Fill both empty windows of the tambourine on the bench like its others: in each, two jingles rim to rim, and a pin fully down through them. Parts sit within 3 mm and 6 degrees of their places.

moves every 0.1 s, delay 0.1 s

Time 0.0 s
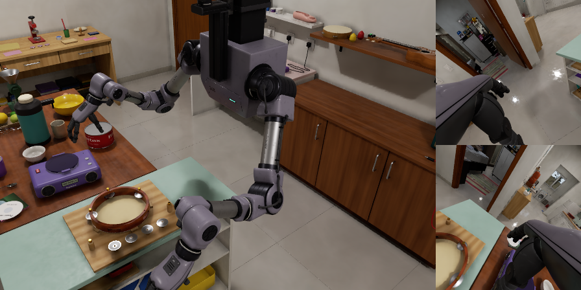C533 R369694577500600500420500440096t515488623i526605624m505606625r484606622l460602603e439688640 L469706400500600500580500560096t515512623i526395624m505394625r484394622l460398603e539686469

hold
R500497500 L500497500
R500490500e500491500 L500490500e500491500
R500482500e500482500 L500482500e500482500
R500476500e500477500 L500476500e500477500
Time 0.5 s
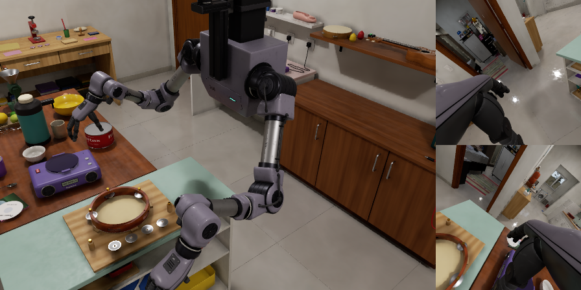C533 R369691577500600500420500440096t515488623i526605624m505606625r484606622l460602603e439686640 L469703400500600500580500560096t515512623i526395624m505394625r484394622l460398603e539685469

R500476500e499477500 L500476500e500478499
R500477500e499478500 L500477500e499478499
R500482500e502480500 L500482500e500479501
R500491500e503488500 L500491500e500487502
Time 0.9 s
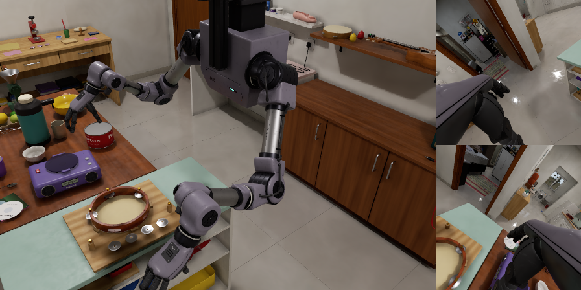C533 R369681577500600500420500440096t515488623i526605624m505606625r484606622l460602603e438675640 L469692400500600500580500560096t515512623i526395624m505394625r484394622l460398603e539674469

hold
hold
hold
hold
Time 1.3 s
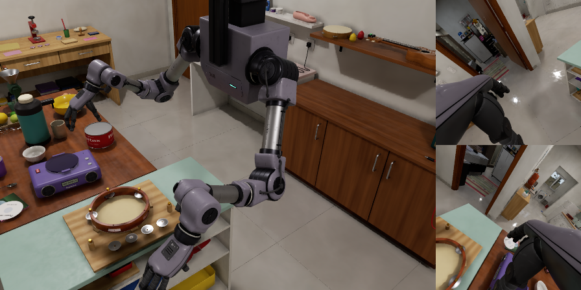C533 R369680577500600500420500440096t515488623i526605624m505606625r484606622l460602603e439674640 L469692400500600500580500560096t515512623i526395624m505394625r484394622l460398603e539673469

R500500500 L500500500
B501496499
B504489496
B507480493
B511472489
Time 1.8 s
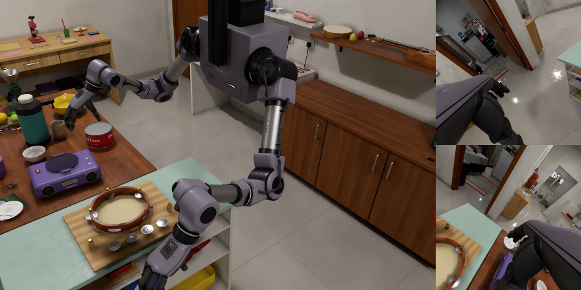C533 R368681579500600500420500440096t515488623i526605624m505606625r484606622l460602603e438674642 L467692401500600500581500559096t515512623i526395624m505394625r484394622l460398603e537673470

B514463486
B516456484
B518449482
B519444480
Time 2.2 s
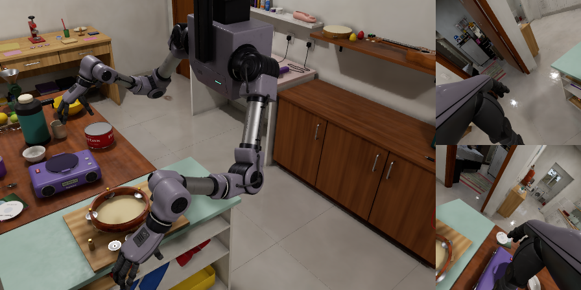C533 R352680596499600500417500444096t515488623i526605624m505606625r484606622l460602603e424674658 L444692414500600500583500556096t515512623i526395624m505394625r484394622l460398603e515673482

B521439477
B523436476
B524433475
B524432475
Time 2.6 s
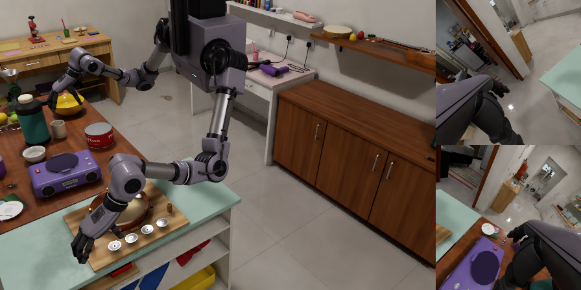C533 R332680623500600500414500450096t515488623i526605624m505606625r484606622l460602603e407674681 L411692435500600500587500550096t515512623i526395624m505394625r484394622l460398603e485673499

B524432475
B523433475
B522436477
B522438478
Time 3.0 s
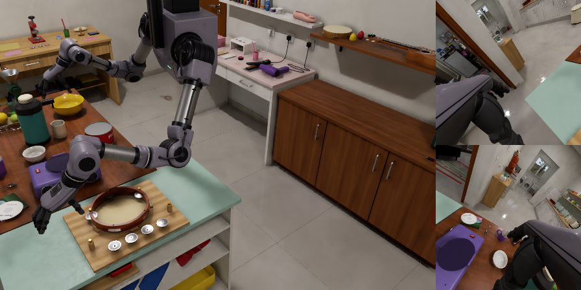C533 R313680650499600500411499455096t515488623i526605624m505606625r484606622l460602603e394674700 L380692458500600500590500544096t515512623i526395624m505394625r484394622l460398603e462673514

B521443479
B518448480
B515456484
B513463487
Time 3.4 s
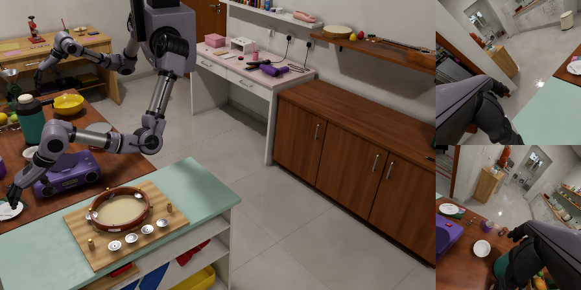C533 R297680678499600500408499461096t515488623i526605624m505606625r484606622l460602603e381674723 L351692482500600500592500539096t515512623i526395624m505394625r484394622l460398603e437673533

B511470489
B508479491
B505488495
hold
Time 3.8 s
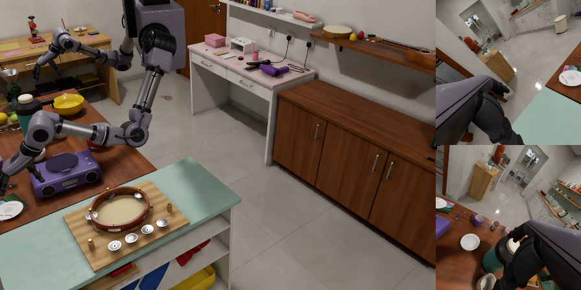C533 R289680695500600500407500464096t515488623i526605624m505606625r484606622l460602603e374674736 L336692497500600500594500535096t515512623i526395624m505394625r484394622l460398603e423673544

hold
hold
hold
hold
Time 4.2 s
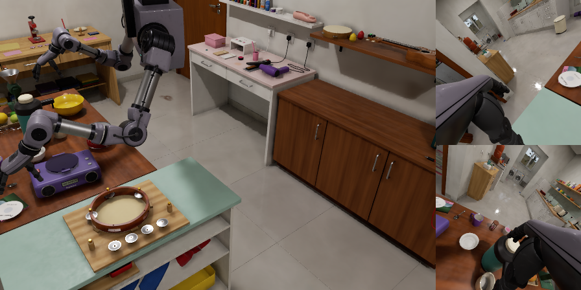C533 R289681695500600500407500464096t515488623i526605624m505606625r484606622l460602603e374674736 L336692496500600500594500535096t515512623i526395624m505394625r484394622l460398603e423673544

hold
Lm500510500r500504501
Lm500534493r502523499l503512505
Lm500555471r505557480l509542503
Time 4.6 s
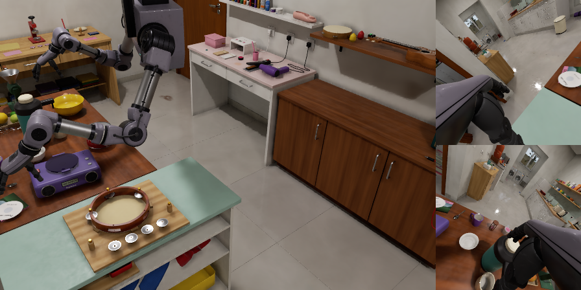C533 R289680695500600500407500464096t515488623i526605624m505606625r484606622l460602603e374674736 L336692497500600500594500535096t515512623i526395624m505408624r485402623l461401605e423673544

Li500501500m500548457r504559455l512561479
Lm500526462r502537450l509547455
Ll503520457
Lm500502493r500501489
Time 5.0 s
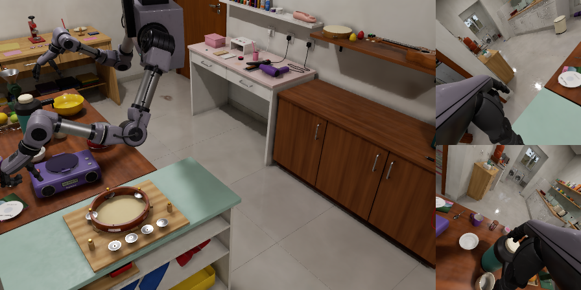C533 R289680695500600500407500464096t515488623i526605624m505606625r484606622l460602603e374674736 L336692497500600500594500535071t515512623i526396625m505456581r489460575l473463574e423673544

Lm500500495r500500495l500500493
L503503500t500498501i499506501r500499496l500500497
L512512499500501500500t500494501i499510501
L523523498500502500500t500491501i499512501
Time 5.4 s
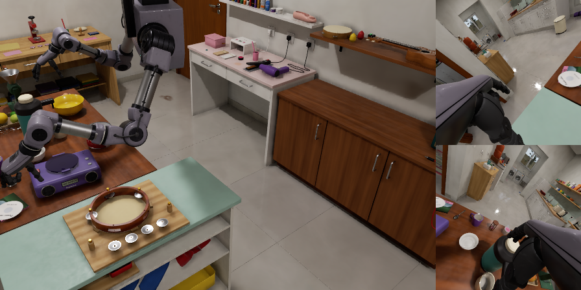C533 R289680695500600500407500464096t515488623i526605624m505606625r484606622l460602603e374674736 L338694497500600500594500535066t515510623i525402625m505456575r489460566l473462560e426673544

L535534497500503500500t500489501i499511498
L542540496500504500500t500489501i499510493
L547545496500505500500i499510488
L546545496500505500500t500496497i500509487
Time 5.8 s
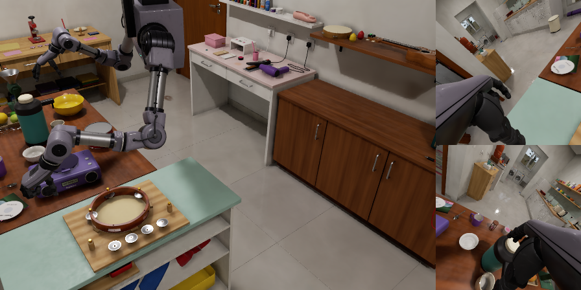C533 R289680695500600500407500464096t515488623i526605624m505606625r484606622l460602603e374674736 L352708495500600500595500531047t515498625i524416621m505456574r489460566l473462560e442675541

L546546496501504500500t500494492i500504494
L546545496501504501500t500492488i500503496
L547546496500504501500t500491486
L547546496500504500500t500493497i500504497m500500499
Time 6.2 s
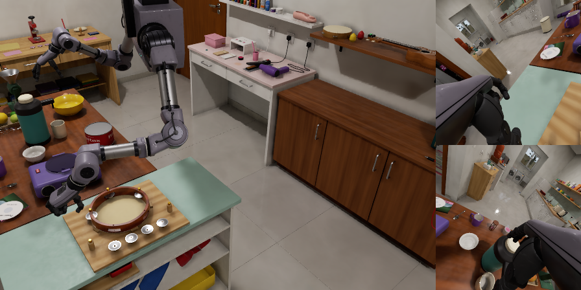C533 R289680695500600500407500464096t515488623i526605624m505606625r484606622l460602603e374674736 L371726493500600500597500524034t515489616i524423611m505456574r489460566l473462560e463671539

L546546496500504500500t500503503i500499499m500500499
L546545496500505500500t500499497i500499500m500501500
L546544496500505500500t500496497i500503499m500501500l500500499
L543541496500504500500t501488496i499511497m500500497r500500497l500500497
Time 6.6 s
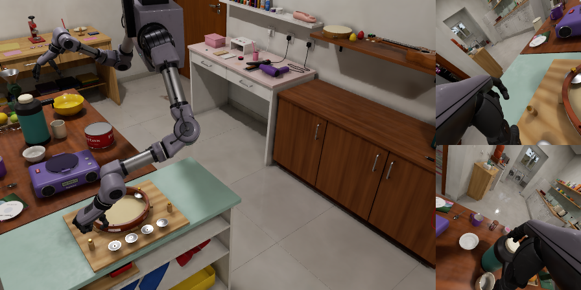C533 R289680695500600500407500464096t515488623i526605624m505606625r484606622l460602603e374674736 L391746491500600500598500517030t515486612i524423609m505457574r489460566l473462560e474668539

L533532497500503500500t500501498i500499501m500499500r500501500l500501500
L523523498t500503498r500500501l500500501
L512512499m500500502
L504504500t500501499i500498500
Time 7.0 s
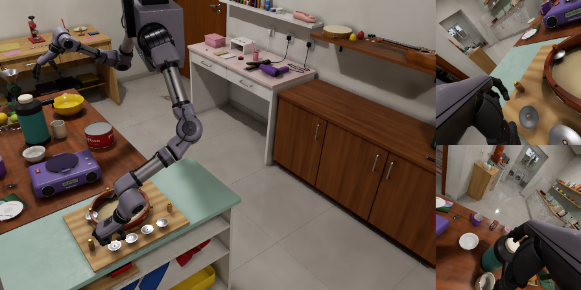C533 R289680695500600500407500464096t515488623i526605624m505606625r484606622l460602603e374674736 L404758490500600500599500514028t516483609i524424610m505456574r489460566l473463559e477667540

hold
hold
L499508503
L498517506
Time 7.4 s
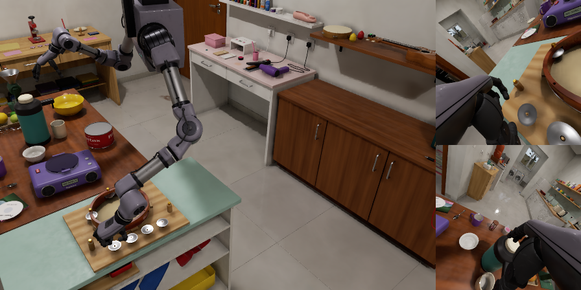C533 R289680695500600500407500464096t515488623i526605624m505606625r484606622l460602603e374674736 L404759490500600500599500514028t516483608i524423610m505457574r489460566l473462559e477667540

L498521505
L500520502
L500517499
L500513500
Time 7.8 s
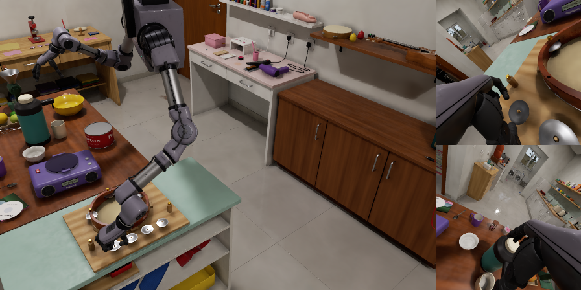C533 R289680695500600500407500464096t515488623i526605624m505606625r484606622l460602603e374674736 L404767492500600500599500514028t516483608i524423610m505457574r489460566l473462559e471672543

L500508500
hold
L500501500
hold
hold
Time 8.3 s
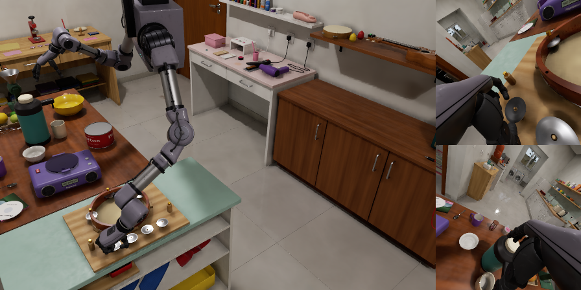C533 R289680695500600500407500464096t515488623i526605624m505606625r484606622l460602603e374674736 L403770492500600500599500514028t516483608i524423610m505457574r489460566l473462559e468674544

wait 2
Lt500496500i500502500
Lt500493500i500505500
hold
Li500505500
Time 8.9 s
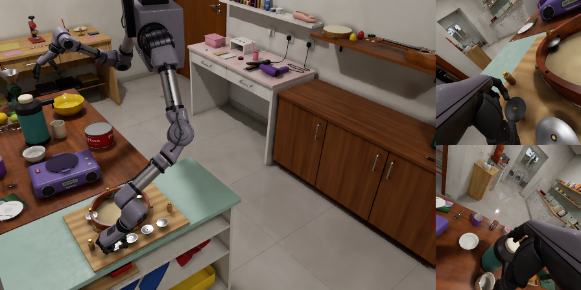C533 R289680695500600500407500464096t515488623i526605624m505606625r484606622l460602603e374674736 L404770492500600500599500514022t515478608i523427610m505457574r489460566l473462559e468674544

Lt500503500i500501500
Lt500500499i500502499m500500499r500500499l500500499
L500499501t500498499i500503499m500500497r500500497l500500497
L500493501i500503499
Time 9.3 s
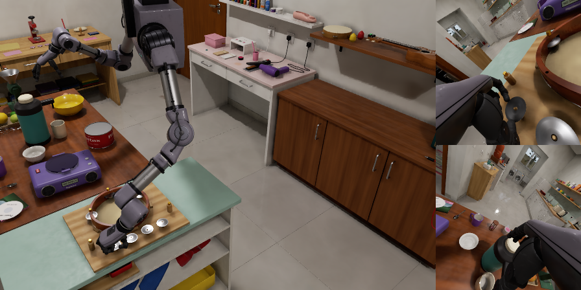C533 R289680695500600500407500464096t515488623i526605624m505606625r484606622l460602603e374674736 L403770492500600500599500514021t515479608i523429609m505456573r489460565l473462558e468674544

L499487502t501497500i500503500m500500497r500500497l500500498
L496488509i500504499m500500497r500500497l500500498
L492492518t501496499m500500497l500500498
L488499526m500500497r500500497l500499498
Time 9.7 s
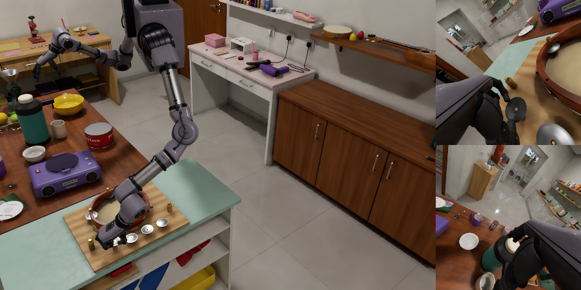C533 R289680695500600500407500464096t515488623i526605624m505606625r484606622l460602603e374674736 L402766495500600500599500514021t515479609i523430609m505456569r489460561l473462555e473673546

L487504529
L490511523m500499498r500499498l500499499
L496515514
L499511506500501500500
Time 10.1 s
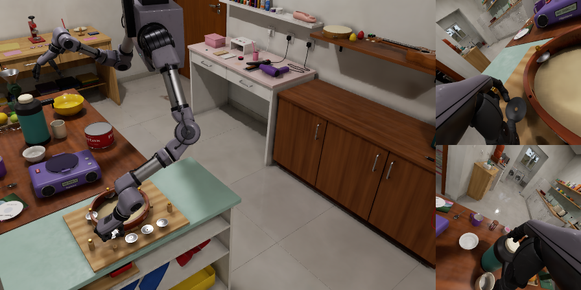C533 R289680695500600500407500464096t515488623i526605624m505606625r484606622l460602603e374674736 L398769505500600500599500514021t515479608i523430609m505456566r488459559l473461554e473677552

L500505502
hold
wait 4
L500500499
hold
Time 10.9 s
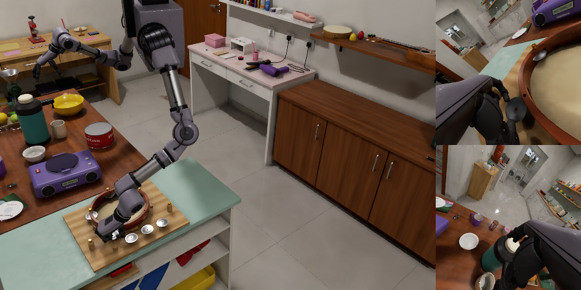C533 R289680695500600500407500464096t515488623i526605624m505606625r484606622l460602603e374674736 L398771505500600500599500513021t515479608i523430609m505455566r488459559l473461554e472678553

hold
hold
L500500507
L500500513
L500500517
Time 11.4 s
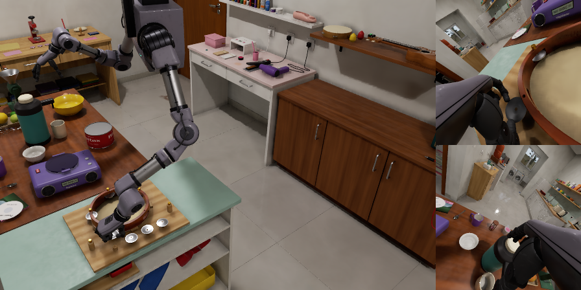C533 R289680695500600500407500464096t515488623i526605624m505606625r484606622l460602603e374674736 L398771507500600500599500513021t515479608i523430609m505455566r488459559l473461554e472678553

L500500516
L500501512
L500502508
L500502503
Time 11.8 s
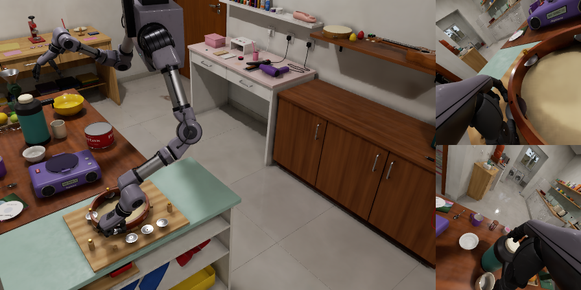C533 R289680695500600500407500464096t515488623i526605624m505606625r484606622l460602603e374674736 L398771513500600500599500513021t515479608i523430609m505455566r488459559l473461554e475679558

hold
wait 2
L500500501
L499500502
hold
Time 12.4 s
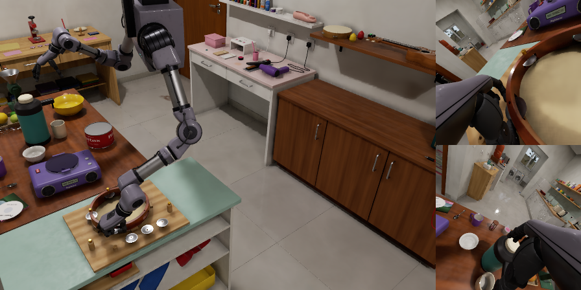C533 R289680695500600500407500464096t515488623i526605624m505606625r484606622l460602603e374674736 L398771513500600500599500513021t515479608i523430609m505455566r488459559l473461554e475680558

hold
hold
Ll500500499
L500499500t500498500i500501500m500501501r500500502l500500501
L500499499t500502500i500497500m500501505r500501505l500501504
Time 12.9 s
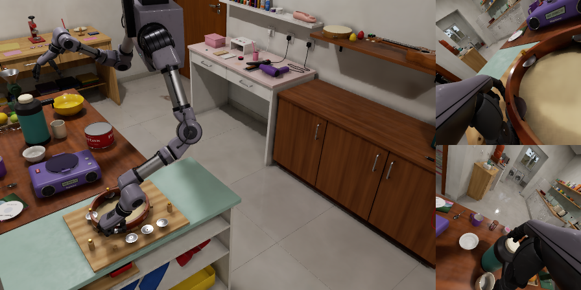C533 R289680695500600500407500464096t515488623i526605624m505606625r484606622l460602603e374674736 L398771514500600500599500513021t515479608i523430609m505455566r488459559l473461553e475680558

L501498498t500505500i500494500m500501508r500502507l500501506
L501493494i500494500m500500506r500501505
L502487490
L508481486m500500501
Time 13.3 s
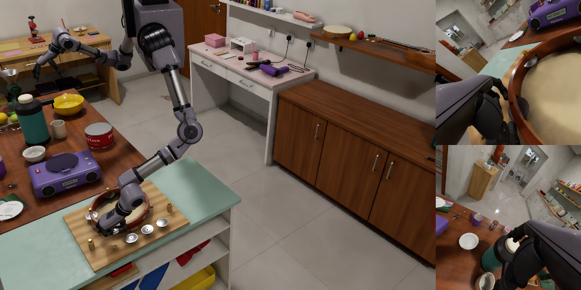C533 R289680695500600500407500464096t515488623i526605624m505606625r484606622l460602603e374674736 L398769512500600500599500513028t515483608i524424610m505457574r489460565l473462559e476679557

L516478486
L530486485
L539495486
L538500487
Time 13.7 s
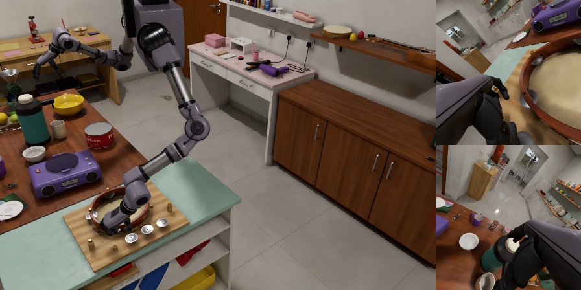C533 R289680695500600500407500464096t515488623i526605624m505606625r484606622l460602603e374674736 L407763506500600500599500513028t515483608i524423610m505457574r489460566l473462559e483671550

L530500490
L516500494
L506500498
hold
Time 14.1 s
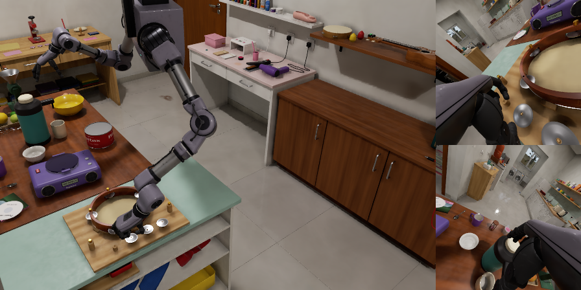C533 R289680695500600500407500464096t515488623i526605624m505606625r484606622l460602603e374674736 L418762502500600500599500513028t515483608i524423610m505457574r489460566l473462559e490663545

hold
hold
L500510500
L500520500
L499522501500499500500
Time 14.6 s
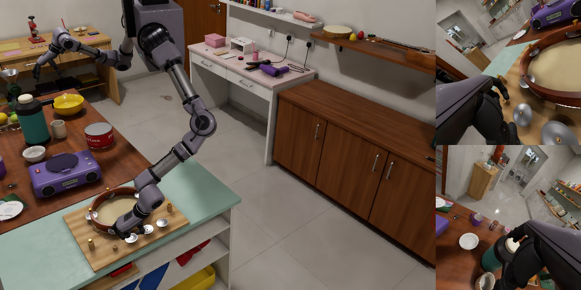C533 R289680695500600500407500464096t515488623i526605624m505606625r484606622l460602603e374674736 L418764502500600500599500513028t515483608i524423610m505457574r489460566l473462559e489664545

L500516500
L501510500
L500504500
hold
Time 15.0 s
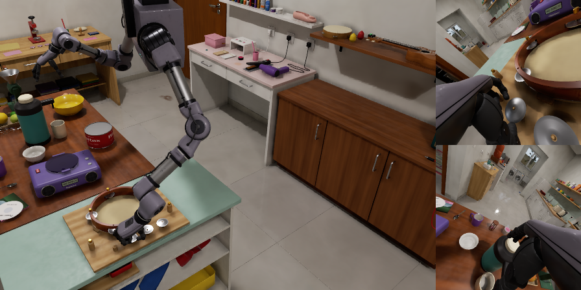C533 R289680695500600500407500464096t515488623i526605624m505606625r484606622l460602603e374674736 L418771502500600500599500514028t515483608i524423610m505457574r489460566l473462559e484669548

hold
Lt500496500i500502500
Lt500493500i499505500
hold
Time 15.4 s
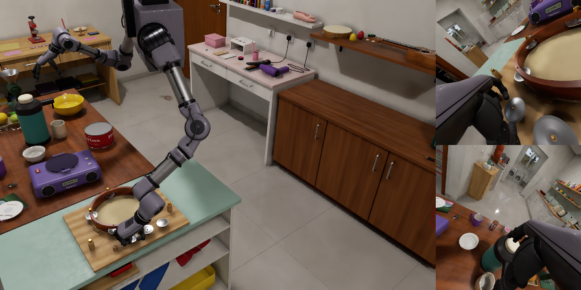C533 R289680695500600500407500464096t515488623i526605624m505606625r484606622l460602603e374674736 L418771502500600500599500514026t515482608i524425610m505457574r489460566l473462559e484670548

Li499505500
Lt500501500i500501500
Lt501499499i500503499m500500498r500500499l500500499
L500500500t501498499m500500497r500500497l500500497
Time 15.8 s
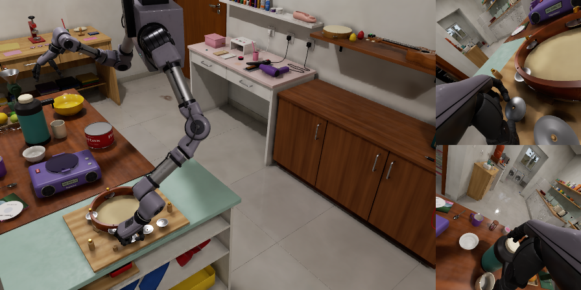C533 R289680695500600500407500464096t515488623i526605624m505606625r484606622l460602603e374674736 L417771502500600500599500514021t515479608i523429610m505457574r489460566l473462559e484669548

L500494500t501496499i500504499m500500497
L499487501m500500497r500500497l500500498
L494486501m500500497r500500497l500500498
L487490500t500498500i500502500m500500497l500500498
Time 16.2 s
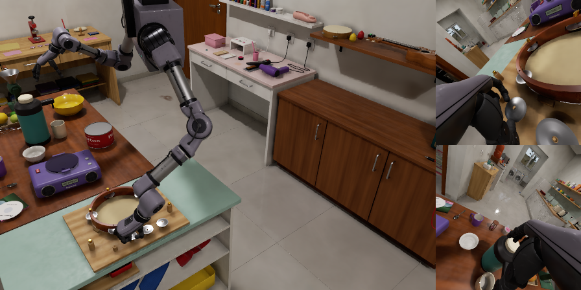C533 R289680695500600500407500464096t515488623i526605624m505606625r484606622l460602603e374674736 L417767502500600500599500514020t515478608i523429609m505457570r489460562l473462556e486667547

L474495501m500500497r500499498l500499498
L464499502i500502499m500500499
L462502503r500499500
L467504503
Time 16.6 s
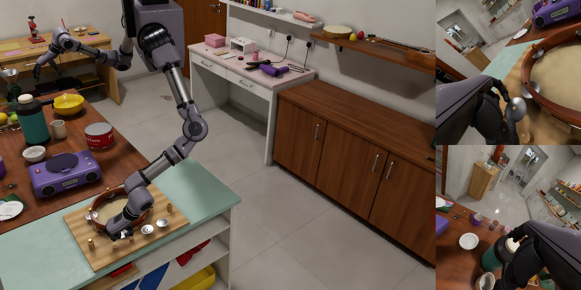C533 R289680695500600500407500465096t515488623i526605624m505606625r484606622l460602603e374674736 L404766503500600500599500514020t515478609i523429609m505457567r488459560l473461554e479673550

L480509505
L491513506
L498511504
hold
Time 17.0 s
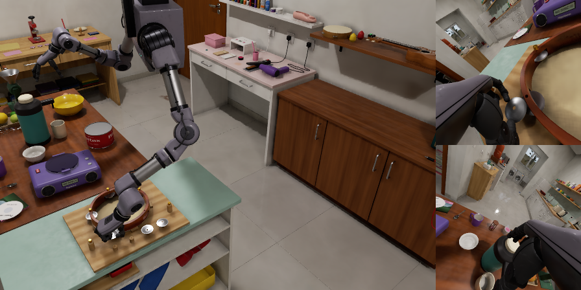C533 R289680695500600500407500464096t515488623i526605624m505606625r484606622l460602603e374674736 L398770505500600500599500514020t515478609i523429609m505457568r488459560l473461554e473677552

hold
hold
hold
hold
L500500506502500500500
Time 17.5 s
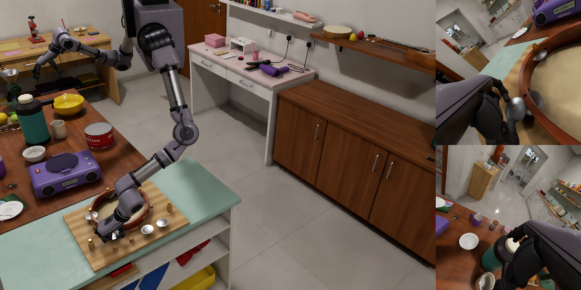C533 R289680695500600500407500464096t515488623i526605624m505606625r484606622l460602603e374674736 L398771505500600500599500514020t515478609i523429609m505457568r488459560l473461554e472678553

L500501512503500501500
L500501516
L499500517501500500500
L500500514
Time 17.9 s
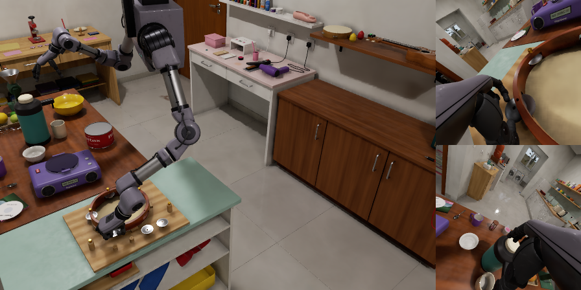C533 R289680695500600500407500464096t515488623i526605624m505606625r484606622l460602603e374674736 L398771511500600503599500514020t515478609i523429609m505457568r488459560l473461554e474679556

L499501509
L500502504
hold
hold
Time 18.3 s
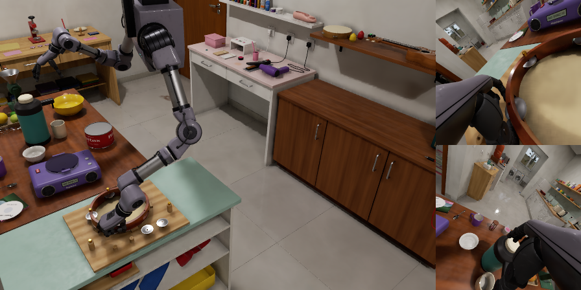C533 R289680695500600500407500464096t515488623i526605624m505606625r484606622l460602603e374674736 L398771514500600503599500514020t515478609i523429609m505457568r488459560l473461554e475679557

L501500500
L502500500
hold
hold
hold
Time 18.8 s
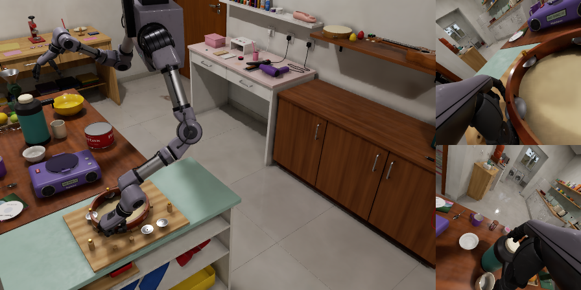C533 R289680695500600500407500464096t515488623i526605624m505606625r484606622l460602603e374674736 L399771514500600503599500514020t515478609i523429609m505457568r488459560l473461554e475679557

Lm500500501r500500501l500500501
Lt500502500i500499500m500500503r500501503l500501503
L501499499t500505501i500495500m500500506r500501505l500501504
L501498498t500506501i500494500r500501505l500501504
L500491494t500504499
L499483489
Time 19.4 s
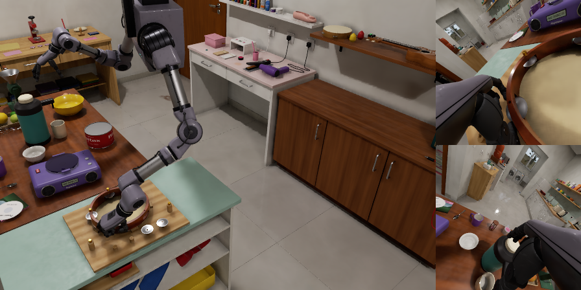C533 R289680695500600500407500464096t515488623i526605624m505606625r484606622l460602603e374674736 L399770513500600503599500514028t515483609i524424609m505457574r489460566l473462559e476678556

L493476484500500501500t500500499m500500501
L485474481499500501500
L472482476498500502500
L463493471498500502500
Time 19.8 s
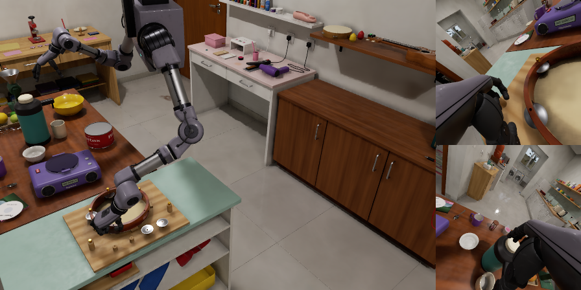C533 R289680695500600500407500464096t515488623i526605624m505606625r484606622l460602603e374674736 L394761506499600502599501514028t515484608i524424609m505457574r489460566l473462559e477675551

L464499474498500502500
L472500480498500502500
L485501489
L494500496
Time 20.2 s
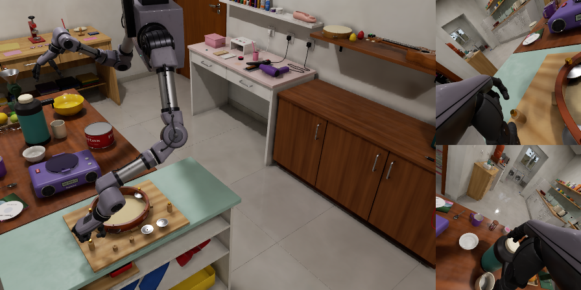C533 R289680695500600500407500464096t515488623i526605624m505606625r484606622l460602603e374674736 L380760496496600500599504514028t515483608i524424609m505457574r489460566l473462559e460678548

hold
hold
hold
L500507500t500495500i499503500
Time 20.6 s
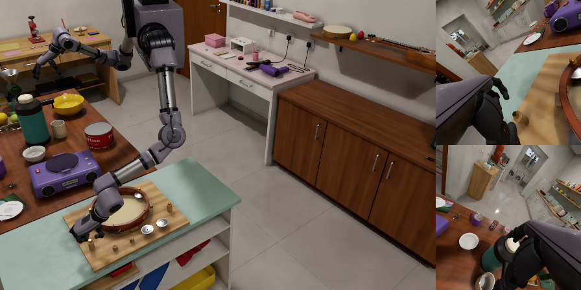C533 R289680695500600500407500464096t515488623i526605624m505606625r484606622l460602603e374674736 L380760496496600499599504514028t515483608i524424609m505457574r489460566l473462559e459678548

L500513500t500491500i499507500
L500514501t500489500i499509500
L501511500t500490500i499510500
L500507500t500501500i500501500
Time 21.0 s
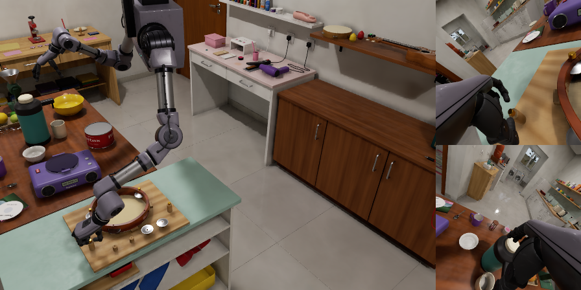C533 R289680695500600500407500464096t515488623i526605624m505606625r484606622l460602603e374674736 L380765496495600499599505514015t515474608i523431609m505457574r489460566l473462559e456679548

L500504500t501502499i500502499m500500498r500500498l500500499
Lt500505500i500502500m500499500r500500499l500500501
Lt500499500i500504500m500500501r500500501l500500501
Lt500496501i500503501m500500501r500500501
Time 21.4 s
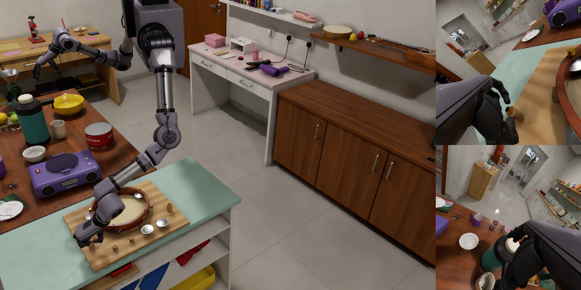C533 R289680695500600500407500464096t515488623i526605624m505606625r484606622l460602603e374674736 L380767496496600499599505514015t516475608i523435609m505456574r489460565l473462559e455679549

hold
Lt500496500i500501500
Lt500500499i500502499
Lt500498498i499505498m500500498r500500498l500500498
Lt501494497i500508497m500500497r500500497l500500497
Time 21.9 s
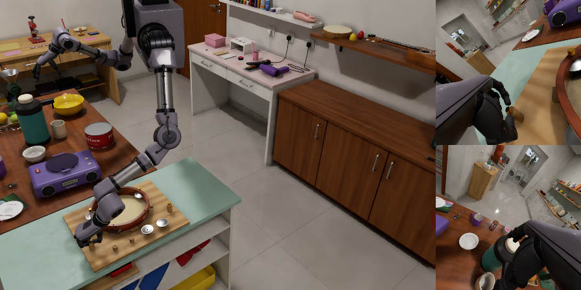C533 R289680695500600500407500464096t515488623i526605624m505606625r484606622l460602603e374674736 L380767496496600499599504514008t516471608i522438609m505456574r489460566l473462560e455679549

Lt501491497i499509496m500500497r500500497
Lt500500502i500499502m500500502r500500502l500500501
Lt500501501i500499501m500500502r500500502
Lt500497499i500503499m500500499r500499500l500499500
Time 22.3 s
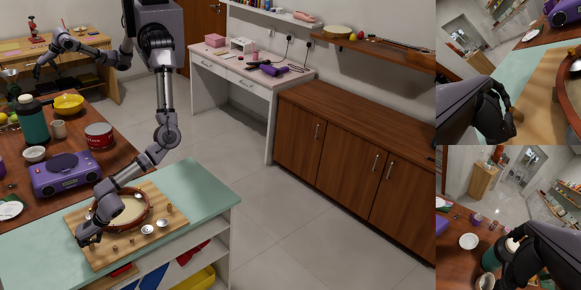C533 R289680695500600500407500464096t515488623i526605624m505606625r484606622l460602603e374674736 L380767496496600499599505514002t516467607i522444608m505456572r489460564l473462557e455679549

Lt501491497i499509496m500500497r500500497l500500497
Lt501491497m500500497r500500497
L500492500t501491497i499508497m500500497r500500497l500500498
L500482500i499509496m500500497r500500497l500500498
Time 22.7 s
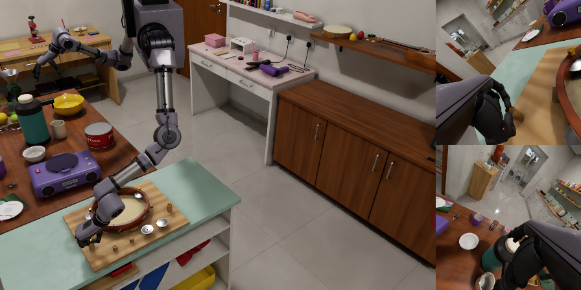C533 R289680695500600500407500464096t515488623i526605624m505606625r484606622l460602603e374674736 L380766496496600499599505514001t515466608i522445608m505456571r489460562l473462556e456679548

L500476499t502490496m500500497l500500498
L500475500m500500497r500499497l500499498
L502477502m500500497l500499498
L506480506
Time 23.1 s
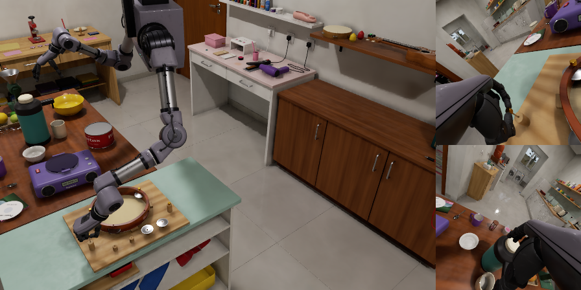C533 R289680695500600500407500464096t515488623i526605624m505606625r484606622l460602603e374674736 L380756496496600499599505514000t515466608i522445609m505456567r488459559l473462553e463677547

L515488517m500500497r500499498l500499498
L525496529
L532501537
L533501538m500499499r500499499l500499499
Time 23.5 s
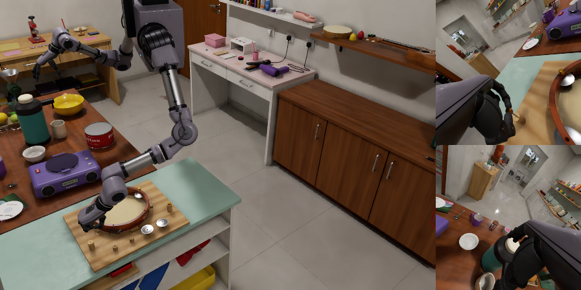C533 R289680695500600500407500464096t515488623i526605624m505606625r484606622l460602603e374674736 L386752502496600499599504514000t515466608i522445609m505456564r488458557l472461552e474674548

L527502532
L518504521
L508504510
L503503504
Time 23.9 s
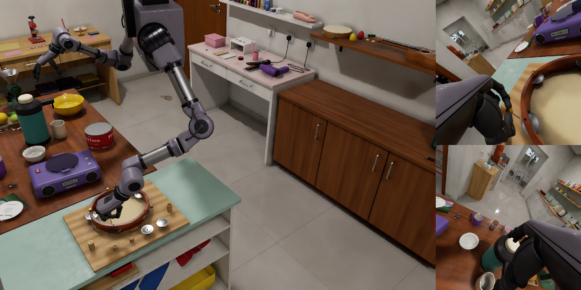C533 R289680695500600500407500464096t515488623i526605624m505606625r484606622l460602603e374674736 L398753516496600499599505514001t515466608i522445609m505455563r488457556l472460551e488671554

hold
hold
hold
L498502500
L498504501
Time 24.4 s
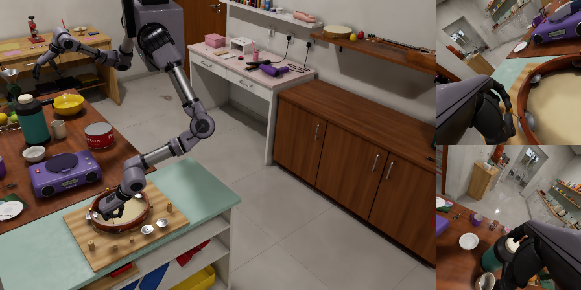C533 R289680695500600500407500464096t515488623i526605624m505606625r484606622l460602603e374674736 L398754516496600499599505514001t515466608i522445609m505455563r488457556l472460551e488671555

L498505501
L500505500
L500504499
L500502500
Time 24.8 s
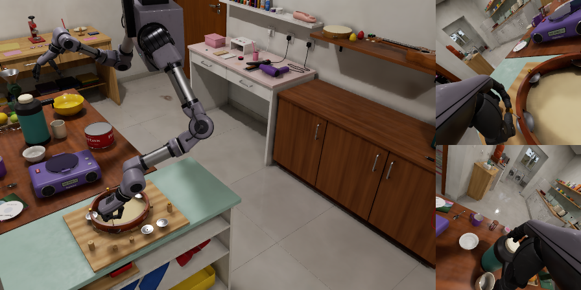C533 R289680695500600500407500464096t515488623i526605624m505606625r484606622l460602603e374674736 L398756516496600499599505514001t515466608i522445609m505455563r488457556l472460551e487673556

hold
hold
hold
L500506500t503492496i499508495
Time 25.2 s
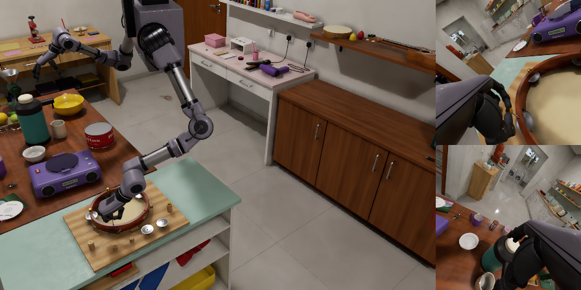C533 R289680695500600500407500464096t515488623i526605624m505606625r484606622l460602603e374674736 L398756517495600499599505514001t515466608i522445609m505455563r488457556l472460551e487673556

L499512500t503493497i499507496
L499515500t503494498i500506497
L500513500
L500512500t502495498i500505497
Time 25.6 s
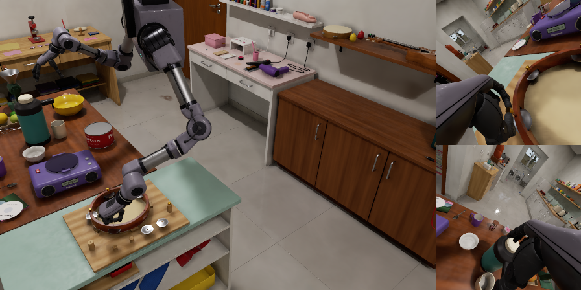C533 R289680695500600500407500464096t515488623i526605624m505606625r484606622l460602603e374674736 L398761517495600499599505514001t516466608i522445609m505455563r488457556l472460551e483676558

L500512500
L500508500
L500503500t502496498i500504497
L500501500i500504498m500500501l500500501
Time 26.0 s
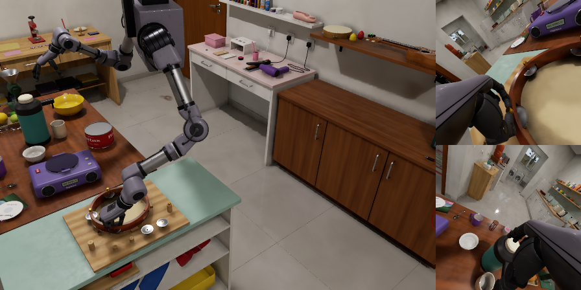C533 R289680695500600500407500464096t515488623i526605624m505606625r484606622l460602603e374674736 L398765516495600499599505514001t516466608i522445609m505455563r488457556l472460551e481677559

hold
Lr500500501
Lt501496499
Lt501497499i500503499
L500501500t500499500i500501500r500500499
Lt500501500i500499500r500500499
hold
L500498500t500501500i500499500
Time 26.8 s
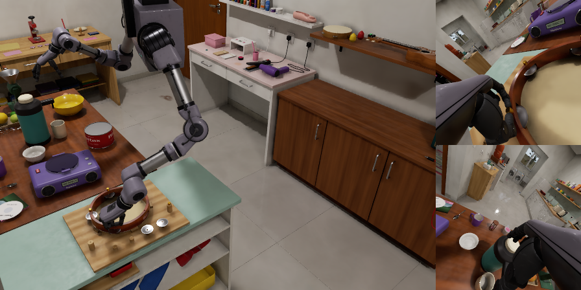C533 R289680695500600500407500464096t515488623i526605624m505606625r484606622l460602603e374674736 L398765516496600499599505514003t516468608i522444609m505455563r488457556l472460552e481677559

L500491500t500501500i500499500
L501485500t500503500i500497500
L502484500500498500500t500507501i501492500m500501503r500501503l500501502
L504487500500495500500t500509500i501489500m500500506r500501505l500501504
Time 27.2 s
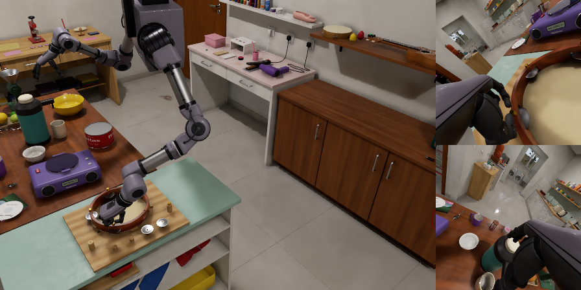C533 R289680695500600500407500464096t515488623i526605624m505606625r484606622l460602603e374674736 L398761516496600499599504514006t516470608i522442609m505455564r488457556l472460552e483676558

L512493500500489500500t500509501i501488500m500500506r500501505l500501504
L520498500501482500500t500509500i501488500m500500506r500501505l500501504
L525501500501477500500t500508500m500501505r500501505l500501504
L526502500500474499500t500504499r500501504l500501503
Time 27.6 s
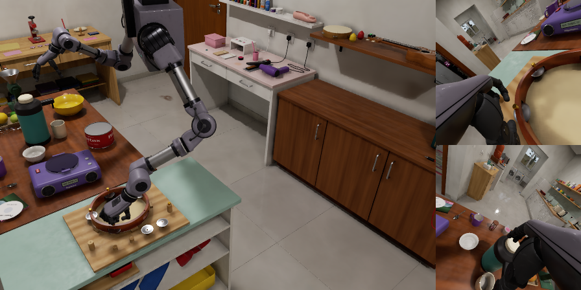C533 R289680695500600500407500464096t515488623i526605624m505606625r484606622l460602603e374674736 L405758516496600500593504538027t516483609i523425609m505456572r489459563l473461557e491673562

L526502500500474499500t500501500l500501502
L526502500500474500500m500500501
L527501500500474500500
L527502500501474499500
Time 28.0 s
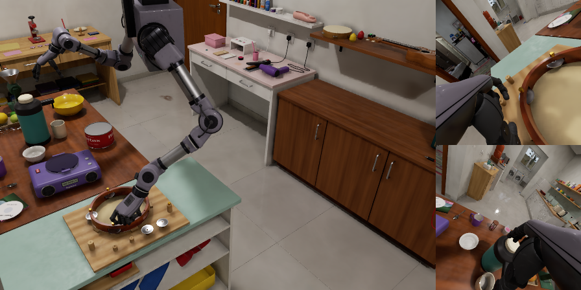C533 R289680695500600500407500464096t515488623i526605624m505606625r484606622l460602603e374674736 L417758516498600499572502569028t516484608i524424609m505457574r489460565l473462559e497672568

L526502499501474499500
L526503499500474499500
L526505500500474499500
L526506500501474499500
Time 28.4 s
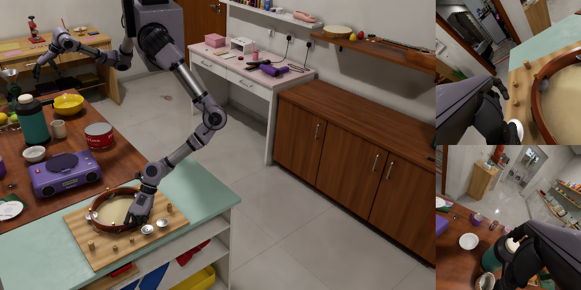C533 R289680695500600500407500464096t515488623i526605624m505606625r484606622l460602603e374674736 L426759516499600499546501589028t516484609i524424609m505457574r489460565l473462559e500671571

L522506499500478500500
L517505499500484500500
L510503500500491499500
L503500500500496499500
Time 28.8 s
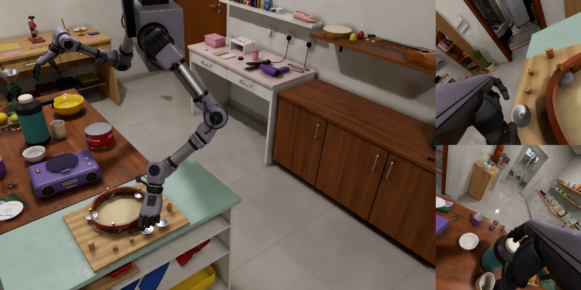C533 R289680695500600500407500464096t515488623i526605624m505606625r484606622l460602603e374674736 L435762515500600500519500598028t516484609i524424609m505457574r489460565l473462559e501671574

L500500500
L500500500
hold
hold
L500510500
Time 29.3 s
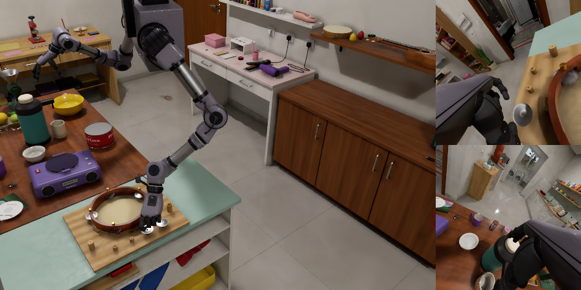C533 R289680695500600500407500464096t515488623i526605624m505606625r484606622l460602603e374674736 L435762515500600500517500599028t516484609i524424609m505457574r489460565l473462559e500671575

L500520500
L499522500
L500516500
L500509500
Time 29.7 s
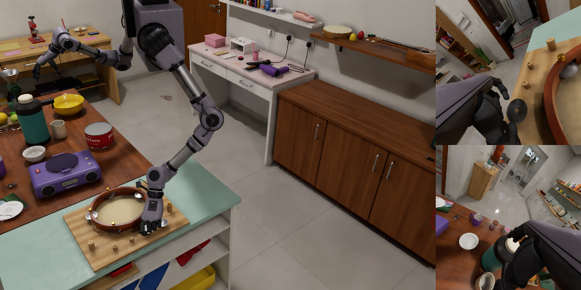C533 R289680695500600500407500464096t515488623i526605624m505606625r484606622l460602603e374674736 L435769515500600500517500598028t516484609i524424609m505457574r489460565l473462559e496675577

hold
L500501500
hold
hold
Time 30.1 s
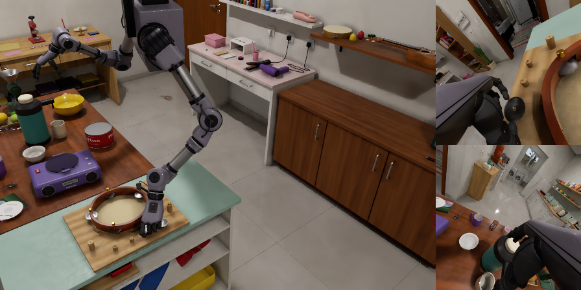C533 R289680695500600500407500464096t515488623i526605624m505606625r484606622l460602603e374674736 L435770515500600500517500599028t516484609i524424609m505457574r489460565l473462559e495676577

hold
Lt500496500i500501500
Lt500493500i500505500
hold
Li500505500
Lt500501500i500501500
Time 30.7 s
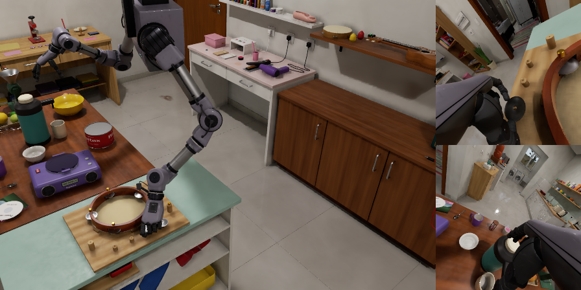C533 R289680695500600500407500464096t515488623i526605624m505606625r484606622l460602603e374674736 L435770515500600500517500599022t516479609i523427609m505457574r489460565l473462559e495676577

Lt500499499i500502499m500500498r500500499l500500499
L500500501t500498499i500502499m500500497r500500497l500500497
L500494501t501496499i500504499m500500497
L500488502m500500497r500500497l500500498
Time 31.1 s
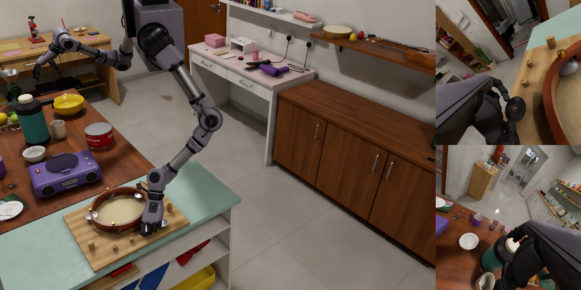C533 R289680695500600500407500464096t515488623i526605624m505606625r484606622l460602603e374674736 L435770515500600500517500599021t515478608i523429609m505457572r489459564l473462557e496675577

L501487507m500500497r500500497l500500498
L504492516m500500497l500500498
L507497528t500497499m500500497r500499497l500500498
L508500536m500500497l500499498
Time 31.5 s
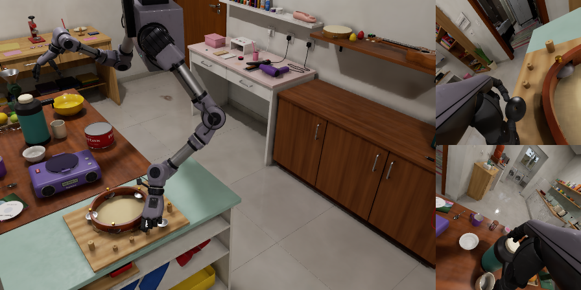C533 R289680695500600500407500464096t515488623i526605624m505606625r484606622l460602603e374674736 L436766518500600500517500598020t516478608i523429609m505457569r489459560l473462555e499673578

L507502535
L504506529
L500511518
L497514509
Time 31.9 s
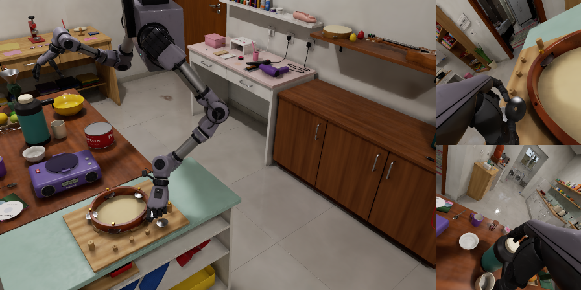C533 R289680695500600500407500464096t515488623i526605624m505606625r484606622l460602603e374674736 L439767533500600499517501599020t515478608i523429609m505457566r488458558l473461553e501673591

L497511503
hold
L500501500
hold
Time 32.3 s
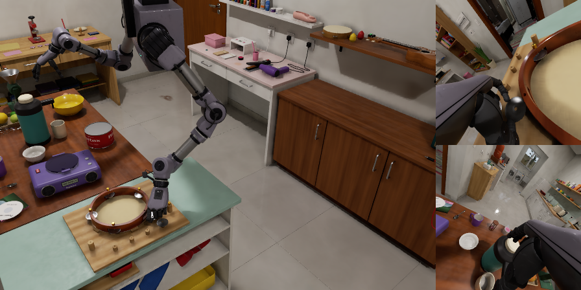C533 R289680695500600500407500464096t515488623i526605624m505606625r484606622l460602603e374674736 L438771535500600500517500598020t515478608i523429609m505457566r488458558l473461553e499675592

hold
hold
L494500502
L487500504
L483500505
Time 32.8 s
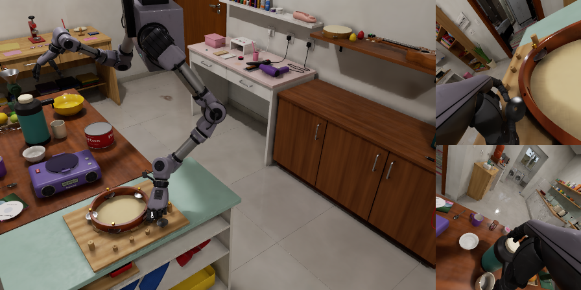C533 R289681695500600500407500464096t515488623i526605624m505606625r484606622l460602603e374674736 L437771535500600500517500599020t515478608i523429609m505457566r488458558l473461553e498675593

L484500505
L488501503
L492502502
hold
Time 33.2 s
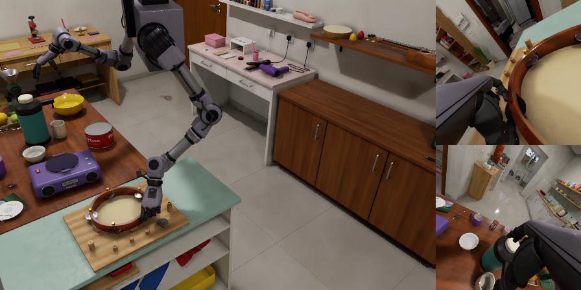C533 R289680695500600500407500464096t515488623i526605624m505606625r484606622l460602603e374674736 L431771537500600500517500598020t515478608i523429609m505457566r488458558l473461553e494678595

L499501501
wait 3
Lt501498500i500502500
Lt499500500i500501500
L501499499t500501500i500499500
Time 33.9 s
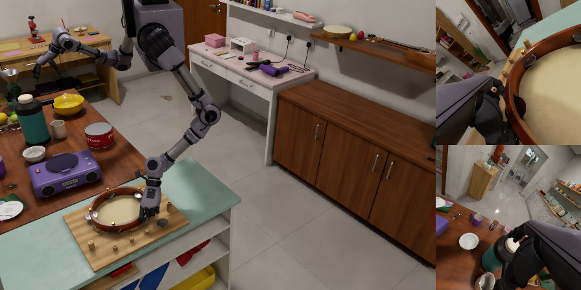C533 R289680695500600500407500464096t515488623i526605624m505606625r484606622l460602603e374674736 L430771537500600500517500599020t515478608i523429609m505457566r488458558l473461553e493678596

L502498499
L505494498t500502500i500498500
L510488497t500502500i500498500
L515481494t500504500i500496500m500500503r500501503l500501502
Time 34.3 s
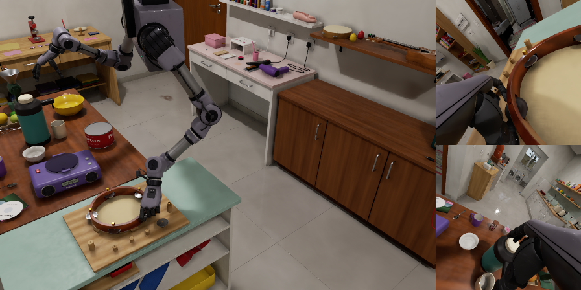C533 R289680695500600500407500464096t515488623i526605624m505606625r484606622l460602603e374674736 L431770537500600500517500599023t515480608i523428609m505457566r488458558l473461553e496677595

L520478490m500500506r500501505l500501504
L526484484m500500506r500501505l500501505
L532494479i500499500m500500505r500500504
L530499480r500500503l500500502
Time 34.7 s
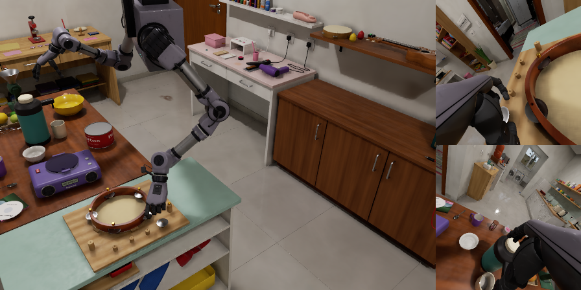C533 R289680695500600500407500464096t515488623i526605624m505606625r484606622l460602603e374674736 L439763533500600500517500598027t515483608i524424610m505457571r489460563l473462557e504670589

L524500483l500500501
L513500491
hold
hold
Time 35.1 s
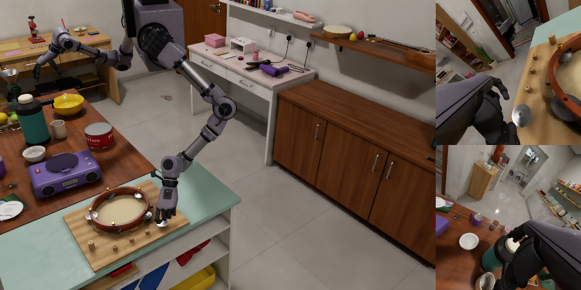C533 R289680695500600500407500464096t515488623i526605624m505606625r484606622l460602603e374674736 L449762526500600500517500598028t515483608i524424610m505457574r489460566l473463559e510664581

L500501500
Lm500500501
L500500500
hold
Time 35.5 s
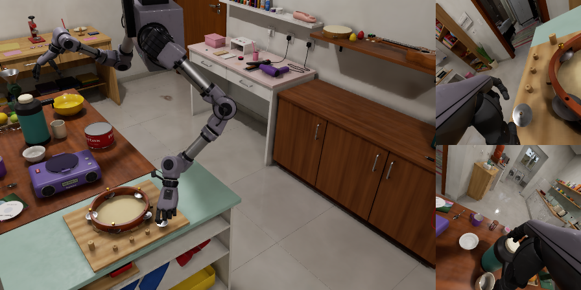C533 R289680695500600500407500464096t515488623i526605624m505606625r484606622l460602603e374674736 L449763526500600500517500599028t515483608i524424610m505457574r489460566l473463559e510664581

hold
L500510500
L500520500
L499522500
L500517500
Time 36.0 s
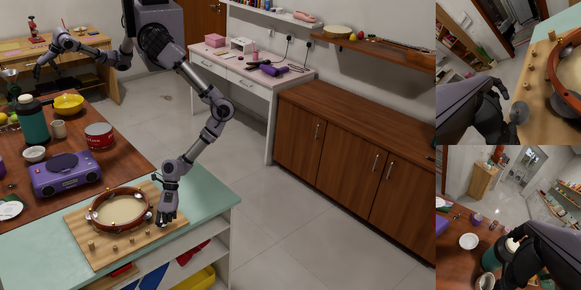C533 R289680695500600500407500464096t515488623i526605624m505606625r484606622l460602603e374674736 L449769526500600500517500599028t515483608i524424610m505457575r489460566l473463559e506668582

L501509500
hold
L500501500
hold
hold
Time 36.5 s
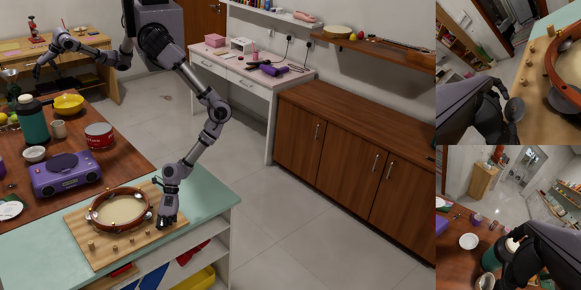C533 R289680695500600500407500464096t515488623i526605624m505606625r484606622l460602603e374674736 L449771526500600500517500598028t515483608i524424610m505457575r489460566l473463559e505669583

hold
Lt501495500i500503500
Lt501493500i500505500
Lt500494500
Lt500499500i500505500
Li500502500m500500499
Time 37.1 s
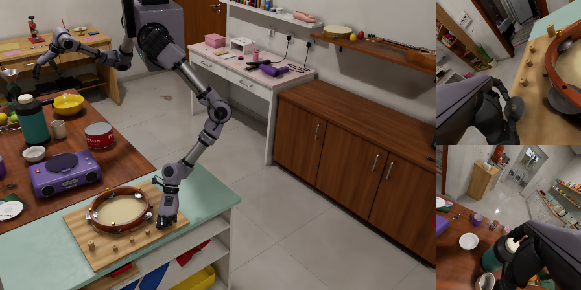C533 R289680695500600500407500464096t515488623i526605624m505606625r484606622l460602603e374674736 L449771525500600500517500598021t515478608i523427610m505457575r489460566l473463559e505669583

Lt501498499i500503498m500500497r500500497l500500498
L500496501
L500489501t501496499i500504499m500500497r500500497l500500497
L496486502i500503500m500500497r500500497
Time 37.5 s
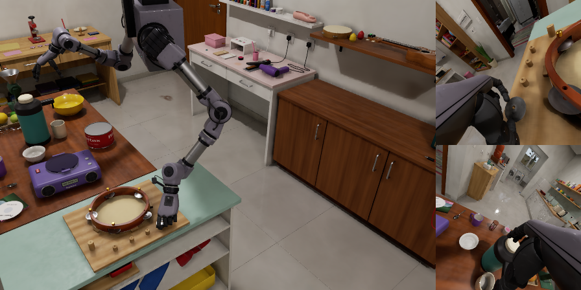C533 R289680695500600500407500464096t515488623i526605624m505606625r484606622l460602603e374674736 L449771526500600500517500599020t516478608i523429609m505457572r489460564l473463558e505669583

L491488507t500498500i500501500m500500497l500500498
L483494514t500499500m500500497r500499498l500499498
L476500520i500502500
L476506519
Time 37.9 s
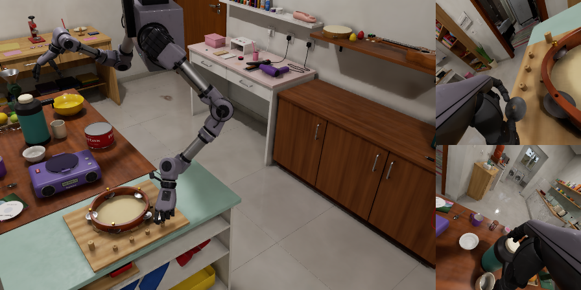C533 R289680695500600500407500464096t515488623i526605624m505606625r484606622l460602603e374674736 L444766530500600500517500599020t516478608i523429609m505457568r488459560l473462555e504670588

L482513513
L491513506
L496507501
hold
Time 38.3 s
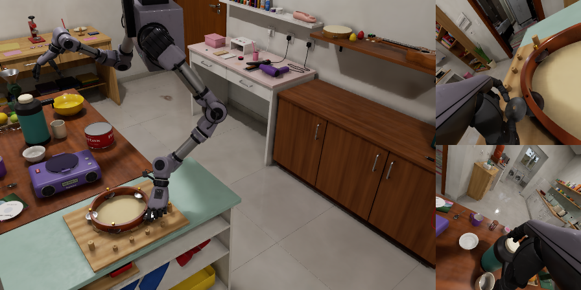C533 R289680695500600500407500465096t515488623i526605624m505606625r484606622l460602603e374674736 L438770534500600500517500599020t516478608i523430610m505457567r488459560l473462554e499674592

L500501500
hold
hold
hold
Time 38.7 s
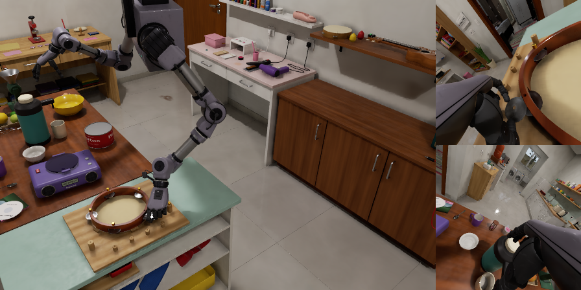C533 R289680695500600500407500464096t515488623i526605624m505606625r484606622l460602603e374674736 L438771535500600500517500599020t516478608i523430610m505457567r488459560l473462554e499675592

L494499502
L488499504
L484500505
L484500504
L487501503
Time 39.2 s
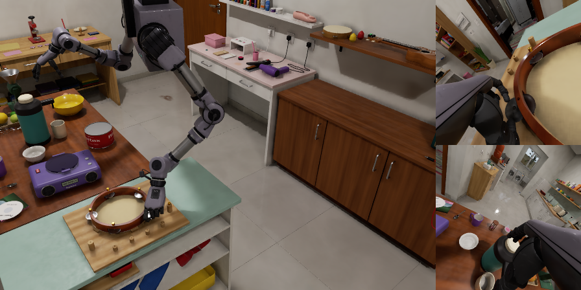C533 R289680695500600500407500464096t515488623i526605624m505606625r484606622l460602603e374674736 L433771536500600500517500599020t516478608i523430610m505457567r488459560l473462554e495677595

L492501502
L497501502
L499501501
hold
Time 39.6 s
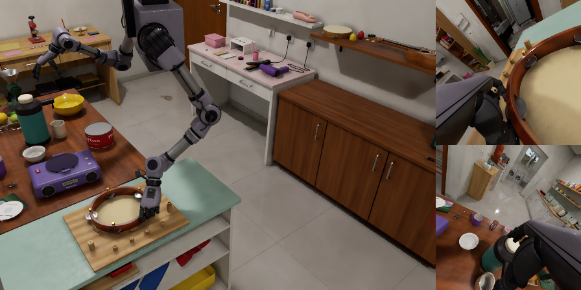C533 R289680695500600500407500464096t515488623i526605624m505606625r484606622l460602603e374674736 L430771537500600500517500599020t516478608i523430610m505457567r488459560l473462554e493678596

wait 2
Li500501500
L500499500t500499500i500501500
L501499500t500501500i500499500
L502498499
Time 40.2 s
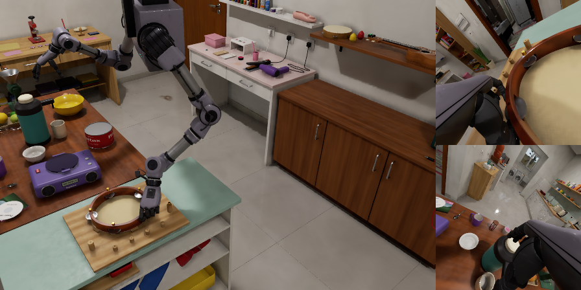C533 R289680695500600500407500464096t515488623i526605624m505606625r484606622l460602603e374674736 L430771537500600500517500599020t516478608i523430610m505457567r488459560l473462554e494678596

L506492498t500502500i500498500
L510484498t500502500
L516477502t500504500i500496500
L522474507499500500500t500504500i500496500m500500503r500501502l500500502
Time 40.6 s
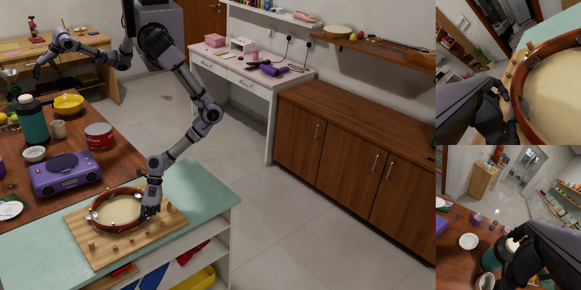C533 R289680695500600500407500464096t515488623i526605624m505606625r484606622l460602603e374674736 L432768536500600500517500598023t515480608i523428610m505457567r488459560l473462554e497676595

L530483518498500501500m500500505r500501504l500501504
L537493526497500501500i500498500m500500505r500501505l500501504
L536500527
L528501521498500500500m500500502l500500502
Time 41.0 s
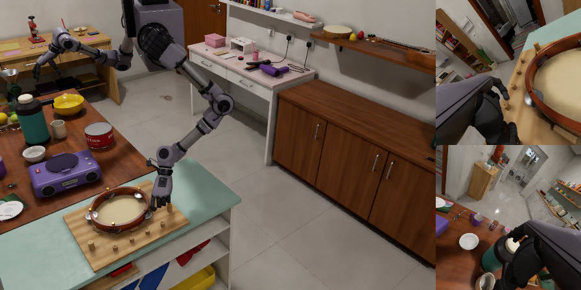C533 R289680695500600500407500464096t515488623i526605624m505606625r484606622l460602603e374674736 L444760543500600497517503598028t515484608i524424610m505457572r489460564l473462558e508666599

L515500511r500500501
L506500505
hold
hold
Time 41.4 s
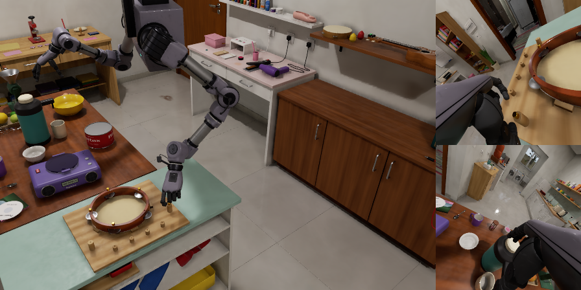C533 R289680695500600500407500464096t515488623i526605624m505606625r484606622l460602603e374674736 L452760548499600495517505598029t515484608i524423610m505457574r489460566l473462560e512661602

hold
L500507500t500496500i500502500
L500513500t500493500i499505500
L500514500t500490500i499508500
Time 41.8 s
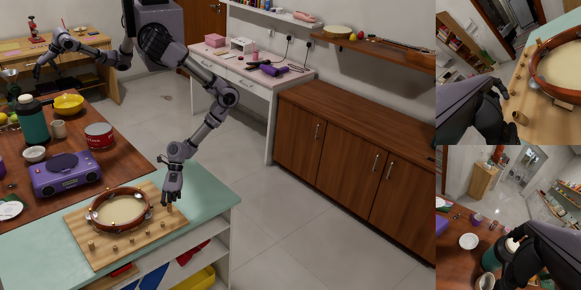C533 R289680695500600500407500464096t515488623i526605624m505606625r484606622l460602603e374674736 L452762548500600495517505598026t515482608i524424610m505457574r489460566l473462560e511663602

L500511500t500489500i499510500
L500507500i499505500
L500504500t500495500i499505500
Lt500507499i500502499
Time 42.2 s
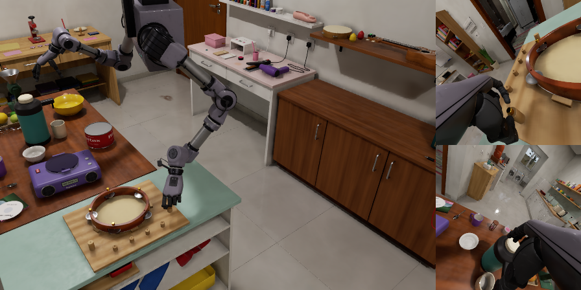C533 R289680695500600500407500464096t515488623i526605624m505606625r484606622l460602603e374674736 L452766548500600495517505598011t515471609i523434610m505457574r489460566l473462560e510664602

Lt500504499i499505498m500500498r500500498l500500498
Lt500503500i500502500m500500501r500500501l500500499
Lt500498501m500500501r500500501l500500501
Lt500496500i500500501r500500501l500500501
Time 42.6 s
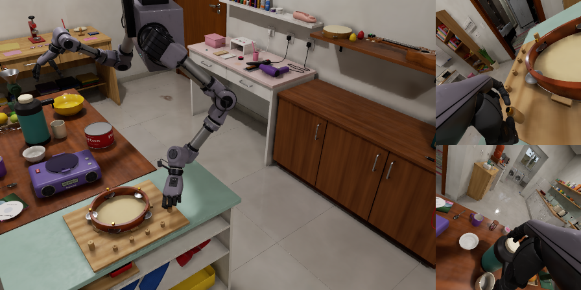C533 R289680695500600500407500464096t515488623i526605624m505606625r484606622l460602603e374674736 L452766548499600495517505598011t515474608i522438609m505457574r489460566l473462558e509665602

Lt500495500i500503500
Lt500495500i500505500
Lt500501500i500505500
Li499505500
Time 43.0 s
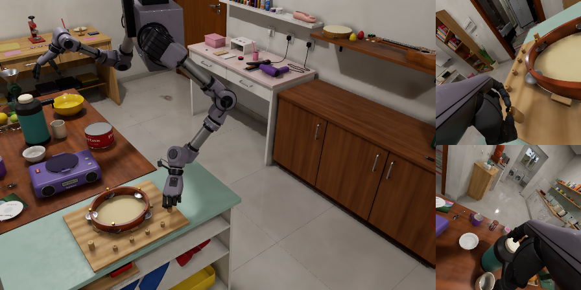C533 R289680695500600500407500464096t515488623i526605624m505606625r484606622l460602603e374674736 L452766548499600495517505598006t515470609i522441610m505457574r489460566l473462559e510665602

Li499505500
Li499505500
Lt500498500i500501500
Lt501495499i500502498m500500499r500500499l500500499
Lt501491497i500505496m500500497r500500497l500500498
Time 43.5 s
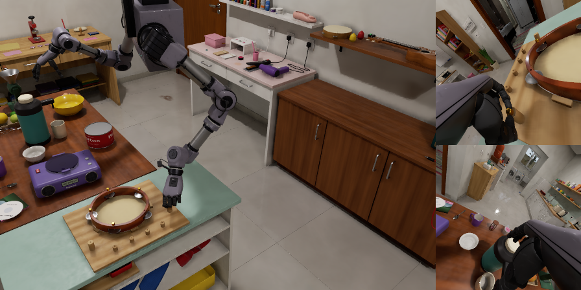C533 R289680695500600500407500464096t515488623i526605624m505606625r484606622l460602603e374674736 L452766548499600495517505598006t515472609i521446610m505457574r489460566l473462559e509665602

Lt501488496i499509494l500500497
Lm500500497r500500497
Lt501488495i499510494m500500497r500500497l500500498
Lt502488495m500500497r500500497l500500498
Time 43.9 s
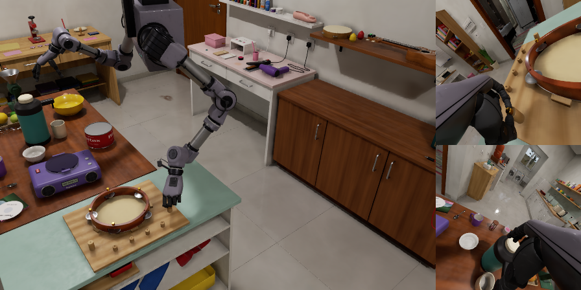C533 R289680695500600500407500464096t515488623i526605624m505606625r484606622l460602603e374674736 L452766548499600495517505598004t515470609i522446610m505457571r489460563l473462557e509665602

Lm500500497r500500497l500500498
Lm500500497r500499497l500500498
Lm500500497r500499497l500499498
Lm500500497l500499498
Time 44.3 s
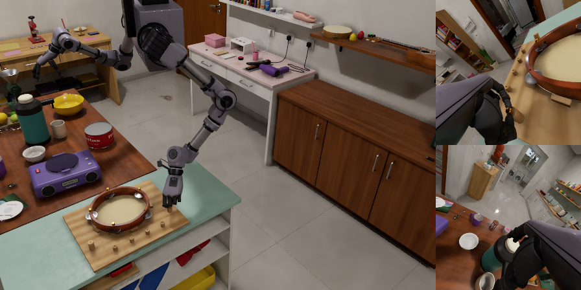C533 R289680695500600500407500464096t515488623i526605624m505606625r484606622l460602603e374674736 L452766548500600496517504598004t515470609i522446610m505457567r489460559l473462554e509665602

Lm500500497r500499498l500499498
Lm500499498
Lr500499499l500499499
Lm500499499r500499499
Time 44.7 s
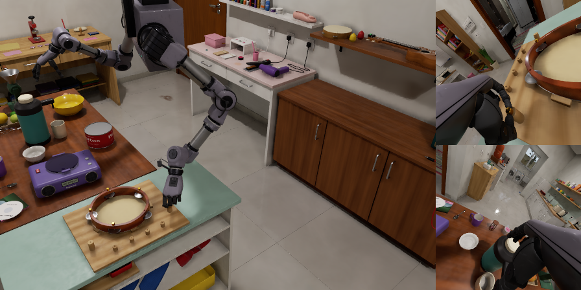C533 R289680695500600500407500464096t515488623i526605624m505606625r484606622l460602603e374674736 L452766548500600496517504598005t515470609i522446610m505455563r488457556l472460551e509665602

Lm500499499l500499499
hold
hold
hold
hold
hold
hold
hold
hold
Li499510495
hold
hold
Li499510494
hold
hold
hold
hold
hold
Lt502487494
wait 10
L500496500i499510495
L500487500
L501479500t502490496i499511493
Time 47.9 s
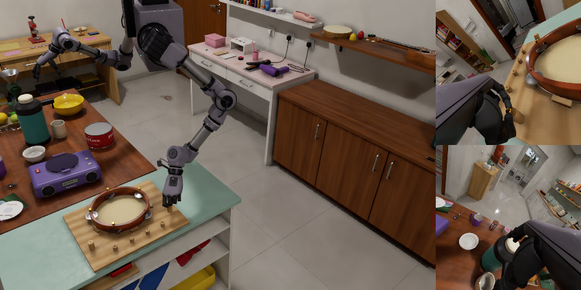C533 R289680695500600500407500464096t515488623i526605624m505606625r484606622l460602603e374674736 L452764548500600495517505598002t515467608i521446610m505455562r488457555l472460551e511663602

L501475500
L498475500
L495478498t502490496
L486484494
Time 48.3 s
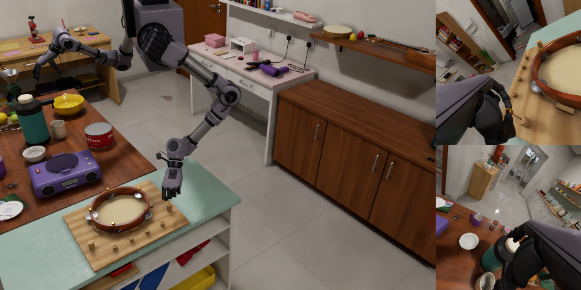C533 R289680695500600500407500464096t515488623i526605624m505606625r484606622l460602603e374674736 L452755548499600495517505598001t515467608i521447610m505455562r488457555l472460551e514659603

L471492487
L458498482
L453500479
L459501481
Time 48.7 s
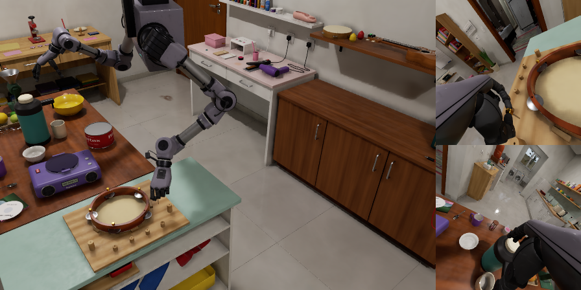C533 R289680695500600500407500465096t515488623i526605624m505606625r484606622l460602603e374674736 L436752541499600495517505598001t514467608i521447610m505455562r488457555l472460551e506668600

L470503486
L482504492
L493503497
hold
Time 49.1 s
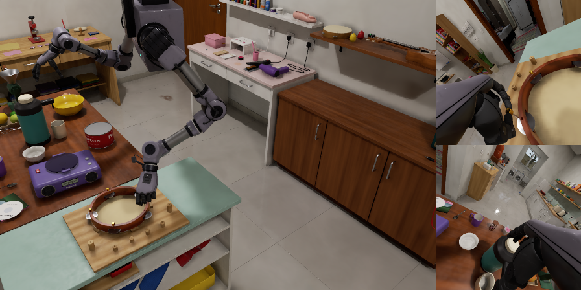C533 R289680695500600500407500464096t515488623i526605624m505606625r484606622l460602603e374674736 L427753537500600495517505598001t514467608i521447610m505455562r488457555l472460551e499674598

hold
L511499498
L520499496
L522504495
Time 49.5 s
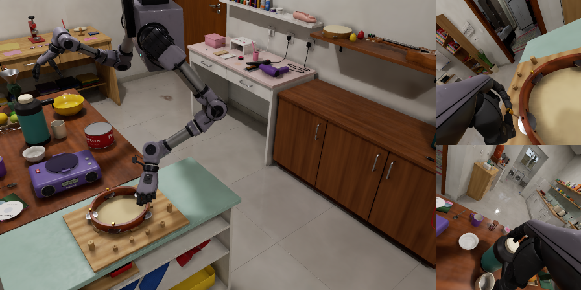C533 R289680695500600500407500464096t515488623i526605624m505606625r484606622l460602603e374674736 L431753537500600495517505598001t514467608i521447610m505455562r488457555l472460551e502672596

L514510497
L506517499
L501520500
L499518500
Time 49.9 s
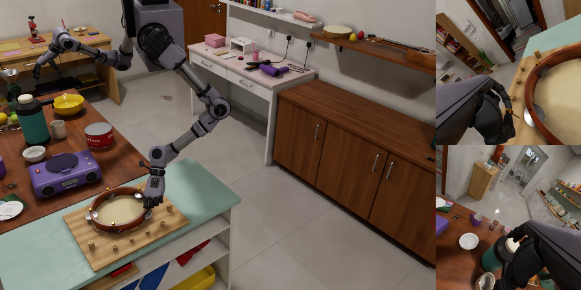C533 R289680695500600500407500464096t515488623i526605624m505606625r484606622l460602603e374674736 L435758536500600495517505598001t514467608i521447610m505455562r488457555l472460551e503671595

L498513500
L499506501
L498502501
L497500500
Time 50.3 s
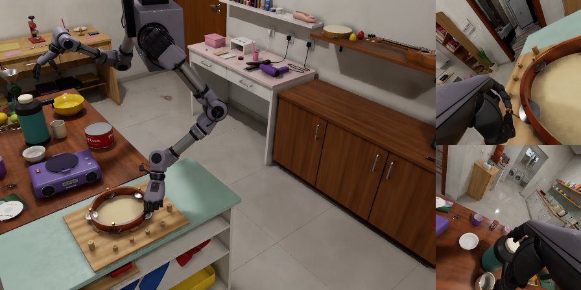C533 R289680695500600500407500464096t515488623i526605624m505606625r484606622l460602603e374674736 L434763536499600495517505598001t514467608i521447610m505455562r488457555l472460551e500674595

L497500500
hold
L499500501t504490496
hold
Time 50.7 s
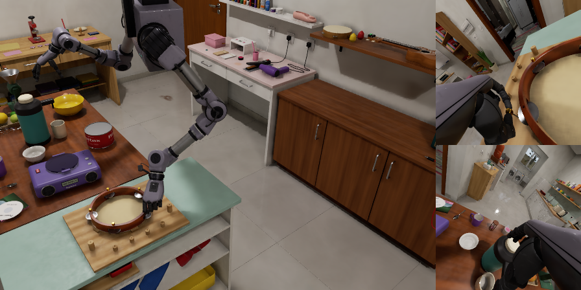C533 R289680695500600500407500464096t515488623i526605624m505606625r484606622l460602603e374674736 L433763536499600495517505598001t514467608i521447610m505455562r488457555l472460551e500674595

hold
hold
L501497499
L502494499
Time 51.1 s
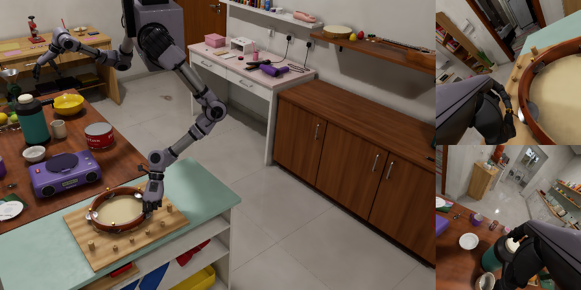C533 R289680695500600500407500464096t515488623i526605624m505606625r484606622l460602603e374674736 L433763536499600495517505598001t515467608i521447610m505455562r488457555l472460551e500674595

L503487500
L501480500
L499477500
L497479500
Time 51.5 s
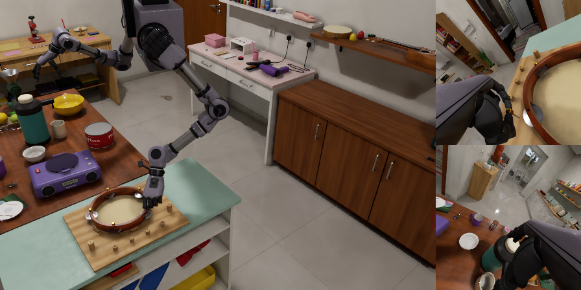C533 R289680695500600500407500464096t515488623i526605624m505606625r484606622l460602603e374674736 L434756536499600495517505598001t515467608i521447610m505455562r488457555l472460551e503672595

L489486502
L483494503
L483502503
L489505502
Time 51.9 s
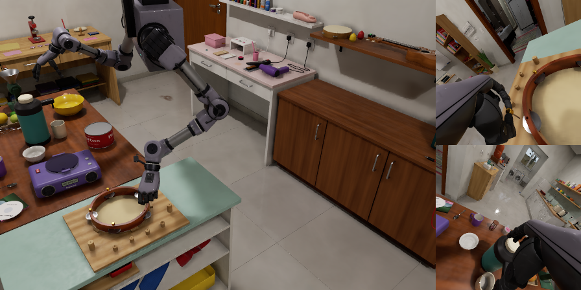C533 R289680695500600500407500465096t515488623i526605624m505606625r484606622l460602603e374674736 L429752537499600495517505598002t515467608i521447610m505455562r488457555l472460551e502672596

L495505501
hold
L500501500
hold
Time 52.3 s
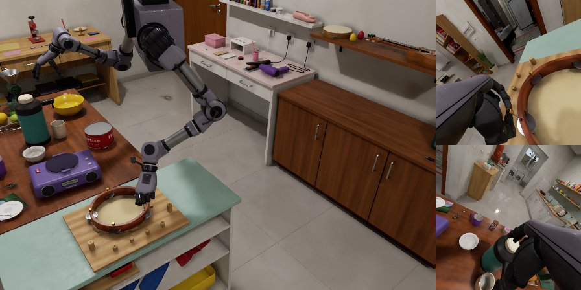C533 R289680695500600500407500464096t515488623i526605624m505606625r484606622l460602603e374674736 L427753537499600495517505598002t515467608i521447610m505455562r488457555l472460551e499675598

hold
hold
L500502499
L500504499
L500505499
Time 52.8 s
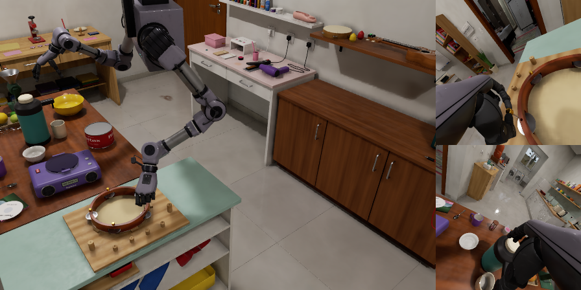C533 R289680695500600500407500464096t515488623i526605624m505606625r484606622l460602603e374674736 L427754537500600495517505598002t515467608i521447610m505455562r488457555l472460551e499675598

L500505500
L500504500
hold
L500501500
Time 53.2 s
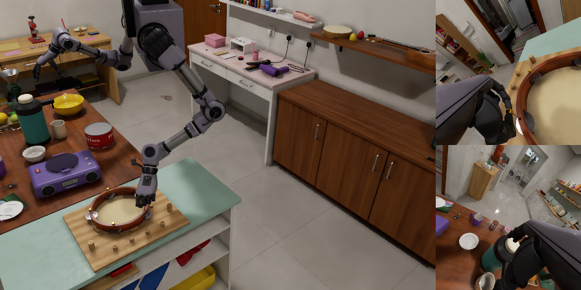C533 R289680695500600500407500464096t515488623i526605624m505606625r484606622l460602603e374674736 L427756537500600495517505598002t515467608i521447610m505455562r488457555l472460551e498675598

hold
hold
hold
L499506500t503491497i499510494
L499512500t503493497i499508494
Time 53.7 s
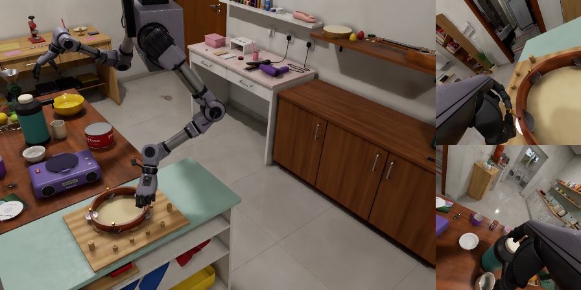C533 R289680695500600500407500464096t515488623i526605624m505606625r484606622l460602603e374674736 L427756537499600495517505598002t515467608i521447610m505455562r488457555l472460551e498675598

L499515500t503493498i500508495
L500513500t502494498i499507495
L500512500
L500512500t502495498i500506496
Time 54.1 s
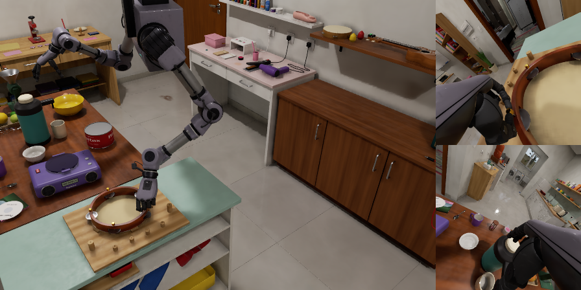C533 R289680695500600500407500464096t515488623i526605624m505606625r484606622l460602603e374674736 L427762537500600495517505598002t516468608i521447610m505455562r488457555l472460551e495677598

L500508500
hold
L500501500m500500501r500500501
Ll500500501
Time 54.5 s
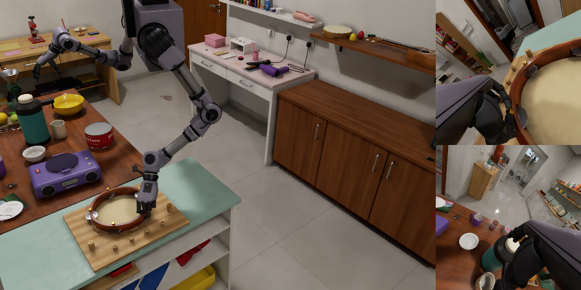C533 R289680695500600500407500464096t515488623i526605624m505606625r484606622l460602603e374674736 L427765537499600495517505598002t516468608i521447610m505455563r488457556l472460551e494678598

Li500505497
hold
Lt501496499i500504498
Lt500499500i500502499
L500501500t500501500i500499500
L500500500
L500498500t500501500i500499500
L500492500t500501500i500499500
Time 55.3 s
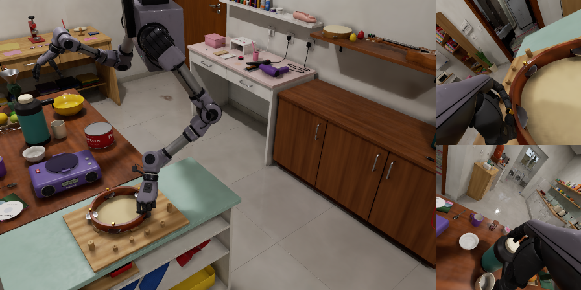C533 R289680695500600500407500464096t515488623i526605624m505606625r484606622l460602603e374674736 L427765537499600495517505598004t515470608i522446610m505455563r488457556l472460552e494678598

L500486500t500503500i500497499
L500482498t501506500i501492499m500501503r500501503l500501502
L499481496t500508501i501488500m500501507r500502506l500501504
L498476488t500509501i501487500m500502507r500502507l501502505
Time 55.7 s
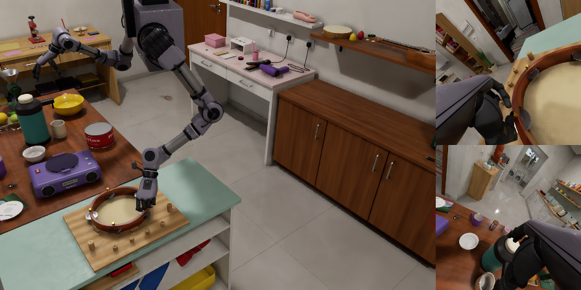C533 R289680695500600500407500464096t515488623i526605624m505606625r484606622l460602603e374674736 L427759537499600495517505598011t516474608i522440609m505456565r488458558l472461553e497676597

L499470480t500510501i501488500m500500506r500501505l500501504
L498464473t500508502i501490500m500500504r500501503l500501504
L498462471t500504501r500500502
L498466475t500501499m500500502
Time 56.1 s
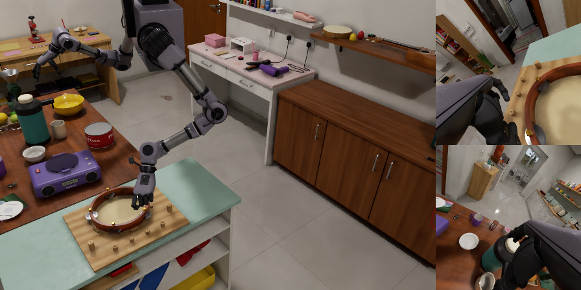C533 R289680695500600500407500464096t515488623i526605624m505606625r484606622l460602603e374674736 L426745528499600495517505598030t516485610i523425609m505456573r489460565l473462558e503671583

L499474481t500499498r500500501
L499486490t500498498
L499495496
Lt500499500
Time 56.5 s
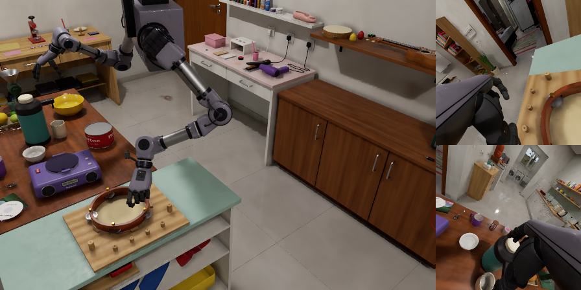C533 R289680695500600500407500464096t515488623i526605624m505606625r484606622l460602603e374674736 L426736521499600495517505598030t516484608i524423609m505456574r489460566l473462559e505667574

hold
hold
hold
hold
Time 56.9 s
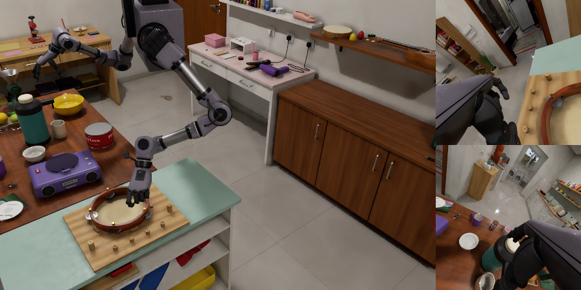C533 R289680695500600500407500464096t515488623i526605624m505606625r484606622l460602603e374674736 L425736521499600495517505598029t516484608i524423609m505456574r489460566l473462559e505667574

hold
hold
hold
hold
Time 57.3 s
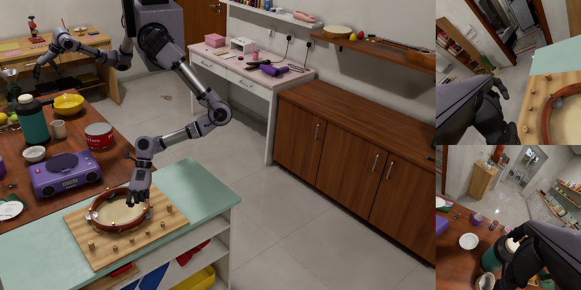C533 R289680695500600500407500464096t515488623i526605624m505606625r484606622l460602603e374674736 L425736521499600495517505598029t516484608i524423609m505456574r489460566l473462559e505667574

done
